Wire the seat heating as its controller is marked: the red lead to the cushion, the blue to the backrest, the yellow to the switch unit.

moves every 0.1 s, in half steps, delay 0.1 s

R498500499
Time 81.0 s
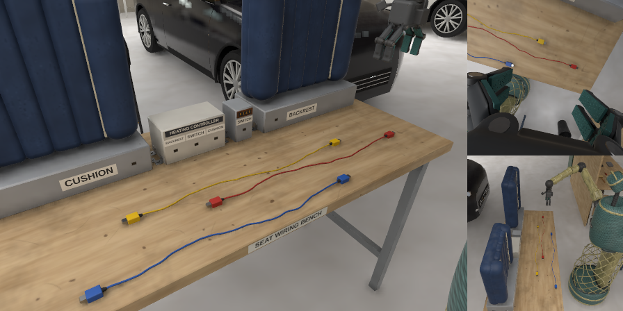C534 R616574482500600500583500555112e726493439

B500500505
B500500518
B500500535
R494500499 B500500549
R492500498 B500500559
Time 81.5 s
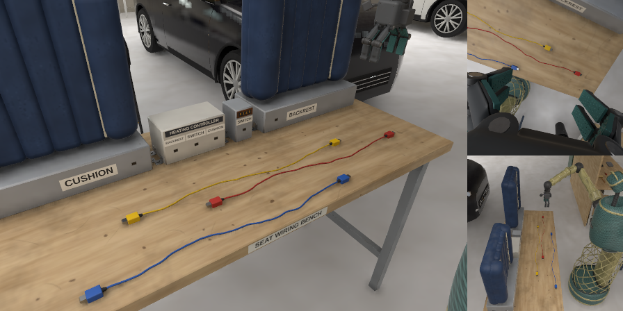C534 R603574481500600500579500561112e718494444

B500500565
B500500565
B500500558
B500500547
B500500533
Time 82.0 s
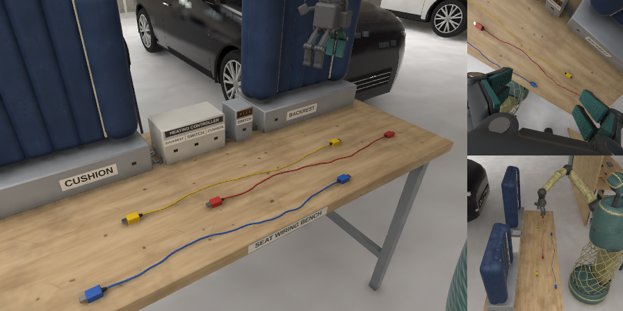C534 R561574472501600500563500578112e682493463

R504498500 B500500516
R506498501
hold
hold
hold
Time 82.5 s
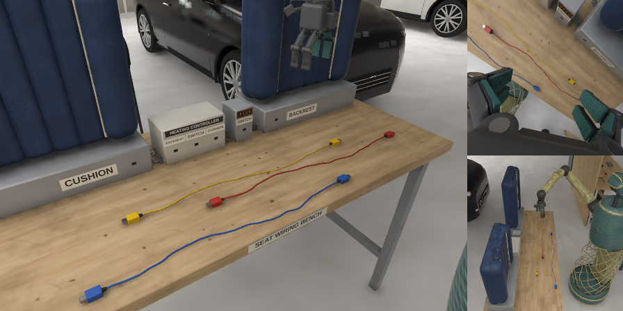C534 R554574469500600500560500580112e672493466

hold
hold
hold
hold
hold
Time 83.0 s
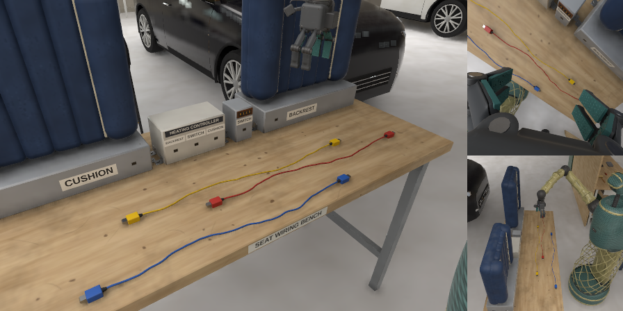C534 R554574469500600500560500580112e673493466

R491504491500498500500
R481512484500492500490
R464524473500484500500
R448536461500476500482e440490508
R435546450500468500500e423492511
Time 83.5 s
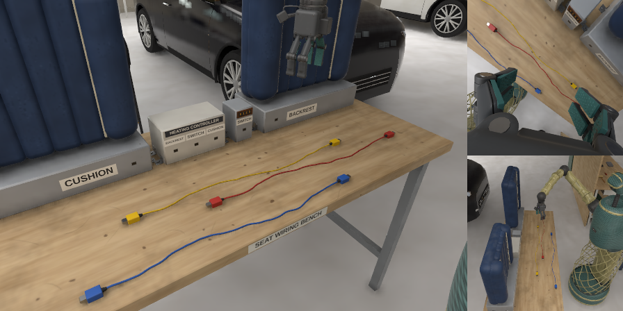C534 R547579464501600500550500587093e663491467

R429552445500464500490e412494510
R429554445501464503500e409498508
R429554445501464503491e408502506
R429554445499464502500e406508505
R429558445499464502490e404514504
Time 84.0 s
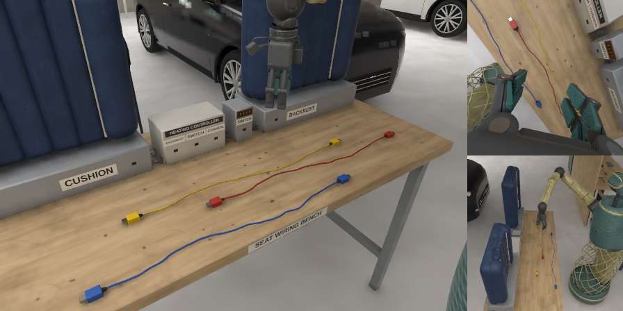C534 R530592450501600500522499598075e643490468

R430560447499464502500e405518502
R432560448499464502491e404522499
R434564449501464503500e406526496
R434566449501462503491e407532494
R436568453499464502500e411538494
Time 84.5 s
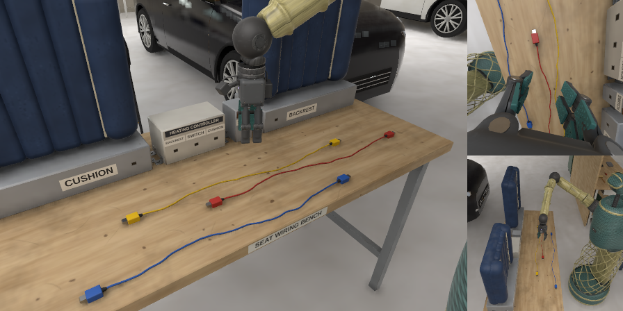C534 R512610436501600500487500599053e616495468

R439570456499464502494e412542492
R443576458501464503500e417548492
R450580462501466503500
R461578472499470502500
R474568480499478502500
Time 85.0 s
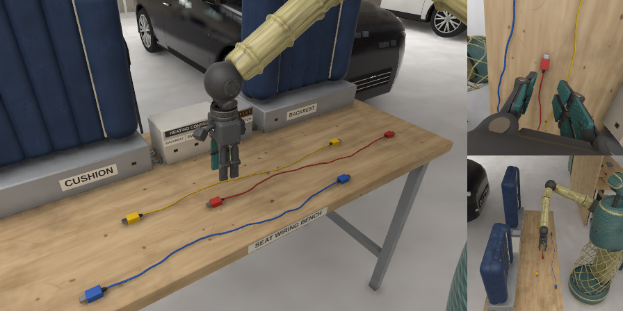C534 R496631424501600500455500589041e591507465

R487550491501488503500e472530497
R496528498e488520501
R500512500
R500504500
hold
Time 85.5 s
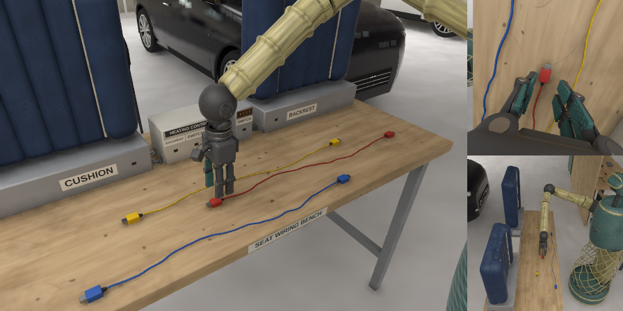C534 R494640422500600500448500586041e584514464

hold
R500500500
hold
R500502500
R502510496
R503522495
R503536495
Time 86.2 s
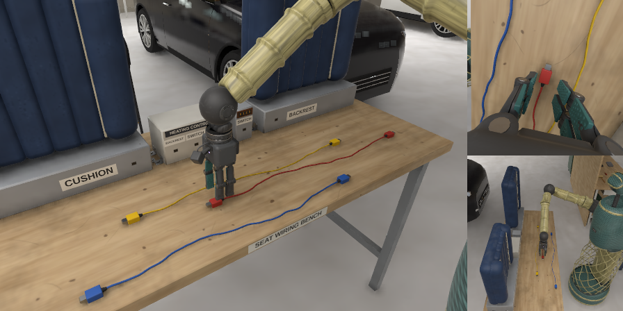C534 R494642422500600500448500586041e584514464

R502542496498500499500e486528502
R501534498e490522502
R502520501e495514502
Re497508501
R501500498
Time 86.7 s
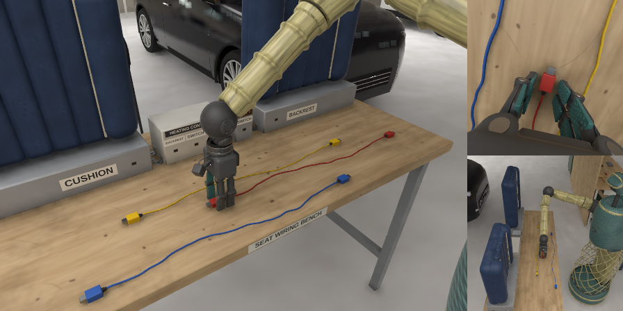C534 R495650421500600499448501586041e580519464

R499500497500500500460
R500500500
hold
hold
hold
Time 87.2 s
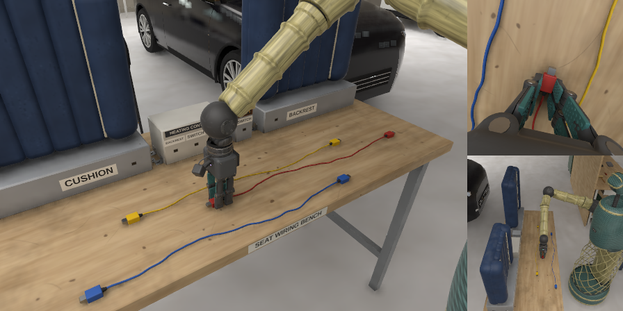C534 R494650421500600499448501586021e580519464

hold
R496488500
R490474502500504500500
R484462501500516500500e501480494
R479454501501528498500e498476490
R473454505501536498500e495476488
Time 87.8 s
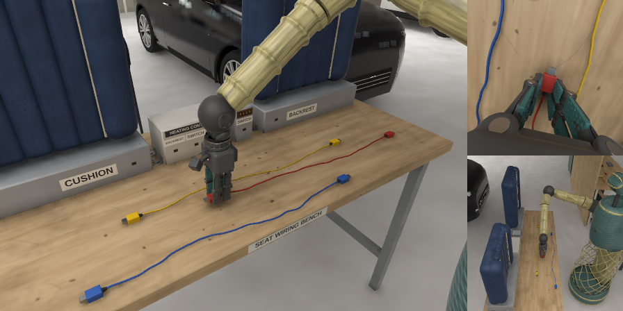C534 R493646422500600499453501588021e581517463

R466460505500538500500e492482489
R459470506500538500500
R456476507500536500500
R454484508502536501500
R452490507502536501500e470500480
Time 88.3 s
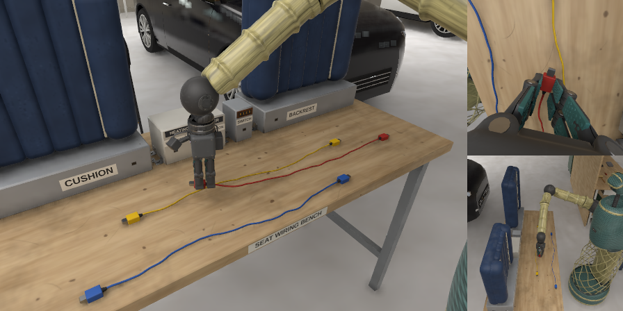C534 R483636423501600499486501599021e577512459

R450496506500538500500e467508481
R449500508500538500500e465510480
R449502508502536501500e464508478
R450504506502538501500e464512478
R449504508500538500500e465510476
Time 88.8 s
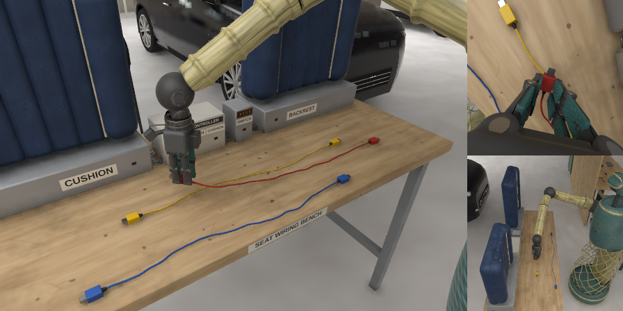C534 R469635425501600500522500598021e567514454

R451504509499536502500e465510476
R452506512502536501500e467514477
R453510510502538501500
R452512512500538500500
R453514514500538500500
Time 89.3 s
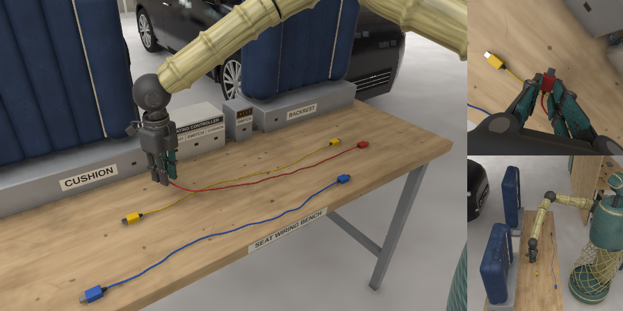C534 R455637428501600500555500584021e557518447

R454516515502538501500
R456514521502536501500e471530481
R459510529501532503500
R463510535499528502500
R471506531500518500500
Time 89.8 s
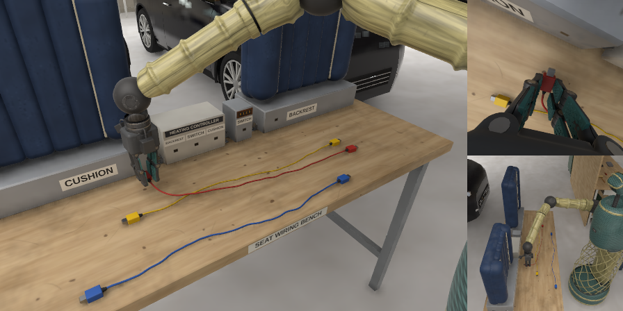C534 R443640433501600500580499560021e549526441

R482504522
R492500512
R498498504
hold
R500500500
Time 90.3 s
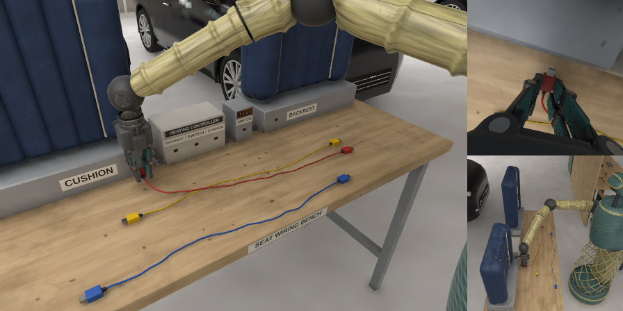C534 R438641438501600500584499554021e546530439

hold
hold
R505500489
R512504479
R517514470
R517522470e504500504
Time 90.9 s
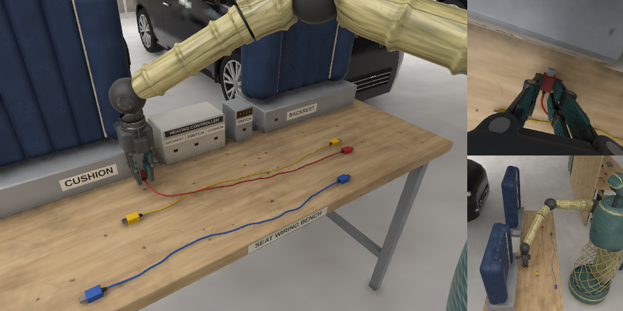C534 R440642436501600500584499554021e546528439

R512524479
R506518492
R501510498
hold
hold
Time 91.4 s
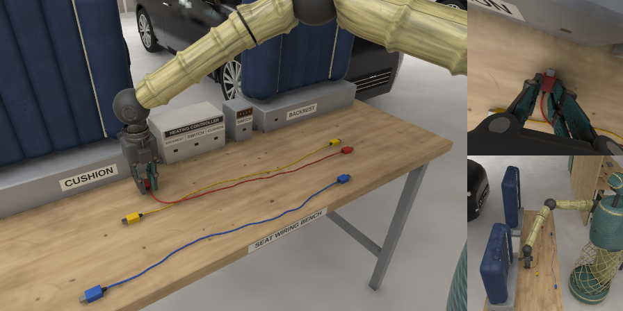C534 R442647432501600500584499554021e546529439

hold
R500500500
R500504500
R500508500
R499510497
R499510497
R500500500
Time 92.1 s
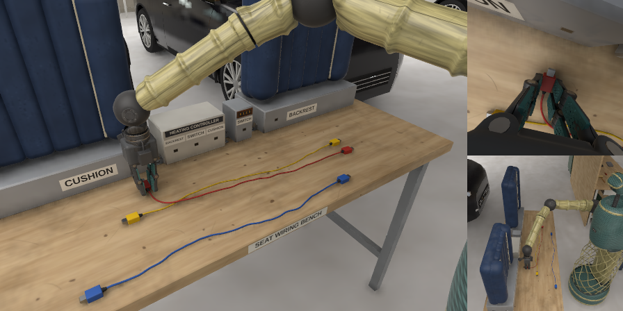C534 R442648432501600500584499554021e546530439

hold
hold
R501500498
hold
hold
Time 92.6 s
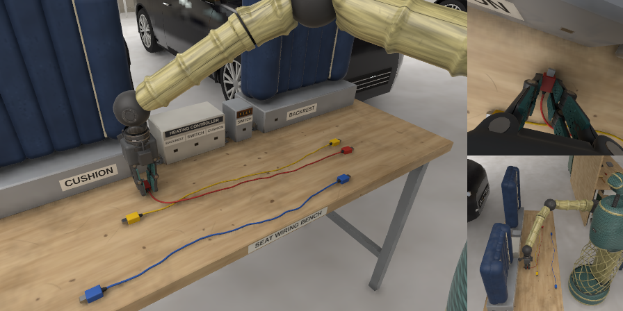C534 R442648432501600500584500554021e546530439

R500500500500500500519
hold
hold
hold
R499498497
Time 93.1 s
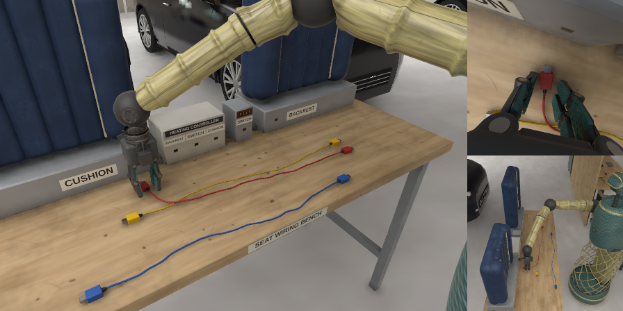C534 R442649432501600500584500554040e546530439

R499490497
R501478498
R501470498
R501470498
R501482498
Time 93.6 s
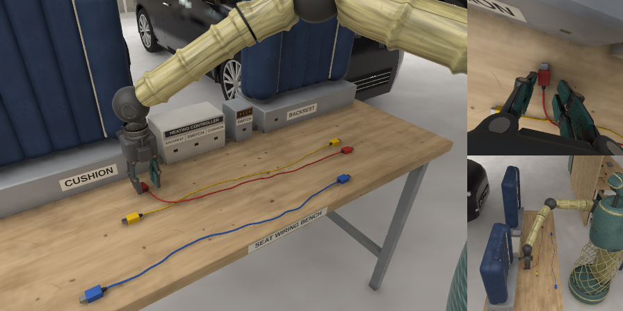C534 R442645432501600500584500554040e546527439

R501494498
hold
hold
R500500500500494500500
R498502499500486500500
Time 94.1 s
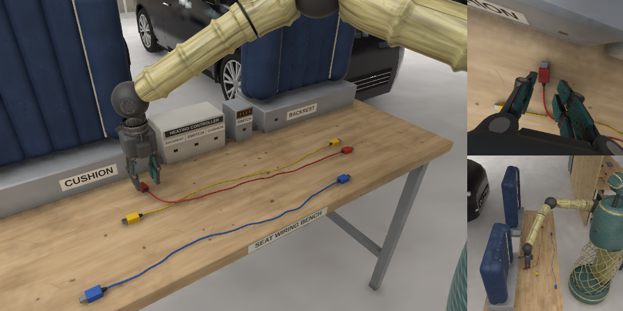C534 R442642432501600500584499554040e547526439

R497504501499478502500
R497506501501472503500e505512509
R497508501502472501500
R498512499500478500500
R498520499
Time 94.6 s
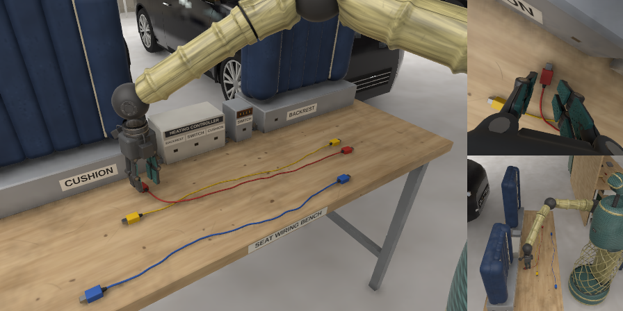C534 R442644432500600500571500570040e547528440

R500528500
R500524500
R500516500
R500508500
R501502498500498500500
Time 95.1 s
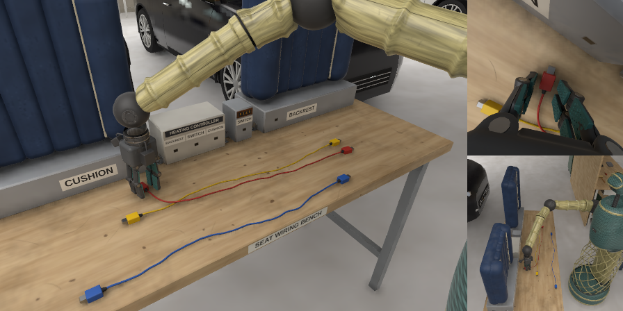C534 R441649432500600500568500573040e546532440

hold
hold
R500500500500500500460
hold
hold
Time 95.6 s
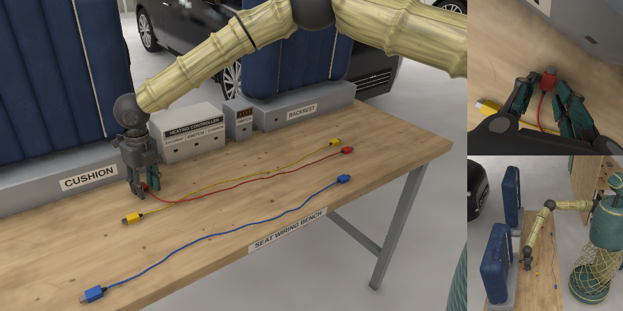C534 R441650432500600500567500574039e546532440

hold
hold
hold
R500488500e504498504
R498478499500502500500e507490504
R499464497500512500500e504478500
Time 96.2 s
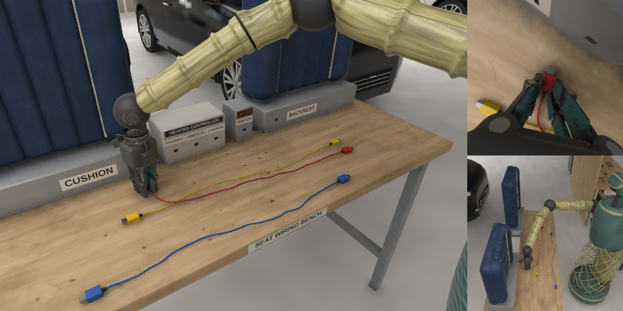C534 R441649432500600500567500574021e546532440

R500458496500522500500
R499460497500522500500
R499470497501520498500
R498488499501516498500
R495500506500512500500
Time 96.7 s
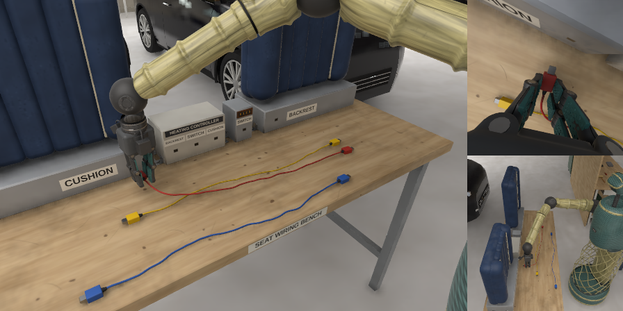C534 R441640431500600500579500562021e547525439

R487506518500512500500
R481506529500512500500
R483504525
R489502517502502501500
R495500511
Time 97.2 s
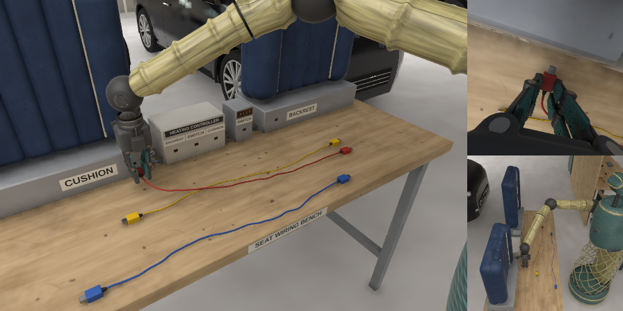C534 R438641436500600500585500553021e545528438

Re502508505
R499500502
hold
hold
hold
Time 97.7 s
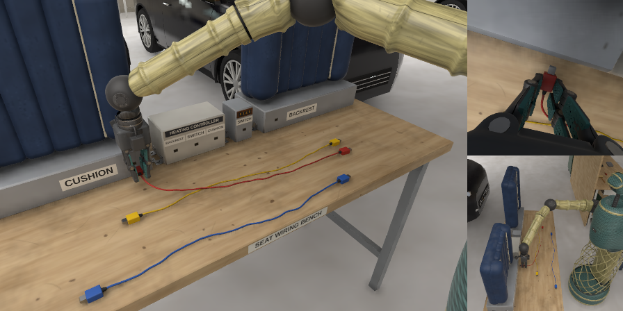C534 R437641438500600501585500553021e545530438

hold
hold
R498498504
R496498507
R496500507
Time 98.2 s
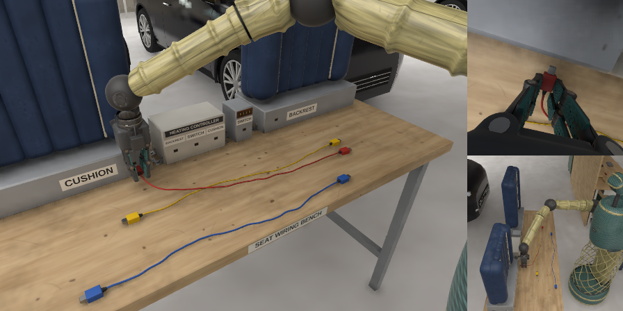C534 R436640438500600501585500553021e545530438

R498502508
R498500508498500499500
R498500508
R496500509
R494498508
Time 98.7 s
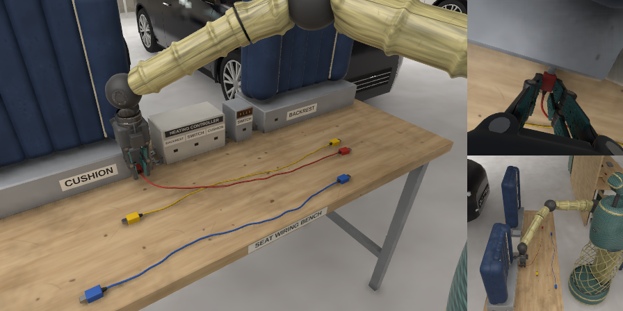C534 R436641441500600500585500553021e545531438

R495498506
R496498509
R495500511
R494500513
R494500513
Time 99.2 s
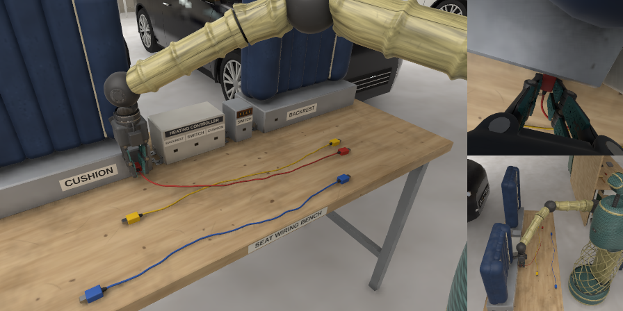C534 R434640443501600499585500553021e544533438

R494500513
R490502515
R489502517
R489502517
R491502518
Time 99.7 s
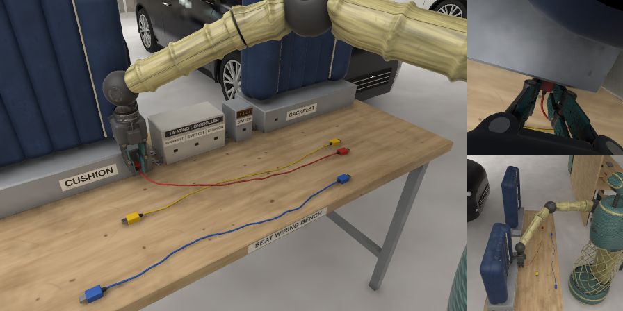C534 R433640444501600499584500554021e543535437

R487502522
R496504503500500500500
R499502502501500503500
hold
hold
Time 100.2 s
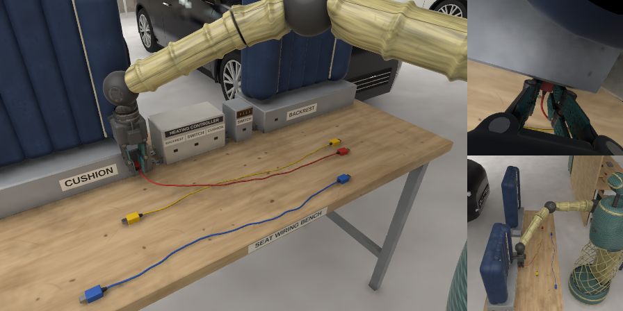C534 R433641444501600499584500554021e543534437

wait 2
R498500504502500501500
R500500500
R501500498
hold
R501500498502500501500
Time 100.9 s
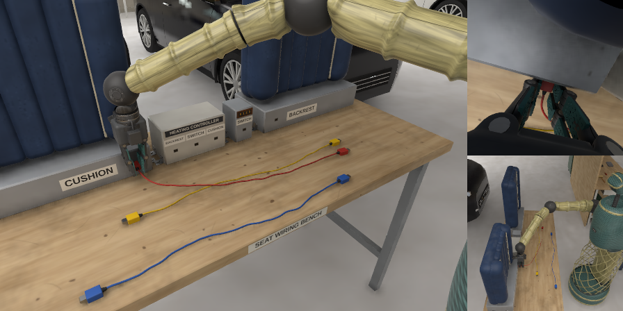C534 R433641444501600499584500554021e543534437

hold
hold
R501500498500500500519
hold
hold
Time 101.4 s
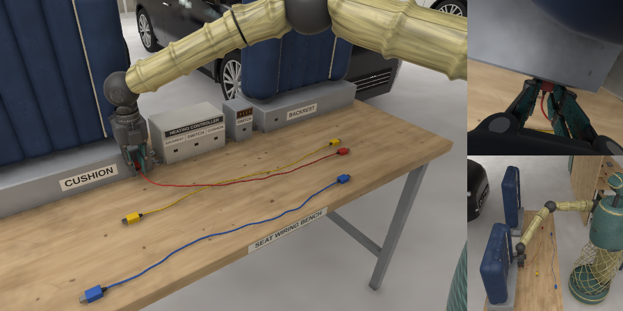C534 R433641444500600500584500554021e543533437

hold
hold
hold
R505490494
R511480483
R525466472500504500500
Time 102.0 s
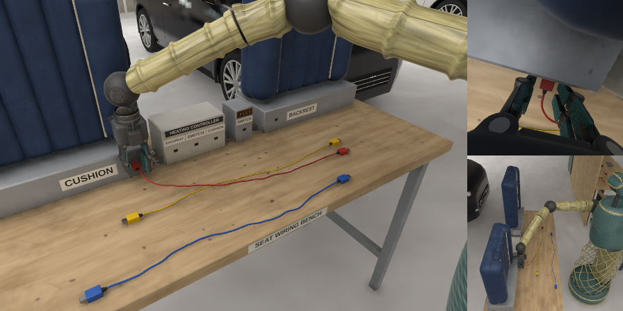C534 R434640443500600500584500554040e544533438

R541458467500508500500
R564460478500516500500e551428528
R587474496498526499500e565430536
R601486517498532499500e571438542
R606494526498534499500e573444541
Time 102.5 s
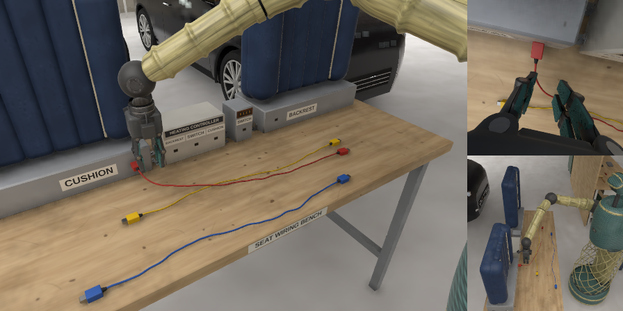C534 R448632438500600500591500543040e554515443

R608498529498536499500e573446536
R608498529498536499500e572450531
R608498529498536499500e572452527
R608500529499534497500e571456524
R607500531499534497500e571456519
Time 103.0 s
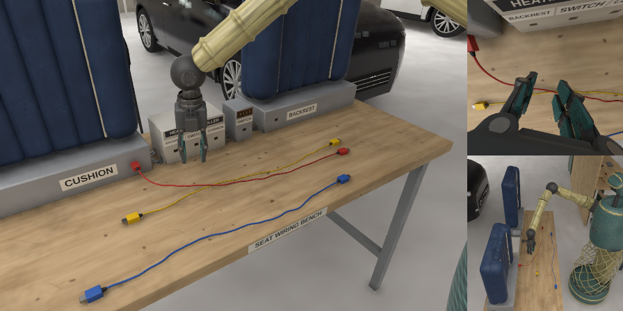C534 R478631447499600500599501511040e574500452

R606500530501534498500e570458517
R607498528501536498500
R608498529498536499500
R607500531498534499500e571464510
R606500530499534497500e568468507
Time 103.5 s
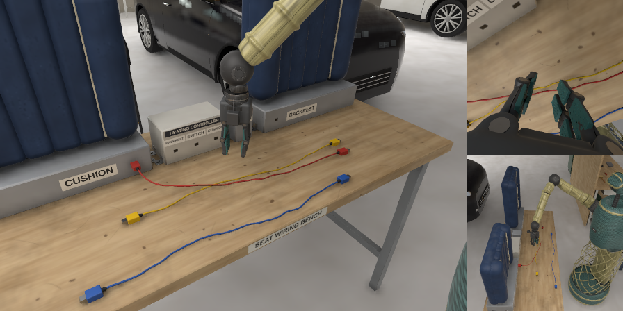C534 R507631456499600500597501477040e594488457

R607500531499534497500e567468504
R606498530501534498500e568468502
R607498528501536498500e567470500
R606500530501534498500e566472497
R606500530501534498500e564474496
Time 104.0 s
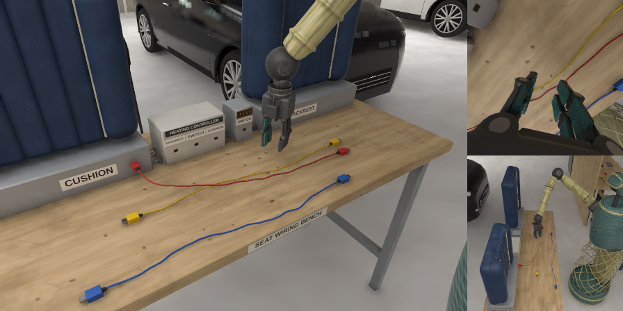C534 R537630464499600500584501446040e613480458

R607500531499534497500e565474494
R606498530499534497500e562478493
R606500530501536498500e563480491
R603510531501534498500
R599520529501532498500
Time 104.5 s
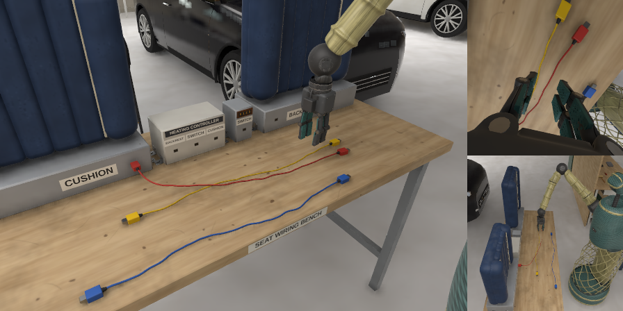C534 R566630473499600500562501422040e632474457

R586532525501530498500e525502503
R569538519501524498500e513512511
R545534513501514498500e497512510
R521522506e490508506
R508512502e490504502
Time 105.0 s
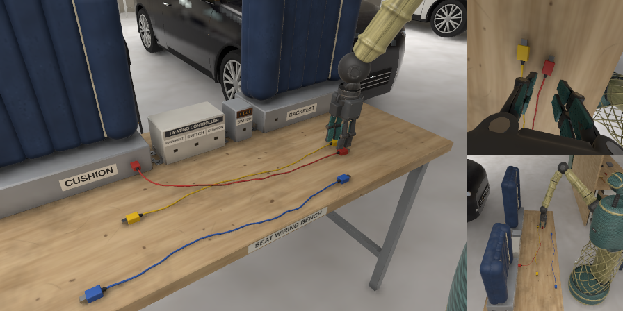C534 R588638480499600500542501409040e640475458

R503502499500500500500e493502501
Re497500501
hold
R498500499
hold
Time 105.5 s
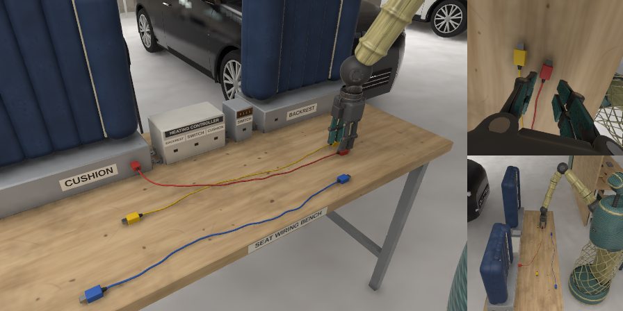C534 R589640480499600500541500409040e639475459

hold
hold
hold
R499498497
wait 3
R504508506
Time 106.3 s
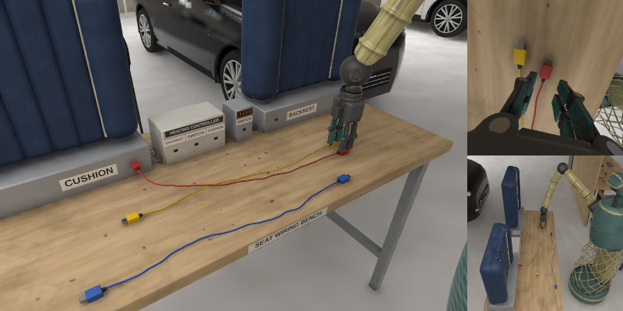C534 R589640480499600500541500409040e638475459

R510518512499502497500
R509532509
R504542504e476528517
R500534500e478522513
R501520498e485514508
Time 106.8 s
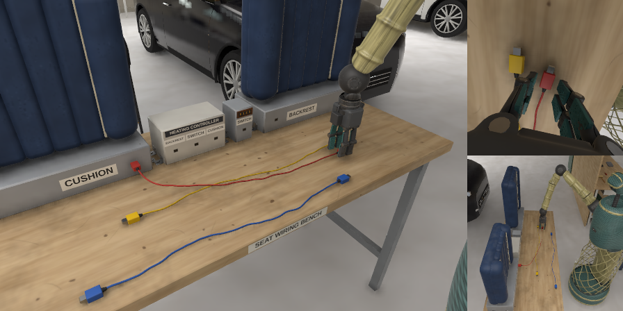C534 R590648482501600500540499409040e635480462

R501508498e492506503
hold
hold
R498498499500500500460
hold
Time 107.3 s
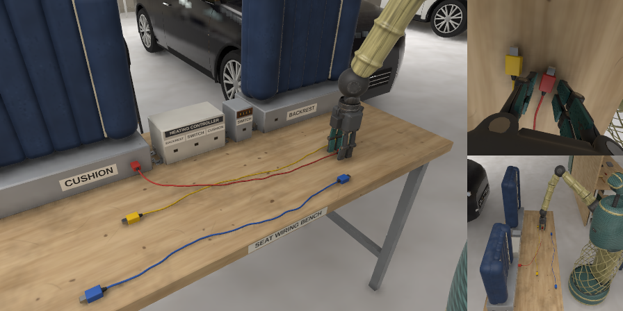C534 R590650482501600500540500409040e633482463

hold
hold
hold
hold
R496488498
R490476497500496500500
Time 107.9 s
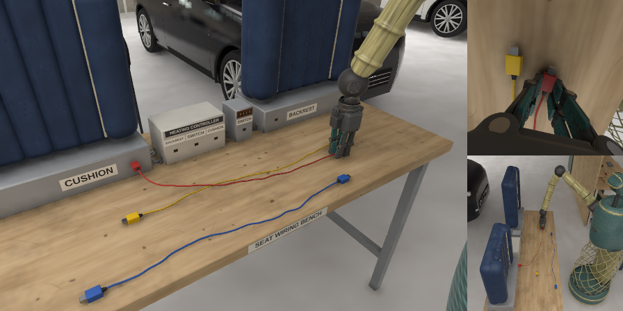C534 R590649482500600500540500409021e633482463

R479458496500486500500
R469448496500476500500e533480487
R456448494500468500500e529486492
R446458491500464500500e515494496
R438470489500464500500e499504502
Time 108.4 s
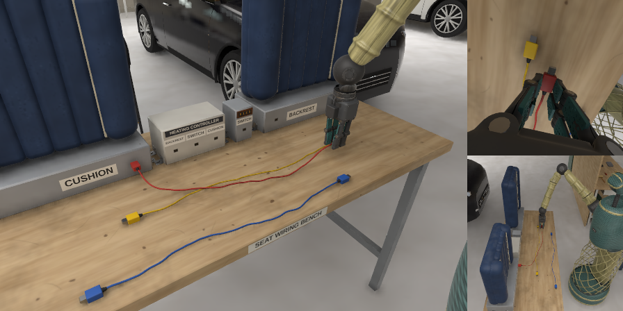C534 R584639481500600500555500417021e639477460

R432482489500464500500e488510507
R431490490502464501500e479516512
R431496490501466503500
R432498489499466502500
R429500490499464502500
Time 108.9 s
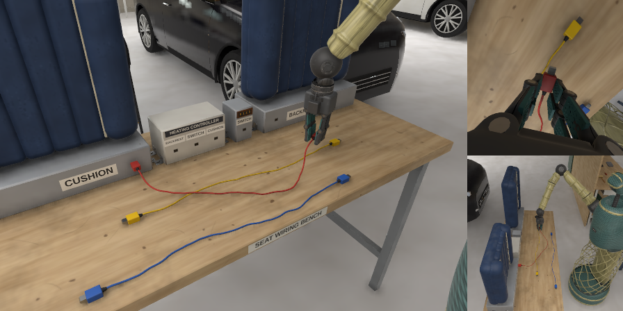C534 R566634478501600500580500440021e635480462

R429500490500464500500e465524512
R430500488502466501500e465524512
R432500489501466503500e466524510
R431500490499464502500e464524509
R432502489499464502500e462526508
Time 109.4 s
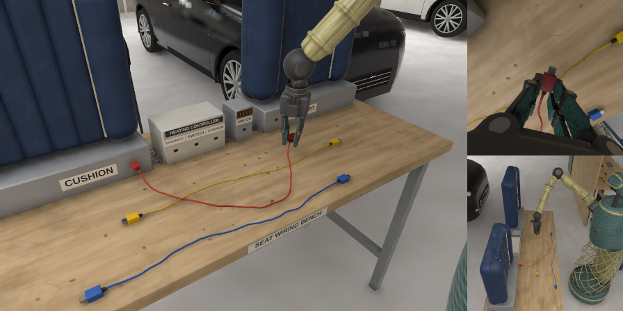C534 R546634475500600501595500470021e624486465

R429500490501464503500e461526507
R430500488502464501500e459526506
R432500489500466500500e458526504
R431504490499466502500e456528503
R430506492499464502500e458530504
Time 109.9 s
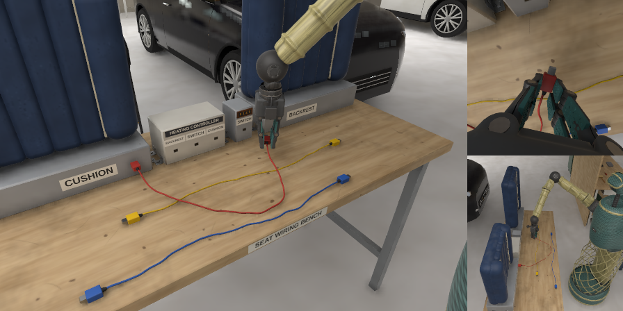C534 R527635472501600500600499504021e613493466

R432508493500464500500e456532503
R432510493502464501500e454534502
R434516498501466503500
R435518506499466502500
R441516520500470500500
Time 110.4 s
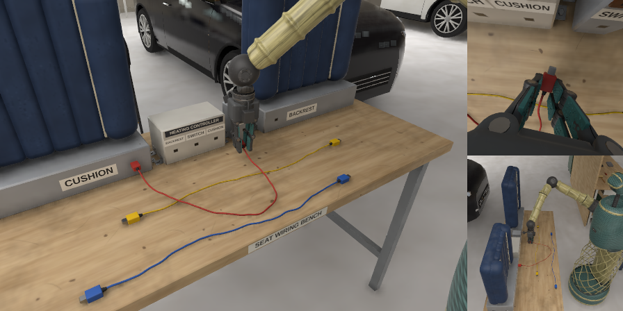C534 R508638470500600500593500538021e600503467

R449512531502478501500e471542505
R466508528501488503500e486532506
R483504521
R493498510
R496498503
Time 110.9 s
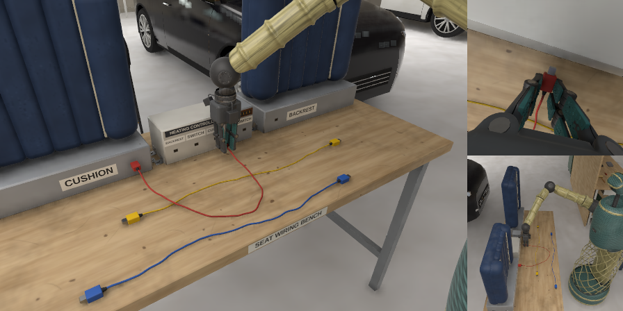C534 R496641476500600499585501553021e593512468

hold
hold
hold
hold
R500498500
R496498503
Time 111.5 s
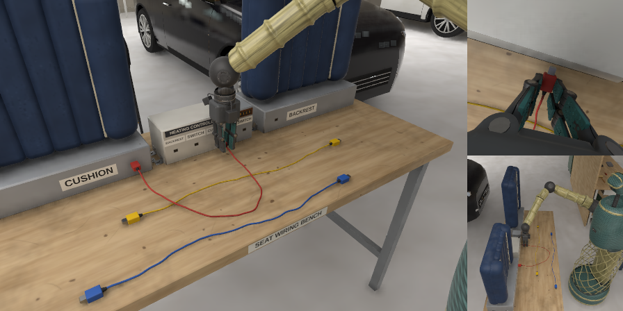C534 R496641477499600500585501553021e593512468

R495498506501498498500
R494498508
R494498508
R495498506
R496498507
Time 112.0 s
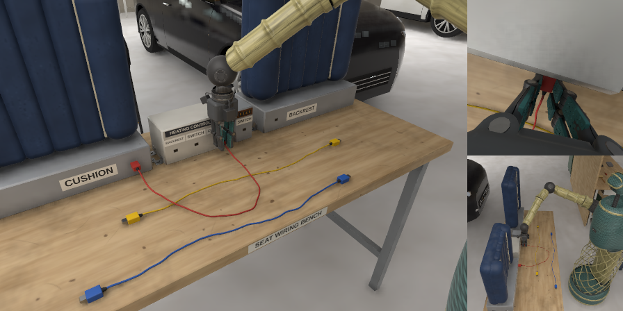C534 R494641478500600500584500554021e592513467

R496500509
R494500508
R496500509
R495500511
R493500514
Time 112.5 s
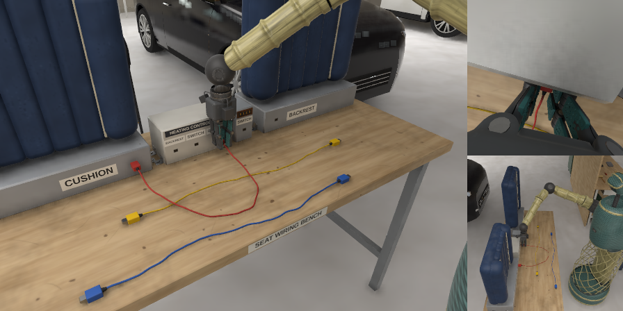C534 R493641480500600500584500554021e591514467

R493500514
R490500515
R488500519
R488500521
R490500520
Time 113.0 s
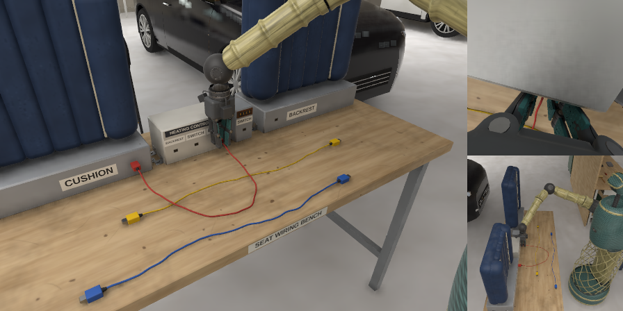C534 R492641482501600499584500554021e590515467

R488500523
R499502502500500500500
R499502502502500501500
hold
hold
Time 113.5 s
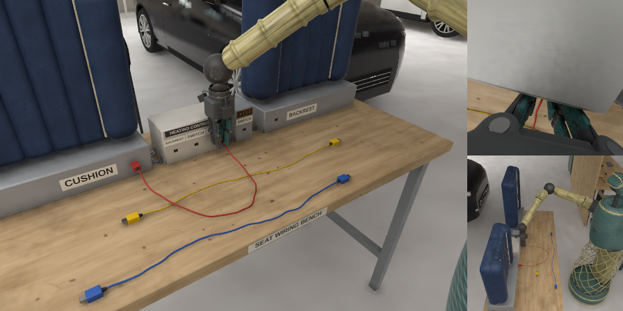C534 R492641482501600499584500554021e590514467

hold
hold
R499500502502500501500
R500500500
R501500498502500501500
R502500496
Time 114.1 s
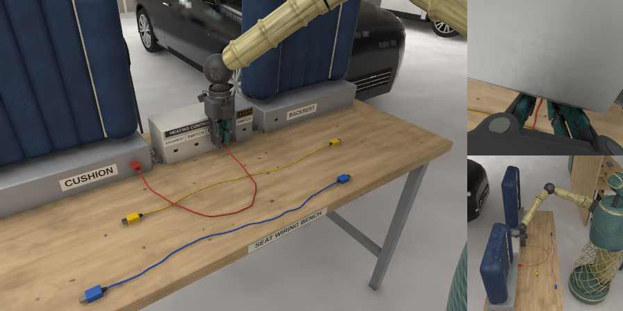C534 R492641482501600499584500554021e590514467

hold
hold
R501500498500500500519
hold
R498500499
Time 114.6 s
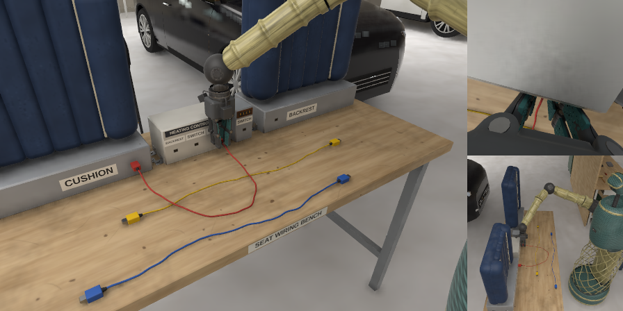C534 R492641482500600500584500554029e590514467

hold
hold
R501498498
hold
hold
hold
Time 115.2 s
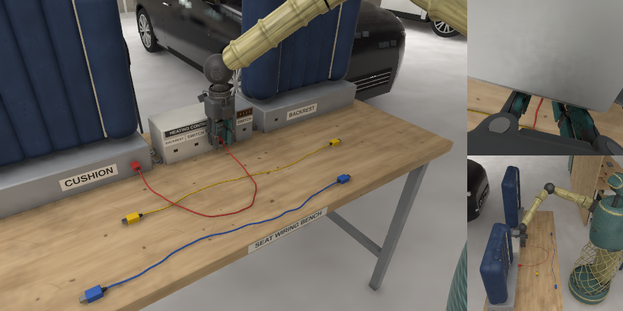C534 R492641482500600500584500554040e590514467

R504492491
R512482481
R522468469500504500500
R535458457500510500500e534450495
R549464455500522500500e540448495
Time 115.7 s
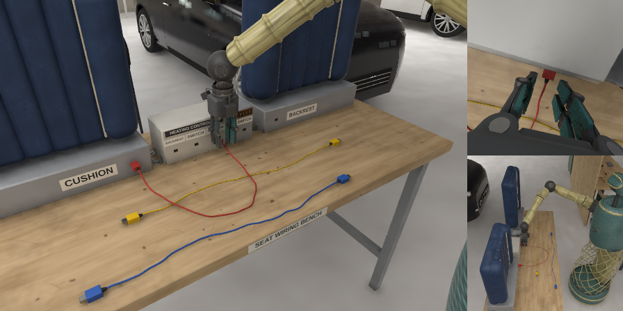C534 R496636477500600500585500552040e592509466

R558476460500532500500e539450493
R562486466500536500500e536452491
R564492469498536499500e536456491
R566496470498536499500e534460490
R570498472498538499500e532462489
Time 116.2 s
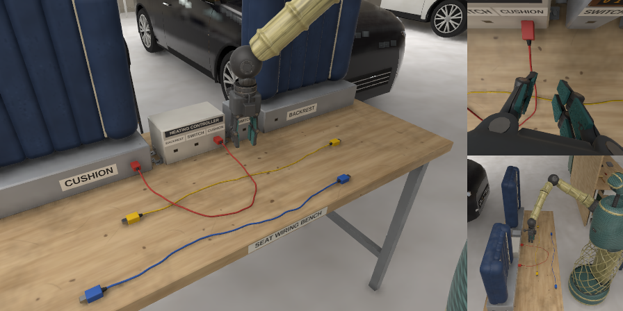C534 R513631467499600500597500524040e603495464

R569498474499536497500e530462488
R567498473501536498500e528462485
R565500472500536500500e524460483
R565498472498536499500e521460479
R567498473499536497500e520460478
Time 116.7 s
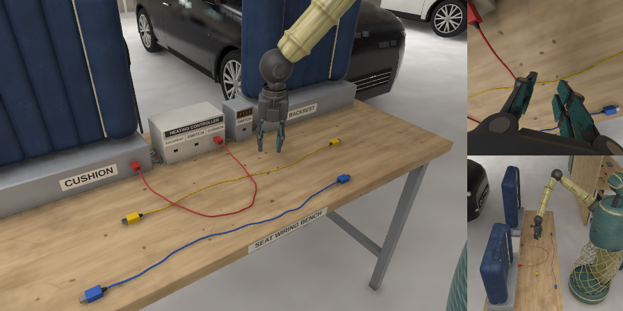C534 R534631460499600500599501485040e612482459

R570500472501536498500e518462478
R567498473500536500500e513458473
R567498473498536499500e510460471
R568498471499536497500e506462470
R568500471499536497500
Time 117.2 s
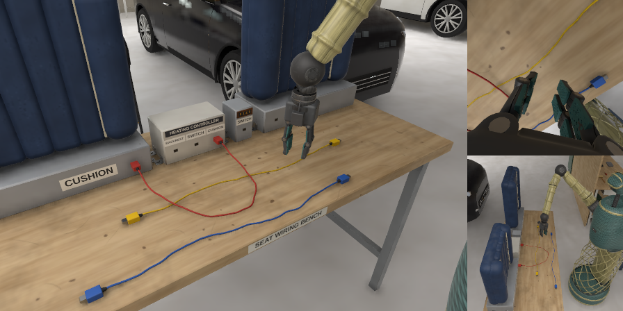C534 R551631453500600500589500455040e615473453

R567502473500536500500
R567504473500536500500
R565510472499536497500e476474468
R562518475499536497500e463482471
R560530478499532497500e438492467
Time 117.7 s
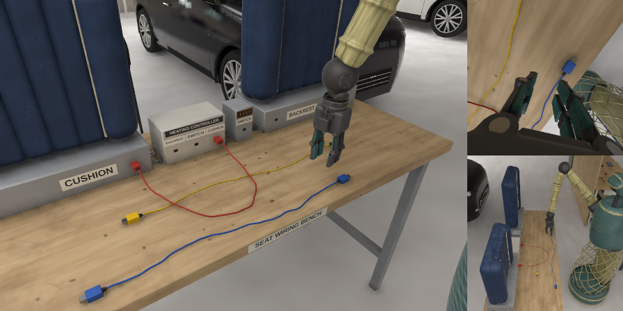C534 R569632446500600500568500427040e612463443

R553536479500528500500e418502466
R535528484500518500500e428506473
R519518489501508498500
R511512496
R505506498
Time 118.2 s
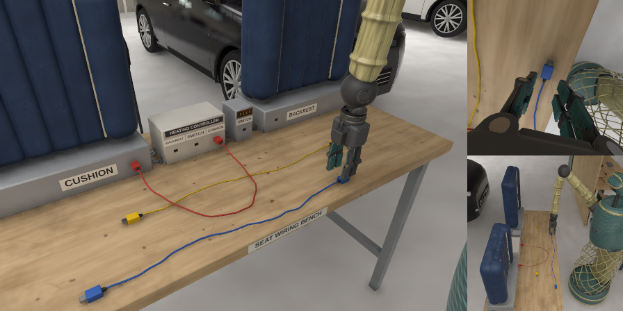C534 R580639442500600501553501415040e595463435

hold
hold
hold
R502510505497500501500
R504522511497502501500
R505536509
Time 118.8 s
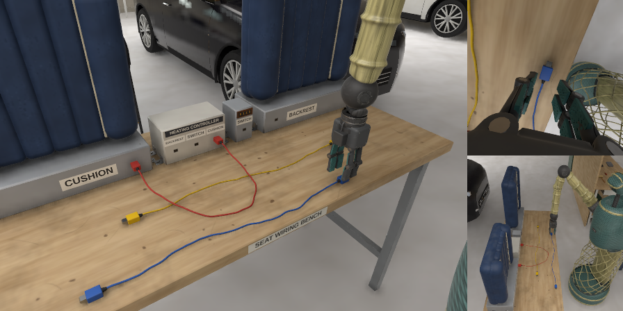C534 R580641443500600500554500416040e594464437

R503542504
R498534499
R501520498
R503508499
hold
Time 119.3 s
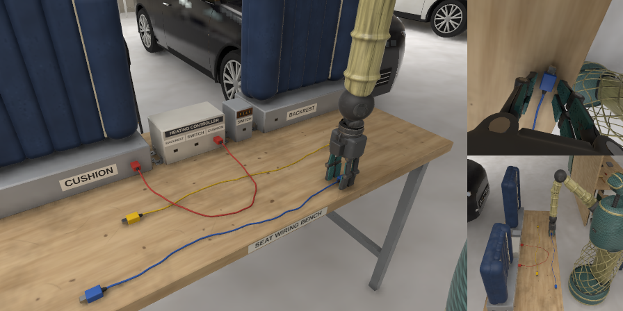C534 R581649444500600500553500415040e584472439

hold
R499500497500500500460
hold
hold
R500500500
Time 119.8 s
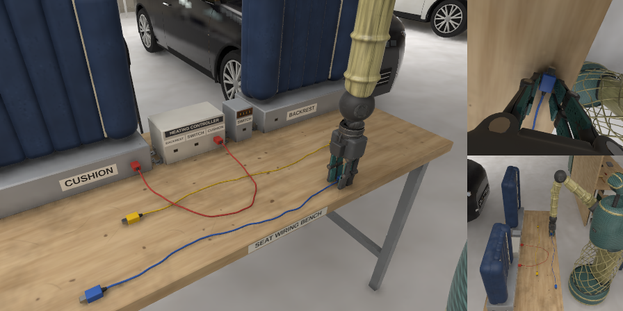C534 R581650444500600500553500415021e584473438

hold
hold
R500500500
hold
hold
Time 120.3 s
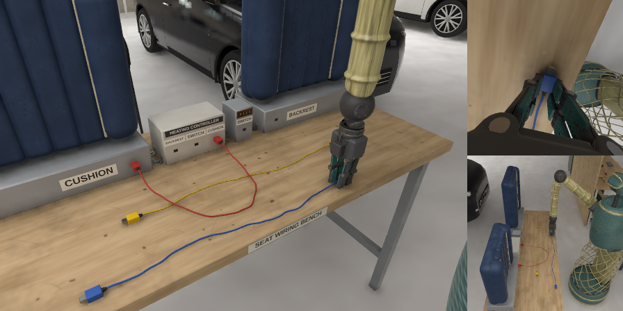C534 R581650444500600500553500415021e584473439

hold
R498490504
R496476509500496500500
R493462514500486500500
R491454522500474500500e602468524
R487454531500468500500e621478535
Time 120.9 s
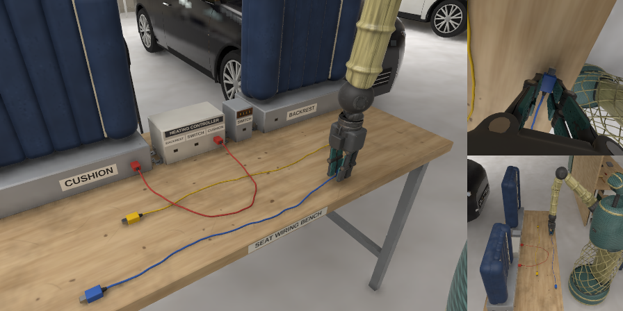C534 R580644447500600499559500419021e593469440

R483460539500466500500e621494540
R480470546502464501500e608510543
R479478547502464501500
R477484551502464501500
R477492551500466500500
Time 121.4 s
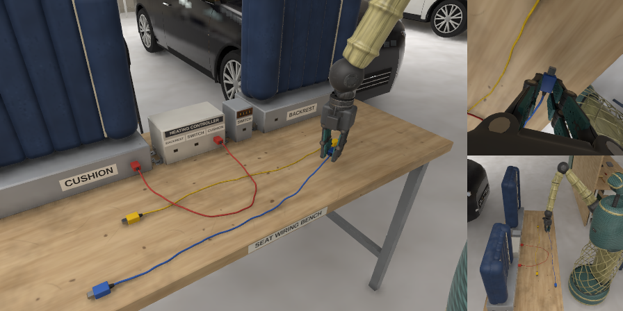C534 R575635458500600500583500444021e623468451

R477498551500466500500e548540537
R477502551502466501500e541540534
R477502551502466501500
R477500551502464501500
R477500551502464501500e529540528
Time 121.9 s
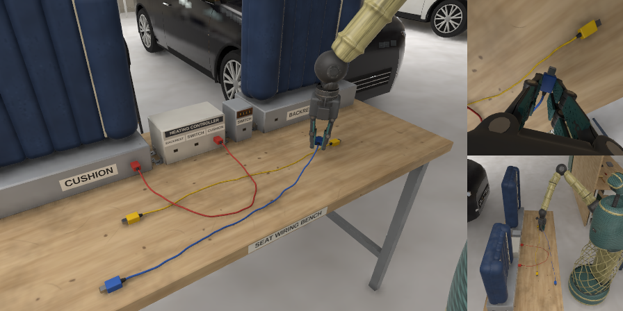C534 R568635473500600500597500474021e637479461

R477502551500466500500
R478504554500466500500
R477506551502466501500
R476506548502466501500e509540522
R478508549502464501500
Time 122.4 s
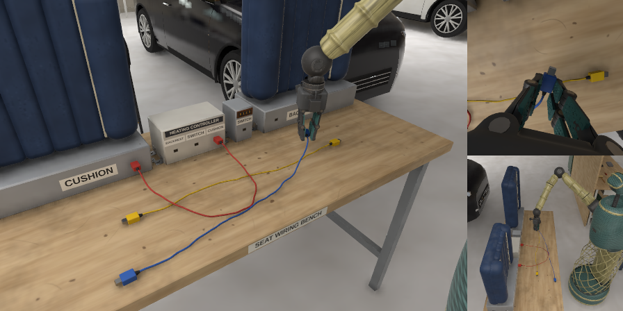C534 R562636487500600500600500507021e642490468

R479512552502464501500
R477514551502466501500
R474514548500466500500e495544520
R477512547500466500500
R476510548502470501500
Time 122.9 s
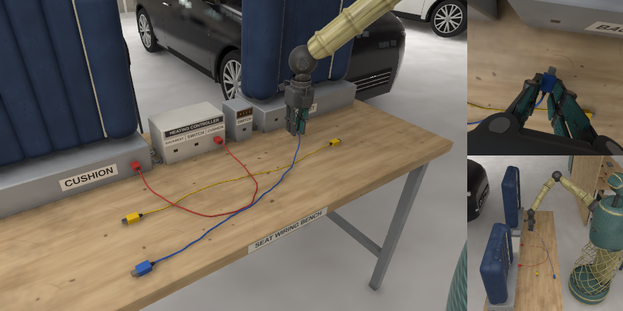C534 R555639501501600499592500540021e641501474

R473508549501476503500
R478506536502486501500
R485502522
R493498510
hold
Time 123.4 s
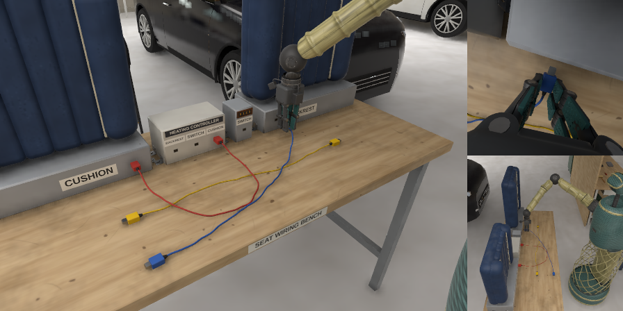C534 R549641511500600500584500553021e637508476

R500498500
hold
hold
hold
R498498499
R495498502
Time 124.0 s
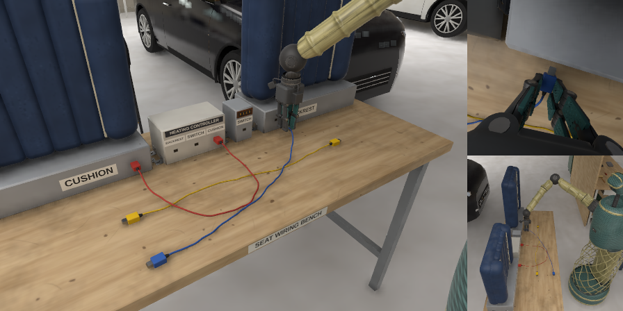C534 R549641511500600500585500553021e637508476

R493496505
R492496507e500510504
R492496507e500510504
R494498508e495506502
R495500506
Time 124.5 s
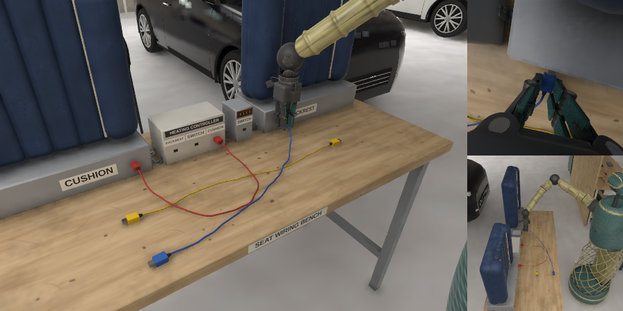C534 R547641513500600500585500553021e636510477

R495498506
R496498509
R495500511500498500500
R492500512
R492500512
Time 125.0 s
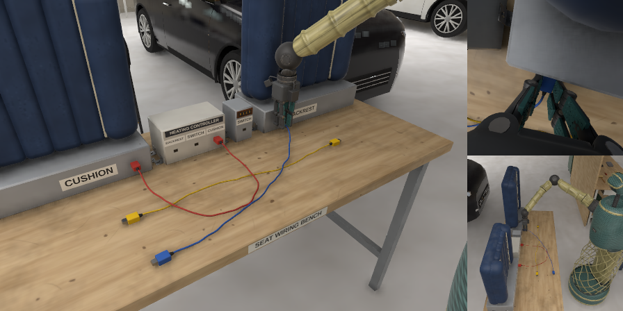C534 R546641515500600500584500554021e635511477

R491500513
R489500517
R488500521
R488500521
R499502502500500500500
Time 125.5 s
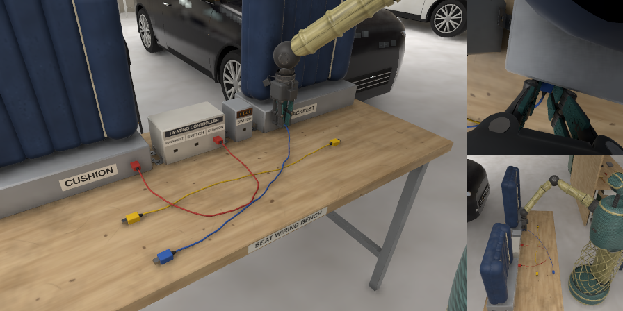C534 R545641516501600499584500554021e633512477

R499500502502500501500
hold
R497500501
hold
hold
R498500499502500501500
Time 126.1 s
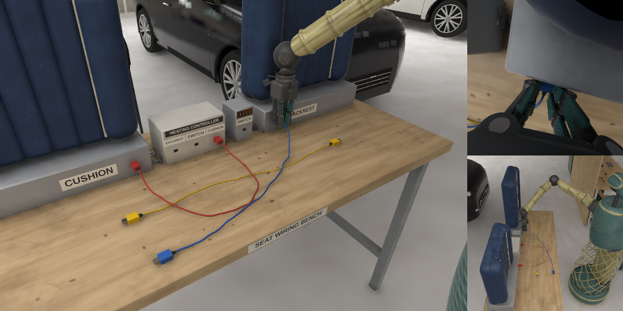C534 R545641516501600499584500554021e633511477

R500500496
hold
hold
R501498498500500500519
R500498500
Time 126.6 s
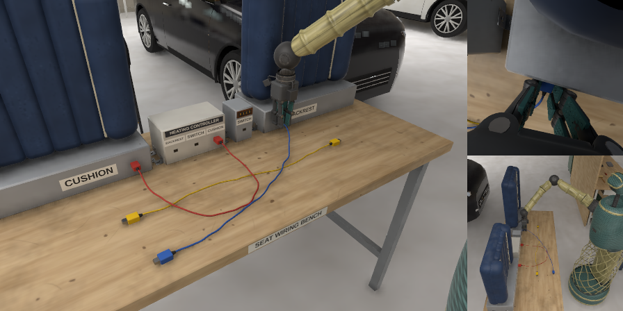C534 R546641516500600500584500554021e633511477

hold
hold
hold
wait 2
R504490491
R510480480
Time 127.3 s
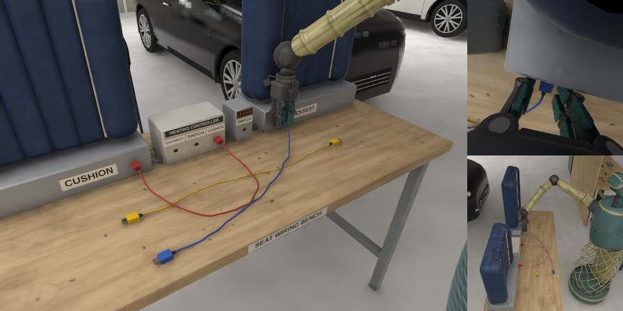C534 R546641516500600500584500554040e634511477

R511468463500498500500
R511460445500492500500
R493462425500482500500e520468487
R471474410500474500500e495474488
R451488404500470500500e468476488
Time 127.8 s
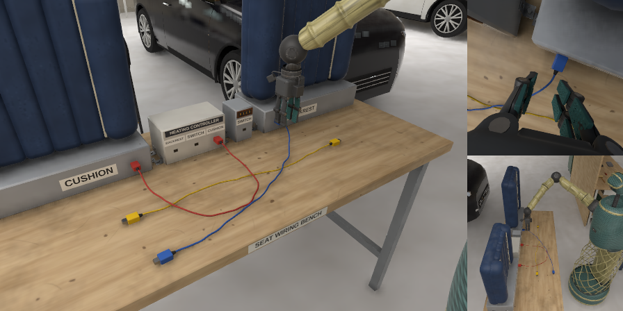C534 R547632504500600500580500560040e639503474

R442494406500468500500e452482489
R440496405498468499500e445488490
R440498405498468499500e440492490
R439498407500468500500e439492488
R439498407499468502500e438492485
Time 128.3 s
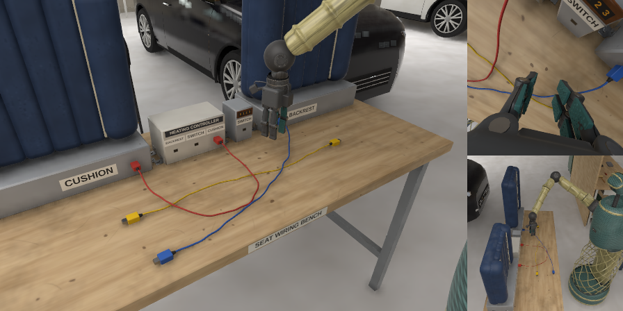C534 R531631476500600500557499582040e623497470

R439498407499468502500e436492484
R439498407500468500500e434498485
R439498407500466500500
R440498405497468501500
R440498405497468501500e431500477
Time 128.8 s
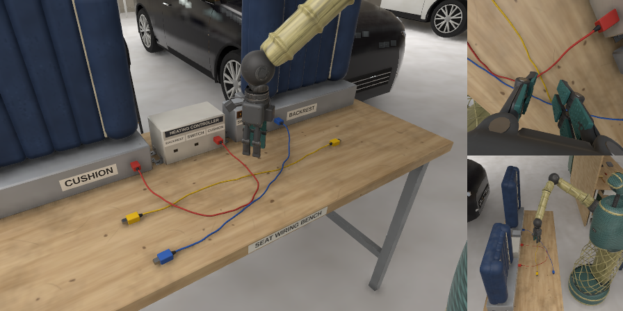C534 R517631453500600501531499595040e608495466

R439498407499468502500e432504475
R440498410500468500500e431506473
R440498410500468500500e430506470
R439498407499468502500e431506468
R439498407499468502500e430508465
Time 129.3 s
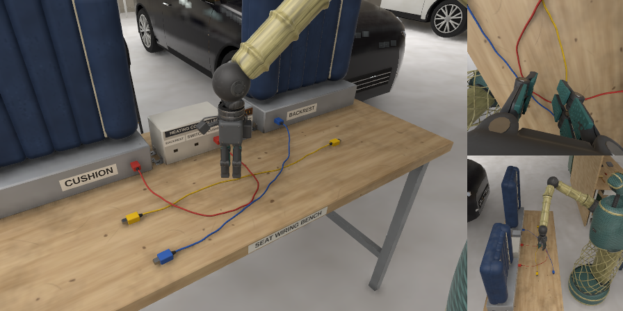C534 R500630427501600500501500600040e587496458

R441498408499468502500e433512464
R441498408499468502500e432514462
R441498408500468500500e433516460
R441500408500468500500e432520457
R439510407499466502500e430526456
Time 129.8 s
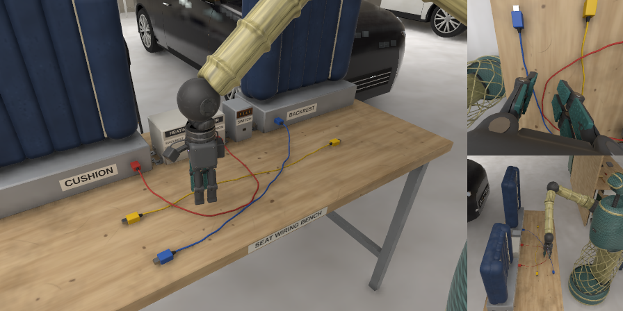C534 R484630401500600500470500596040e568499447

R442518413499468502500e433530456
R452530425500474500500e437538460
R462538441500480500500
R474532463499488502500
R487522480499494502500
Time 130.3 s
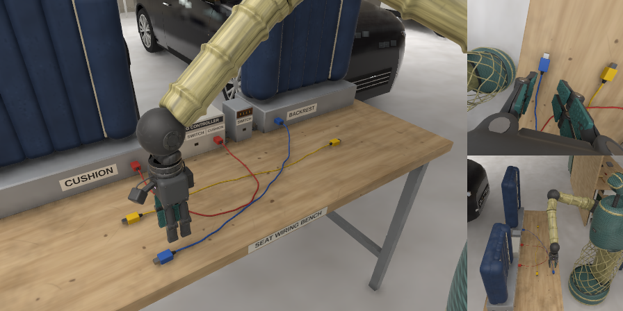C534 R470636379501600500446500584040e550508435

R496510494
R499504497
hold
hold
hold
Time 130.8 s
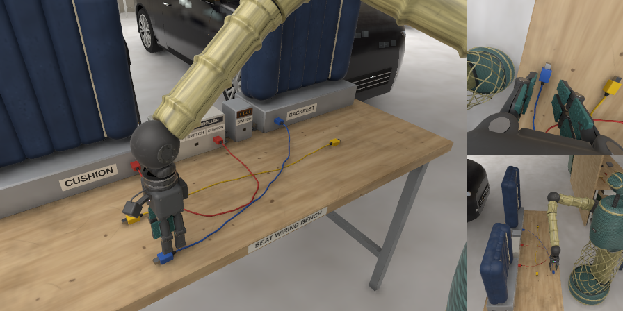C534 R468640377500600500444500583040e547510433

hold
hold
R502500501
hold
R502500501
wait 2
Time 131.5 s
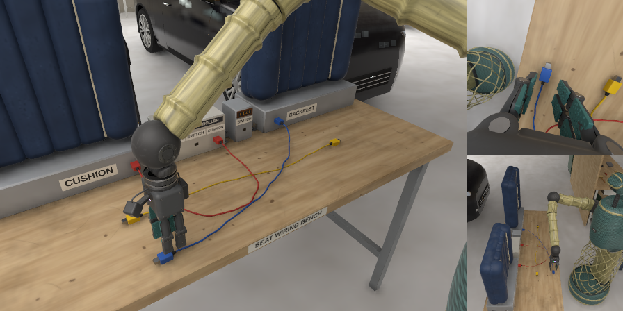C534 R468640377500600500444500583040e547510433

hold
R501512498
R502526496
R503538495500498500500
R502544496e487528498
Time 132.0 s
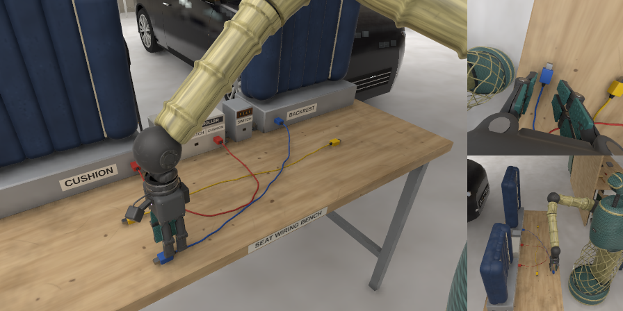C534 R469644376500600500444500583040e547511433

R501536498e490528502
R501522498e494514499
R500508500
hold
hold
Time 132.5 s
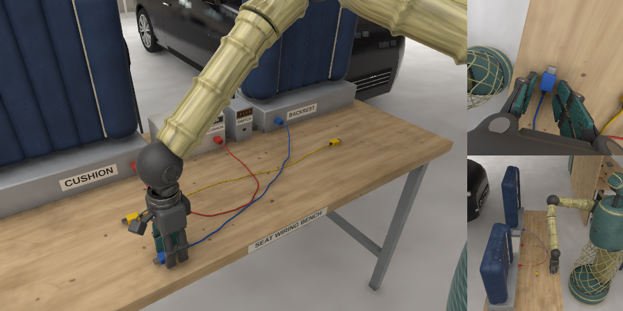C534 R469650376500600500443500582040e544516432

R500500500500500500460
hold
hold
R501498498
hold
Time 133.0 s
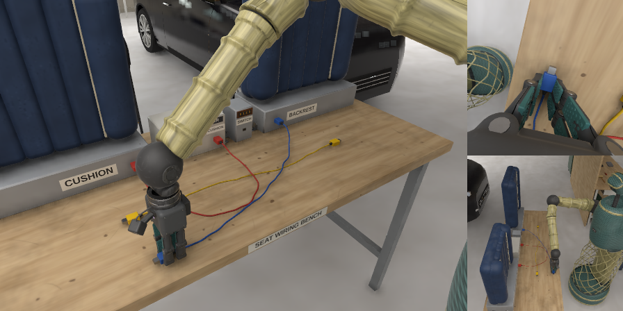C534 R469650376500600500443500582021e544516432

hold
R500500500
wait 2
R500488504500502500500
R500474509500504500500
R501458516500514500500
R504450524500526500500e525468512
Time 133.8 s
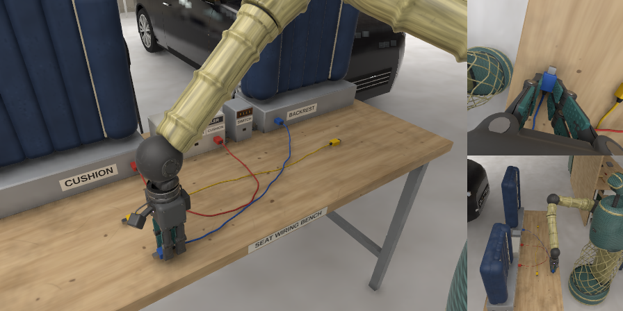C534 R469647377500600500445500584021e545514432

R502450537500532500500
R501458547500536500500
R501468556500536500500
R503478557499536497500
R503488562500536500500e525492521
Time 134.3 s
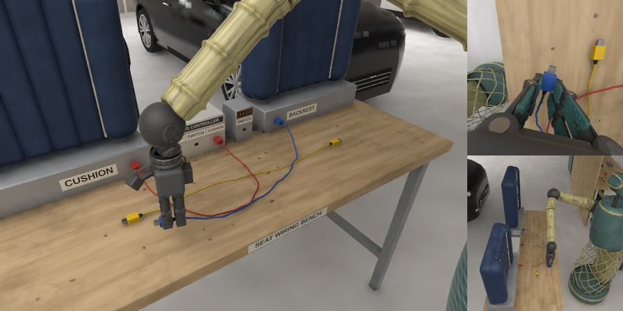C534 R469635390500600500475500597021e553505436

R502494563500536500500e522496522
R505500563500536500500e520498519
R505502563501536498500e519498516
R504502564501536498500e517498515
R502500563502536501500e517498515
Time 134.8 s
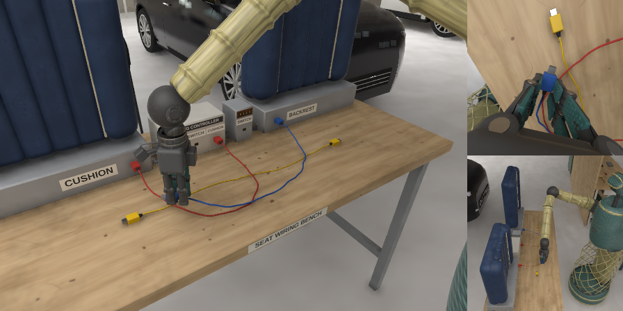C534 R470634409500600500513500599021e560504443

R503502562502536501500e517500515
R502502563500536500500e516500512
R502502563500534500500e514500512
R504504564500534500500e513502513
R502506563500536500500e510504512
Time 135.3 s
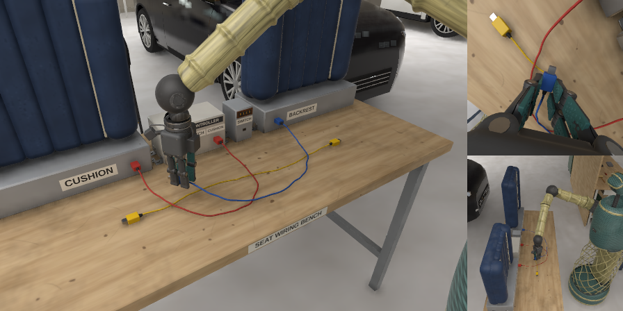C534 R470635425500600500542500591021e564504446

R503508562502536501500e508508511
R501510561503536499500
R500514563501536498500
R496516563500536500500
R492516561502534501500
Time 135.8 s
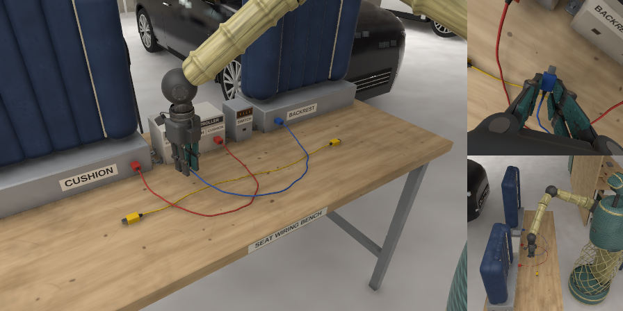C534 R470638442500600500571500571021e566507449

R486512560502532501500
R481510556500526500500e494528508
R484508541500514500500e496528509
R488504525
R493500510
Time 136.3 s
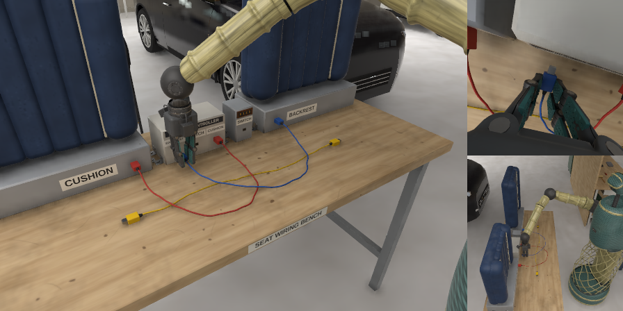C534 R466641456500600500584500554021e564513451

R496498503
R498498499
hold
hold
hold
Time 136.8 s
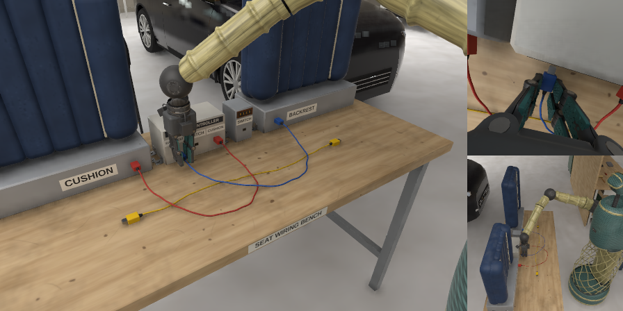C534 R465641457500600500584500554021e564514451

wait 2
R499500502500502500500
R498498504
R496498504
R495498506
R495500506
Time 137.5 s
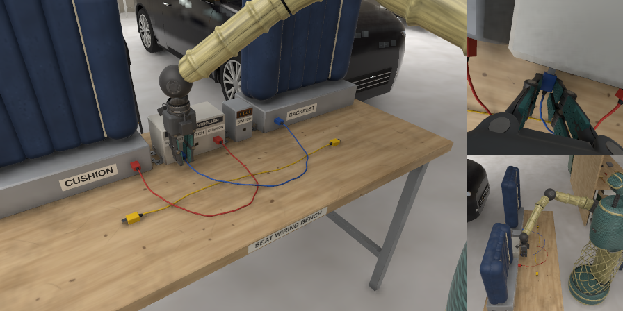C534 R465641458500600500585500553021e564515451

R494498508
R494498508
R494498508
R494500508
R495500511
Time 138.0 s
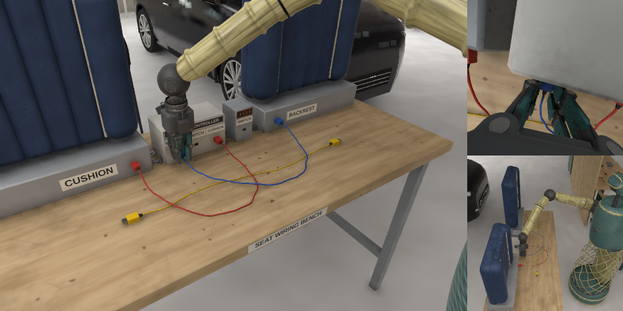C534 R463641460500600500585500553021e563516451

R495500511
R495500511
R493500514
R491500518
R490500520
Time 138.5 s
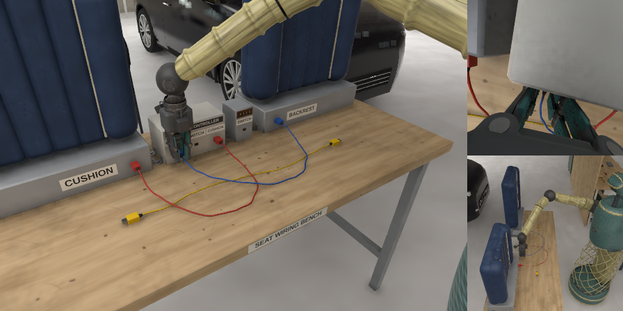C534 R462641461501600499585500553021e562518451

R491500518
R490500520
R488500523
R499502502502500501500
hold
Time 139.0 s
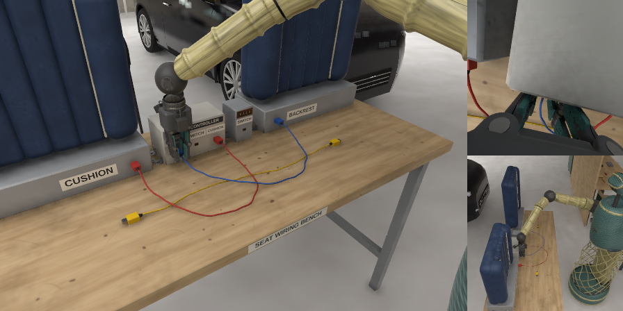C534 R462641462501600499584500554021e562519451

hold
hold
hold
hold
R502500501
R503500499
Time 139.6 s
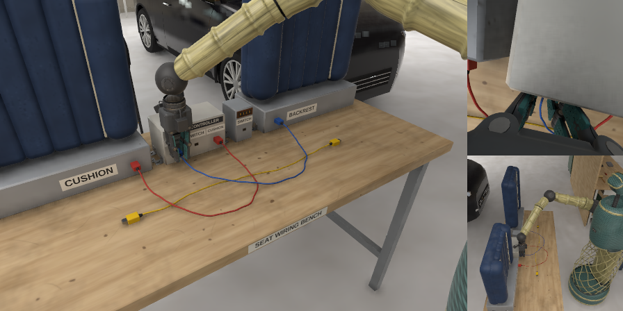C534 R462641462501600500584500554021e562518451

hold
R504500497
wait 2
R503500499500502500519
R500500500
R500500500500500500500
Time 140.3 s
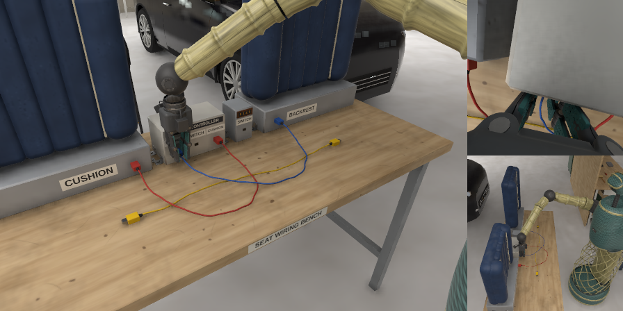C534 R462641462500600500585500553022e562517451

hold
hold
hold
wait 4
R499498497
hold
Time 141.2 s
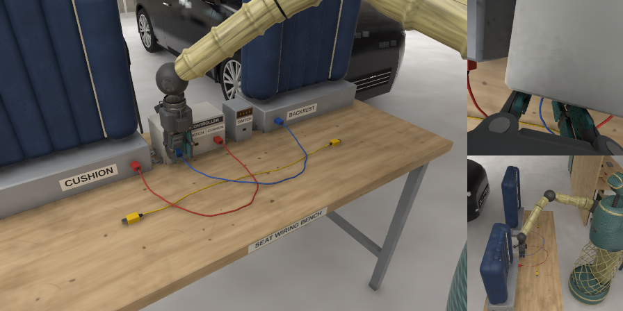C534 R462641462500600500585500553040e562517451

hold
hold
R504492491
R512480481
R523466471500504500500
R540458469500508500500
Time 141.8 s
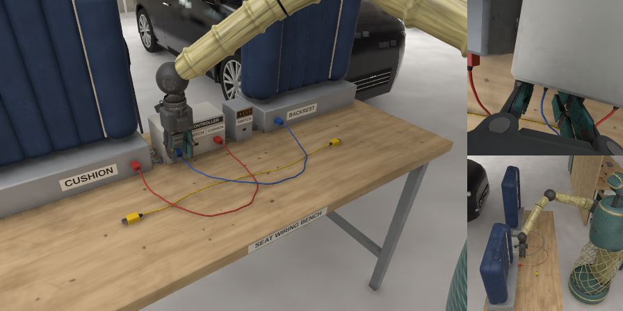C534 R463639460500600500585500553040e563515450

R565464481500518500500e549440509
R585474500500530500500
R598488519498536499500
R601494530498536499500
R602498533498538499500e566462519
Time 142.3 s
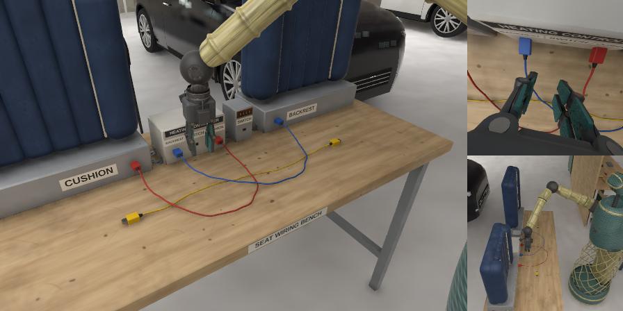C534 R485631459499600500595501531040e580496453

R602498533499538497500e565464517
R602500533499538497500e563466513
R602500533501536498500e561466508
R600498532501536498500
R602498533500538500500
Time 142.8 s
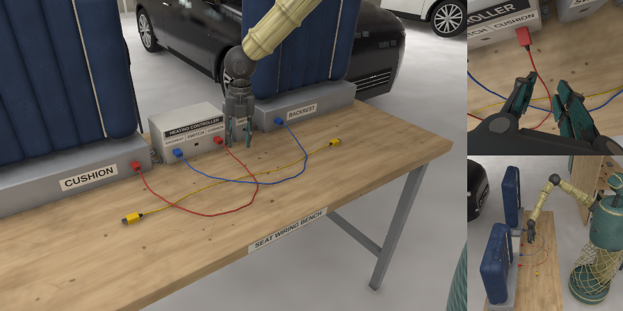C534 R510631468500600500600500499040e594488456

R601498535498538499500
R600500532499538497500e558476504
R602500533501538498500e559476502
R599498534501536498500
R599498534499536497500
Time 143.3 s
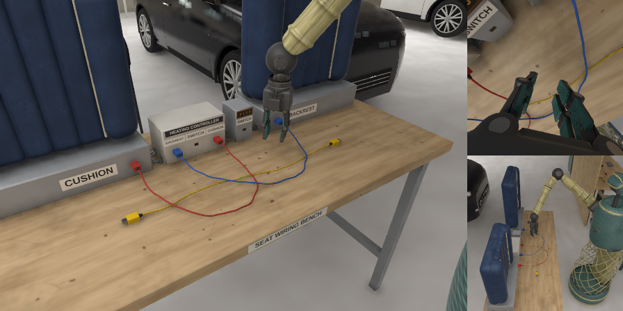C534 R538631478499600500593501463040e611480457

R600498532499538497500e555480498
R602500533501538498500e557482497
R601502535501536498500
R599508534501536498500
R596518532501536498500e540498504
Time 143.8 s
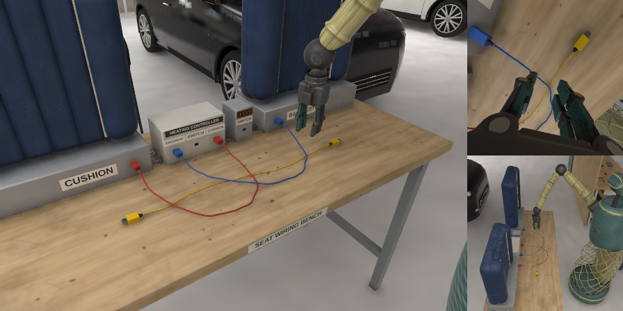C534 R566631488500600500574500433040e627475457

R582532527501534498500
R565538521500526500500
R542532514499516497500
R523522507
R508510502501502498500
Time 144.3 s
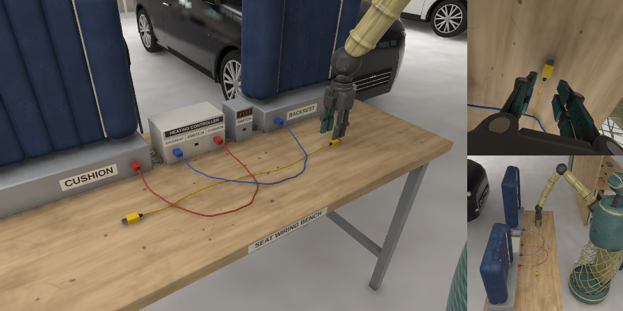C534 R586639495500600500554500416040e635477460

R503504499
hold
hold
hold
R499510502
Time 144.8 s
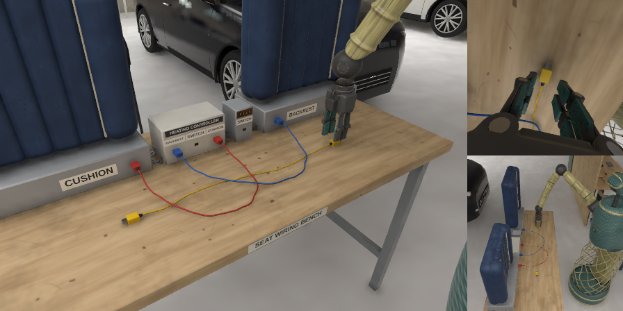C534 R588640495500600500553500415040e634478460

R500522504
R500534504501502503500
R499538502e489528517
R500530500500500500500e489522513
R501518498e488514507
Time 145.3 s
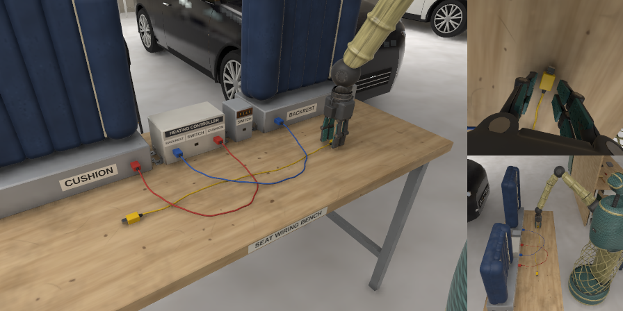C534 R588648496500600500552500415040e631483463

Re496504503
R498500499
hold
hold
R499498497500500500460
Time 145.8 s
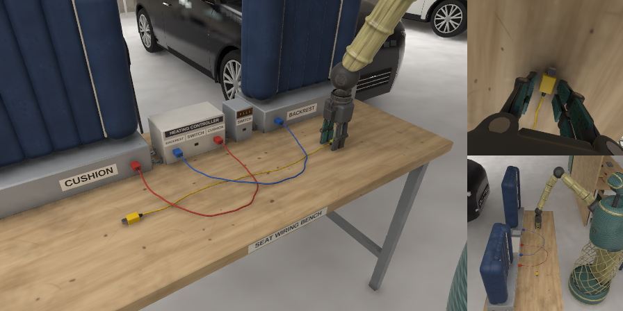C534 R588650496500600500552500415040e630485464

R499498497
hold
hold
hold
hold
hold
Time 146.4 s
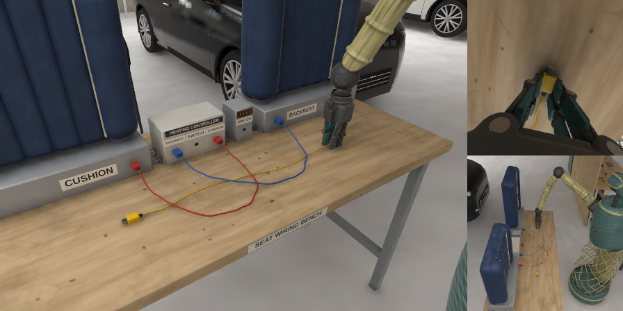C534 R588650496500600500552500415021e630484464

hold
R496488498
R490476497500496500500
R482462496500484500500
R476454495500474500500e524478487
R468454493500468500500e523484489
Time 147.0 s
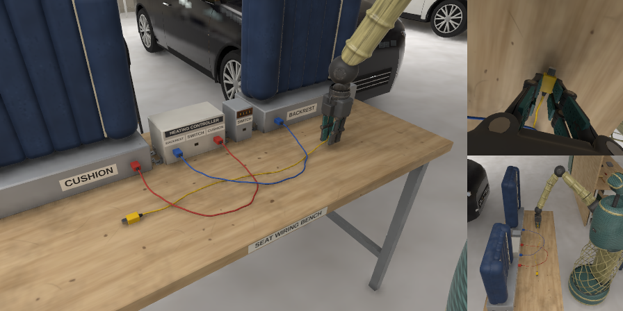C534 R585644496500600500559500419021e631482462

R462460492500466500500e517490493
R453470492500464500500e507496499
R449478490500464500500e499502502
R448486488500466500500e493508505
R447490489502466501500e490510506
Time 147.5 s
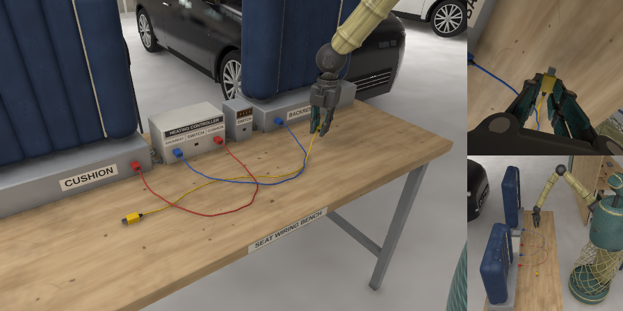C534 R573635493500600500582500443021e634479461

R445494489501466503500
R445498489499464502500
R445500489500464500500
R445500489500466500500
R446502487500466500500e483520512
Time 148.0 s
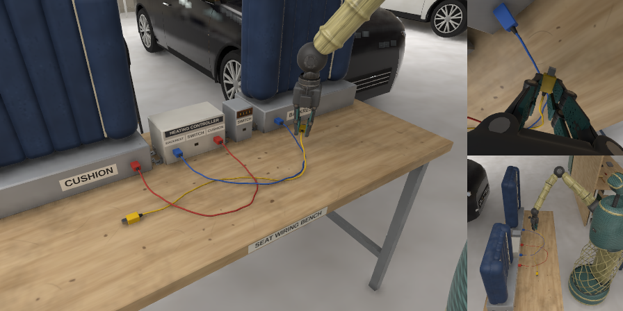C534 R558634490500600500596500474021e629483463

R445502489501464503500
R447502489501464503500
R445504489500466500500
R445504490500466500500e472526511
R446506491500464500500e476530513
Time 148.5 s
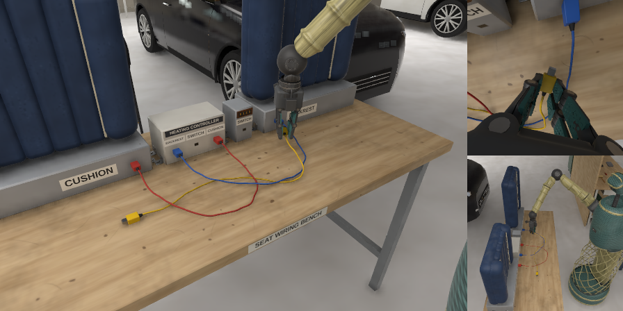C534 R543636487500600500600500507021e622489465

R447510494499466502500e475528510
R448514497501466503500e471530510
R448514501502466501500e472534511
R448514506502466501500
R451512518500470500500
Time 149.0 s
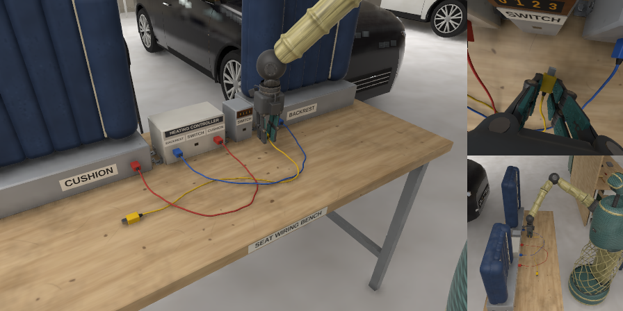C534 R528639486500600500592500540021e614497468

R454510529499474502500
R469506527499486502500
R484502519502496501500
R493498510
hold
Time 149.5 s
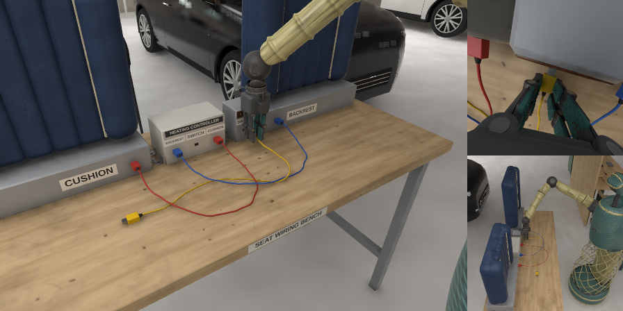C534 R519641492500600500585500553021e609505470

hold
R500500500
hold
hold
hold
R497498501
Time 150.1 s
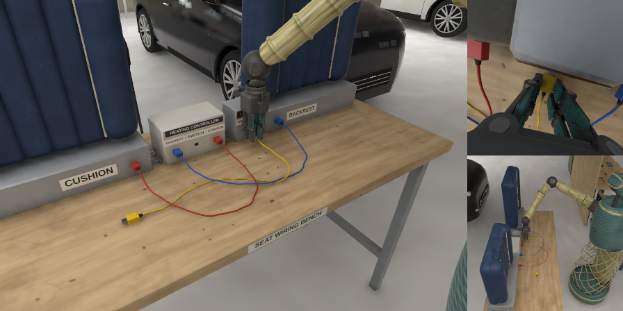C534 R519641493500600500585500553021e608505470

R496498504
R495498506
R495498506
R495498506e500510504
R495500506
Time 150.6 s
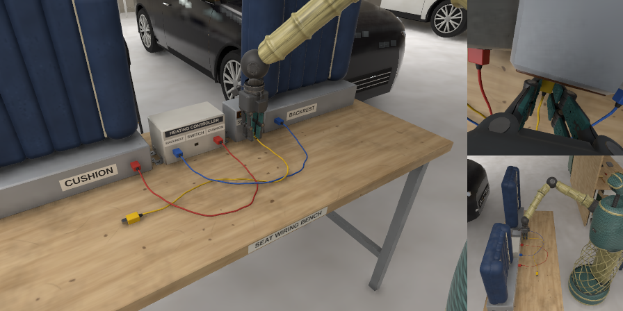C534 R518641494500600500585500553021e608505470

R496500509
R494498508
R493500510501500498500
R493500510
R495500511
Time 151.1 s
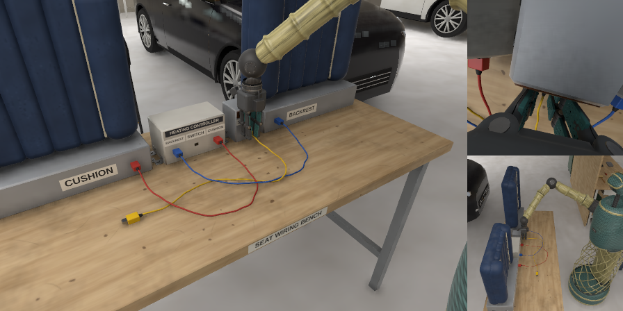C534 R517641496500600500584500554021e607507471

R494500513
R492500516
R491500518
R492500516
R490500520
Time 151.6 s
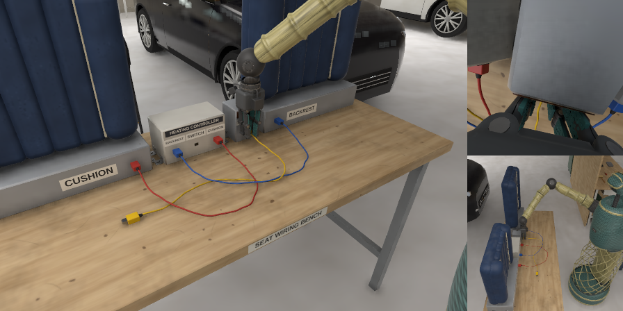C534 R516641497501600499584500554021e606508471

R487500522
R499502502500500500500
R499502502504500502500
hold
hold
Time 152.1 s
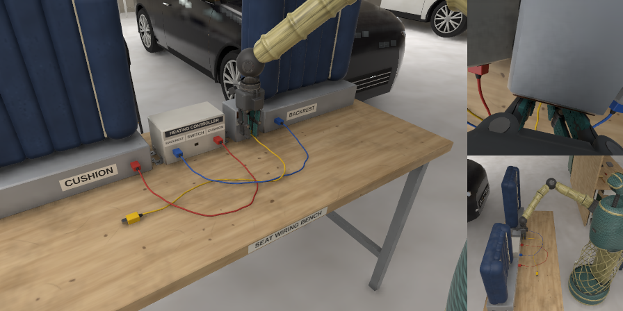C534 R516641497501600499584500554021e606508471

hold
hold
R500500500501500503500
R501500498
hold
hold
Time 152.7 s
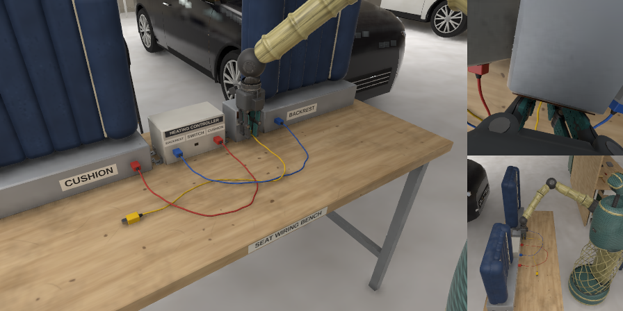C534 R516641497500600500584500554021e606508471

R501500498500500500519
hold
hold
R498498499
hold
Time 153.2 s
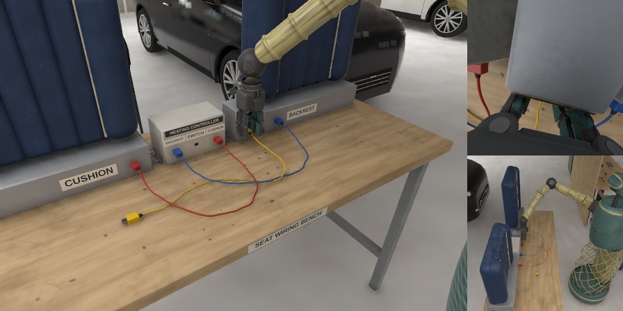C534 R516641497500600500584500554040e606508471

hold
hold
R504490491
R510480480
R512466466500496500500
R511458452500492500500
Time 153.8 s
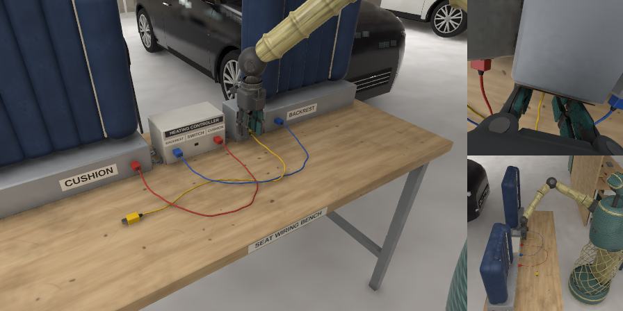C534 R517639495500600500584500554040e607505470

R491462437501482498500e504468487
R467472428501470498500e482482487
R447486427500464500500e462494486
R437494429500464500500e452502485
R434498431500464500500
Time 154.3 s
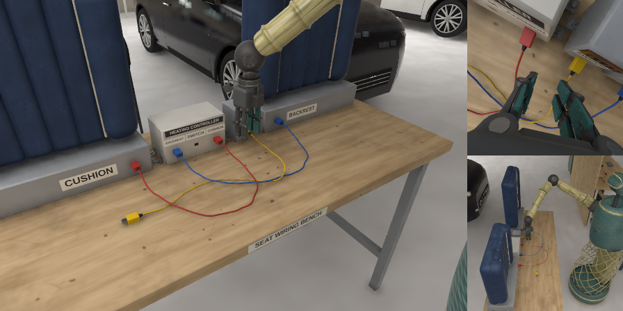C534 R512631479500600500571500570040e605498466

R431498432500462500500
R432498430500462500500e445512484
R434498431500464500500
R434498434499464502500
R433498433499464502500e447516481
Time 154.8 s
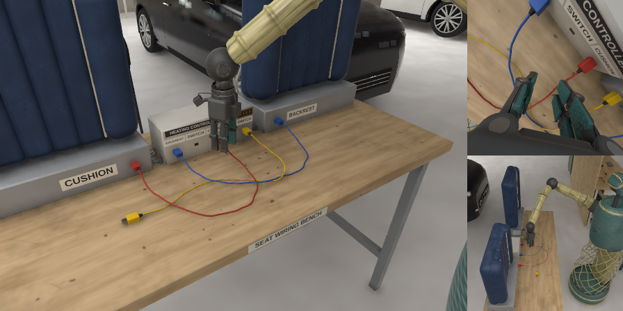C534 R494631460501600501543499590040e590500461

R433498433500464500500e447520481
R434498431500464500500e444518477
R434498431499464502500e445518475
R435498432499462502500e446520473
R434498434500462500500e445522471
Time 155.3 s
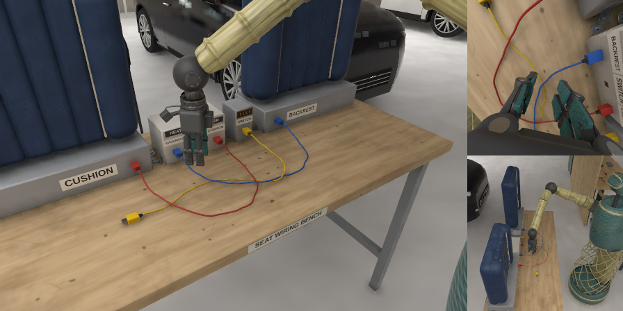C534 R476630441500600500509500600040e575505455

R433498433500464500500e444522468
R433500433500464500500e444526468
R434502434499464502500e445526466
R436510435499464502500e444530464
R438518436501464503500e444536464
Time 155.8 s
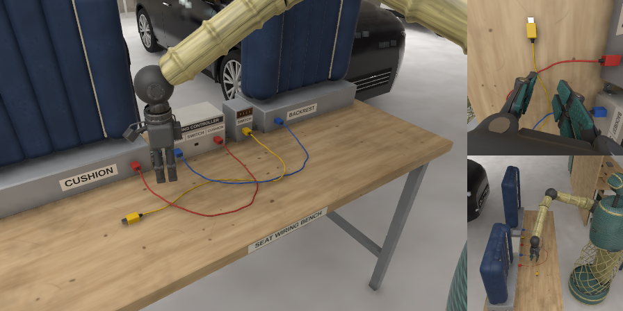C534 R457630422501600500473500596040e559512445

R444530441502468501500e448542465
R452536452500474500500
R469532469499482502500
R484522483
R496510494
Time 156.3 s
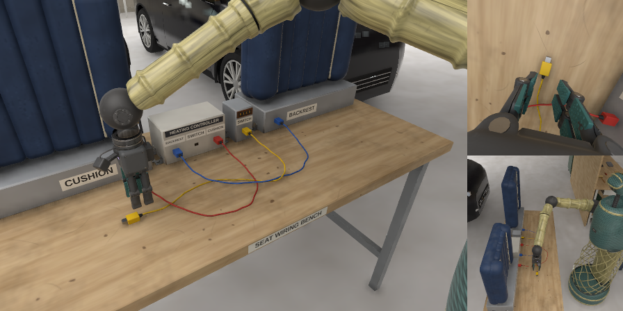C534 R444638408500600500448500586040e546522437

R499504497
R500500500500500500500
R500500500
hold
hold
R500500500
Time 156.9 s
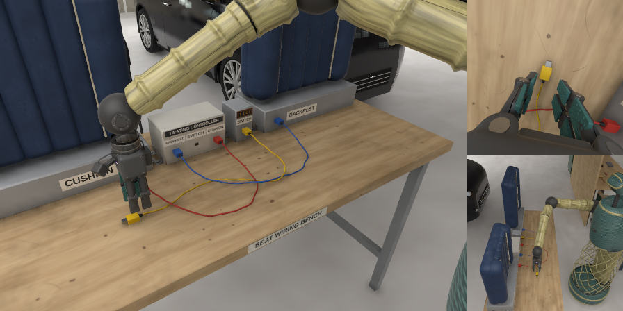C534 R443640407500600500448500585040e545523436

hold
hold
R502500501
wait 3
R498510495
R498524490
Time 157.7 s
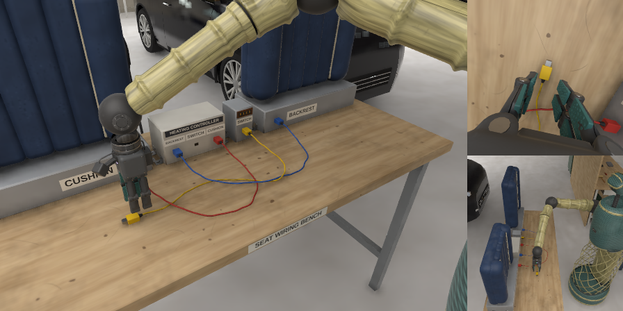C534 R443640407500600500448500585040e545523436

R498538490500498500500
R498544495e490528497
R501536498e493528501
R500522500
R500508500
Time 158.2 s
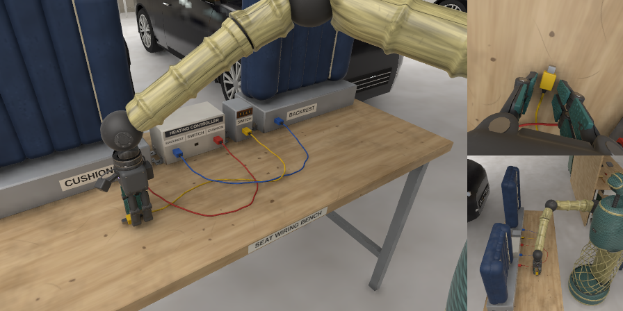C534 R443650406500600500447500585040e542529435

hold
hold
R500500500500500500460
hold
hold
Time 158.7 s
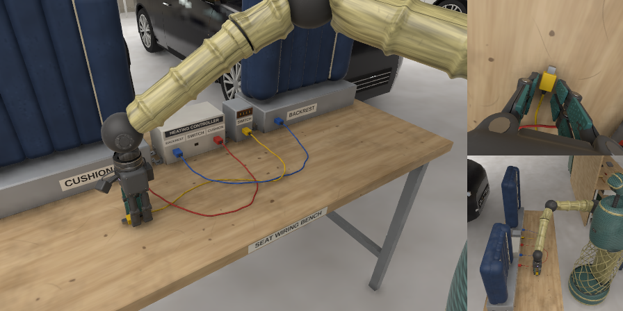C534 R443650406500600500447500585024e542530435

hold
hold
hold
R504486502500502500500
R507472508500506500500
R513456515500516500500
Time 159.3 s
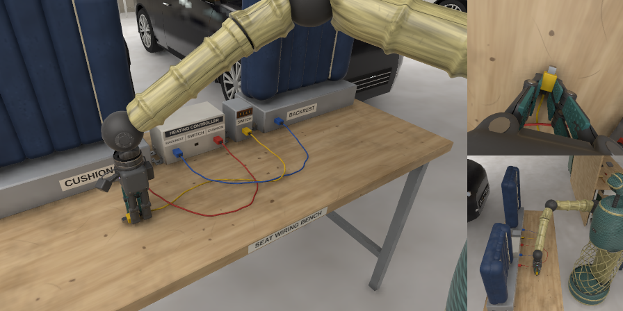C534 R443648406500600500448500585021e543529435

R519450521501528498500
R523450529501534498500e530458517
R530458535498538499500
R536470540498538499500
R540480545500538500500
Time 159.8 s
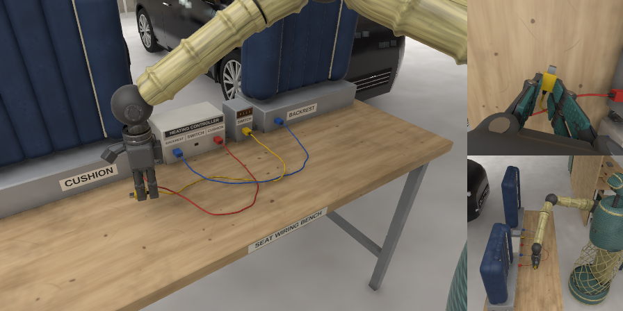C534 R450636414500600500475500597021e549518439

R540488546500538500500
R540494546501536498500e535480524
R541500547501538498500
R543502548498538499500
R541502547498536499500
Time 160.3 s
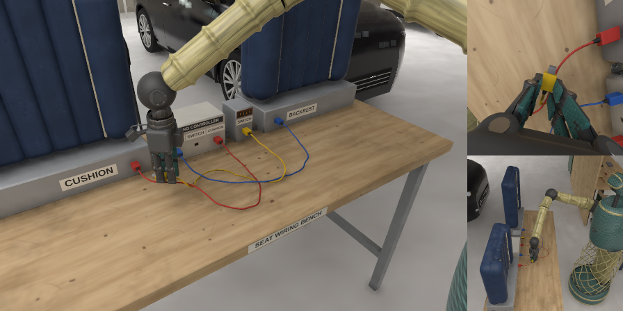C534 R461635427500600500511500599021e559510445

R541500547501536498500
R541502547501538498500e530484517
R541502547500538500500e532488520
R541504547500538500500e530488517
R541506547501538498500e527488513
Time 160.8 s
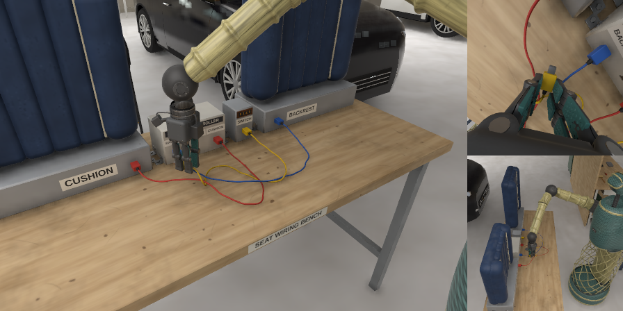C534 R472635441500600500546500589021e568506450

R539510548501536498500
R536512549500536500500
R531514551500538500500
R524516554500538500500
R514516558500534500500e509516513
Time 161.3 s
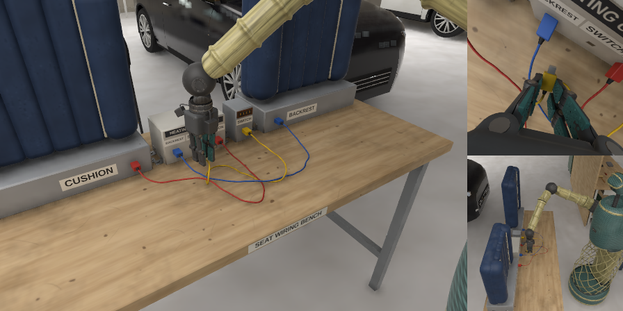C534 R482638455500600499574500567021e574504454

R501514556500528500500e505522513
R493508546501516498500e496520507
R490502529e496516504
R492502512502500501500e497508501
R496500504
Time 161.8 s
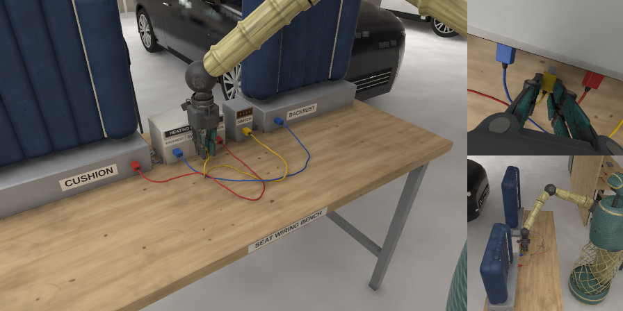C534 R481641467501600499585500553021e575509457

hold
hold
hold
R498498499
R496498503
R495498506
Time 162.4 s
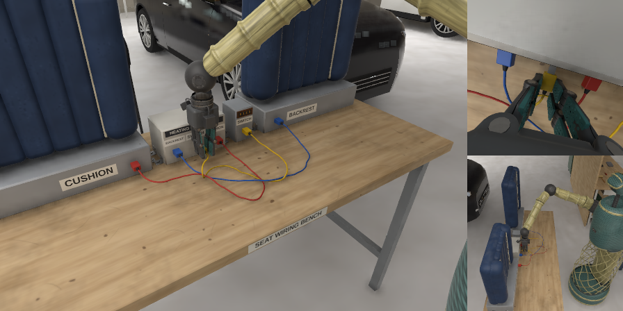C534 R480641467500600500585500553021e575509457

R494498508
R494498508
R494498508
R495498506
R495500506
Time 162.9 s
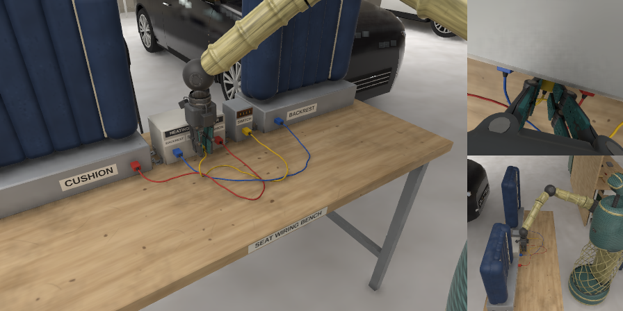C534 R479641469500600499585500553021e574510457

R496500509
R492500512
R491500513
R491500513
R490500515
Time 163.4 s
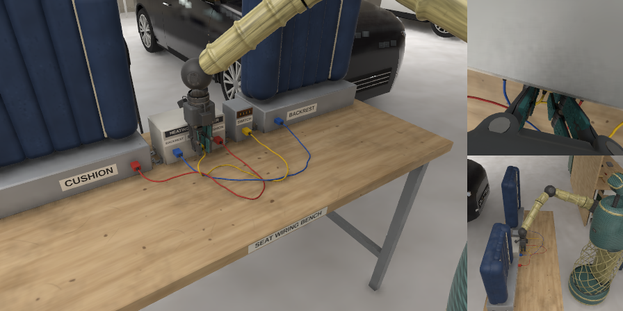C534 R478640471501600499585500553021e573512457

R488500519
R488500521
R499502502500500500500
R502502496502500501500
hold
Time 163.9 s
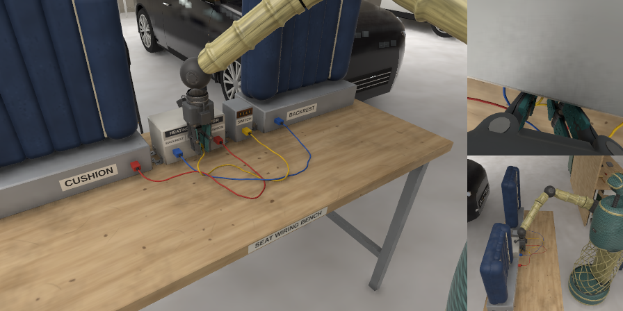C534 R477640472501600499585500553021e573512457

hold
hold
hold
R502500496502500501500
R503500495
R504498491
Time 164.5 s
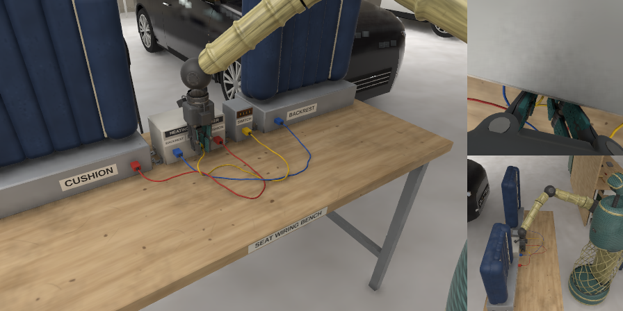C534 R477641472500600500585500553021e573511456

hold
hold
R503498495498500499519
R502500496
hold
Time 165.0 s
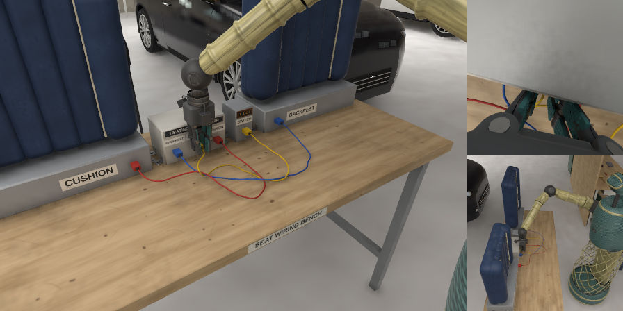C534 R477641472500600500585500553023e573511456

hold
hold
hold
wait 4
R499498497
hold
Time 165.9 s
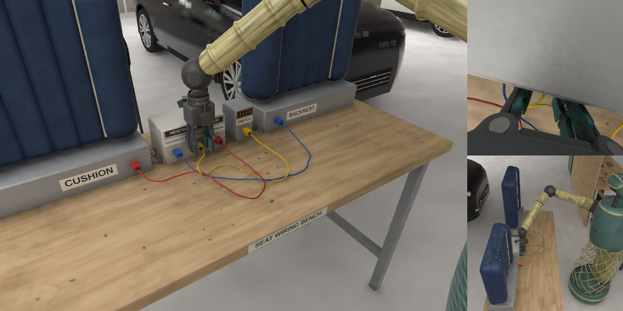C534 R477641471500600500585500553040e573511456

hold
hold
R504490493
R511478483
R519456467
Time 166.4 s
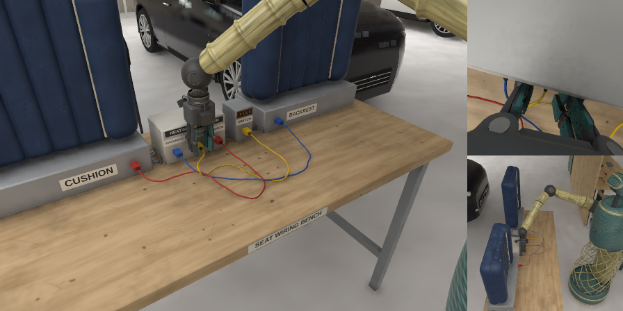C534 R478639470500600500585500553040e573510456

R528438452500500500525e530436488
R535424439e538426486
R539422435500500500540e540424482
R539424435500500500527e542424478
R538428436499498497526e540432477
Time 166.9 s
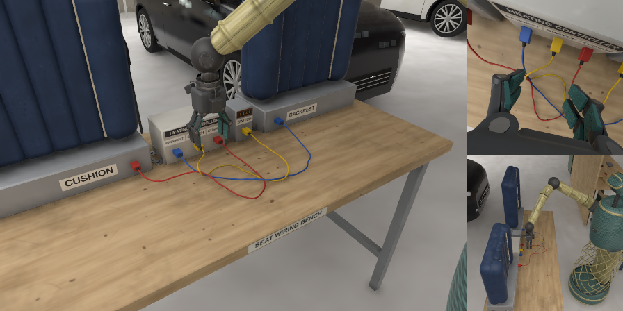C534 R487622456499600500585500553091e582493452

R531440446499498497500e534446481
R523452458498500499511e528460485
R516468472e519474489
R511482483e512486495
R504492491e505494498
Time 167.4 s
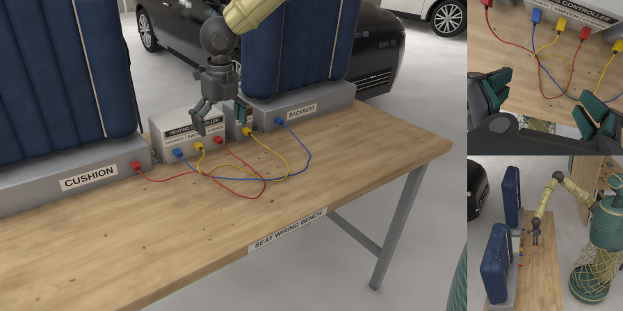C534 R494609445500600500584500554112e590479447

hold
hold
hold
hold
hold
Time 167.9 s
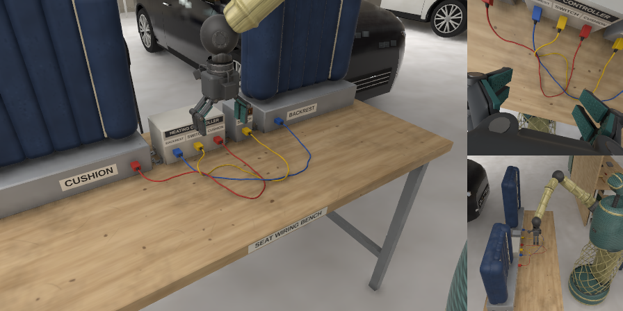C534 R495608444500600500584500554112e591478447

hold
hold
hold
hold
hold
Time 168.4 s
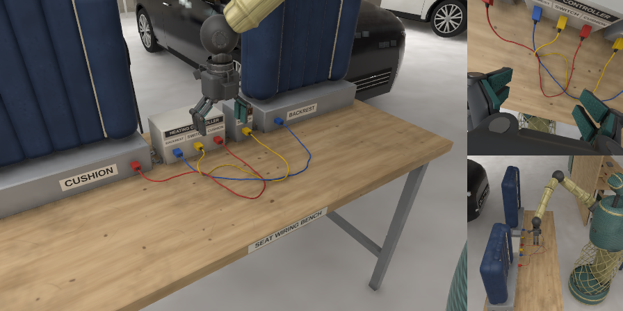C534 R495608444500600500584500554112e591478447

done
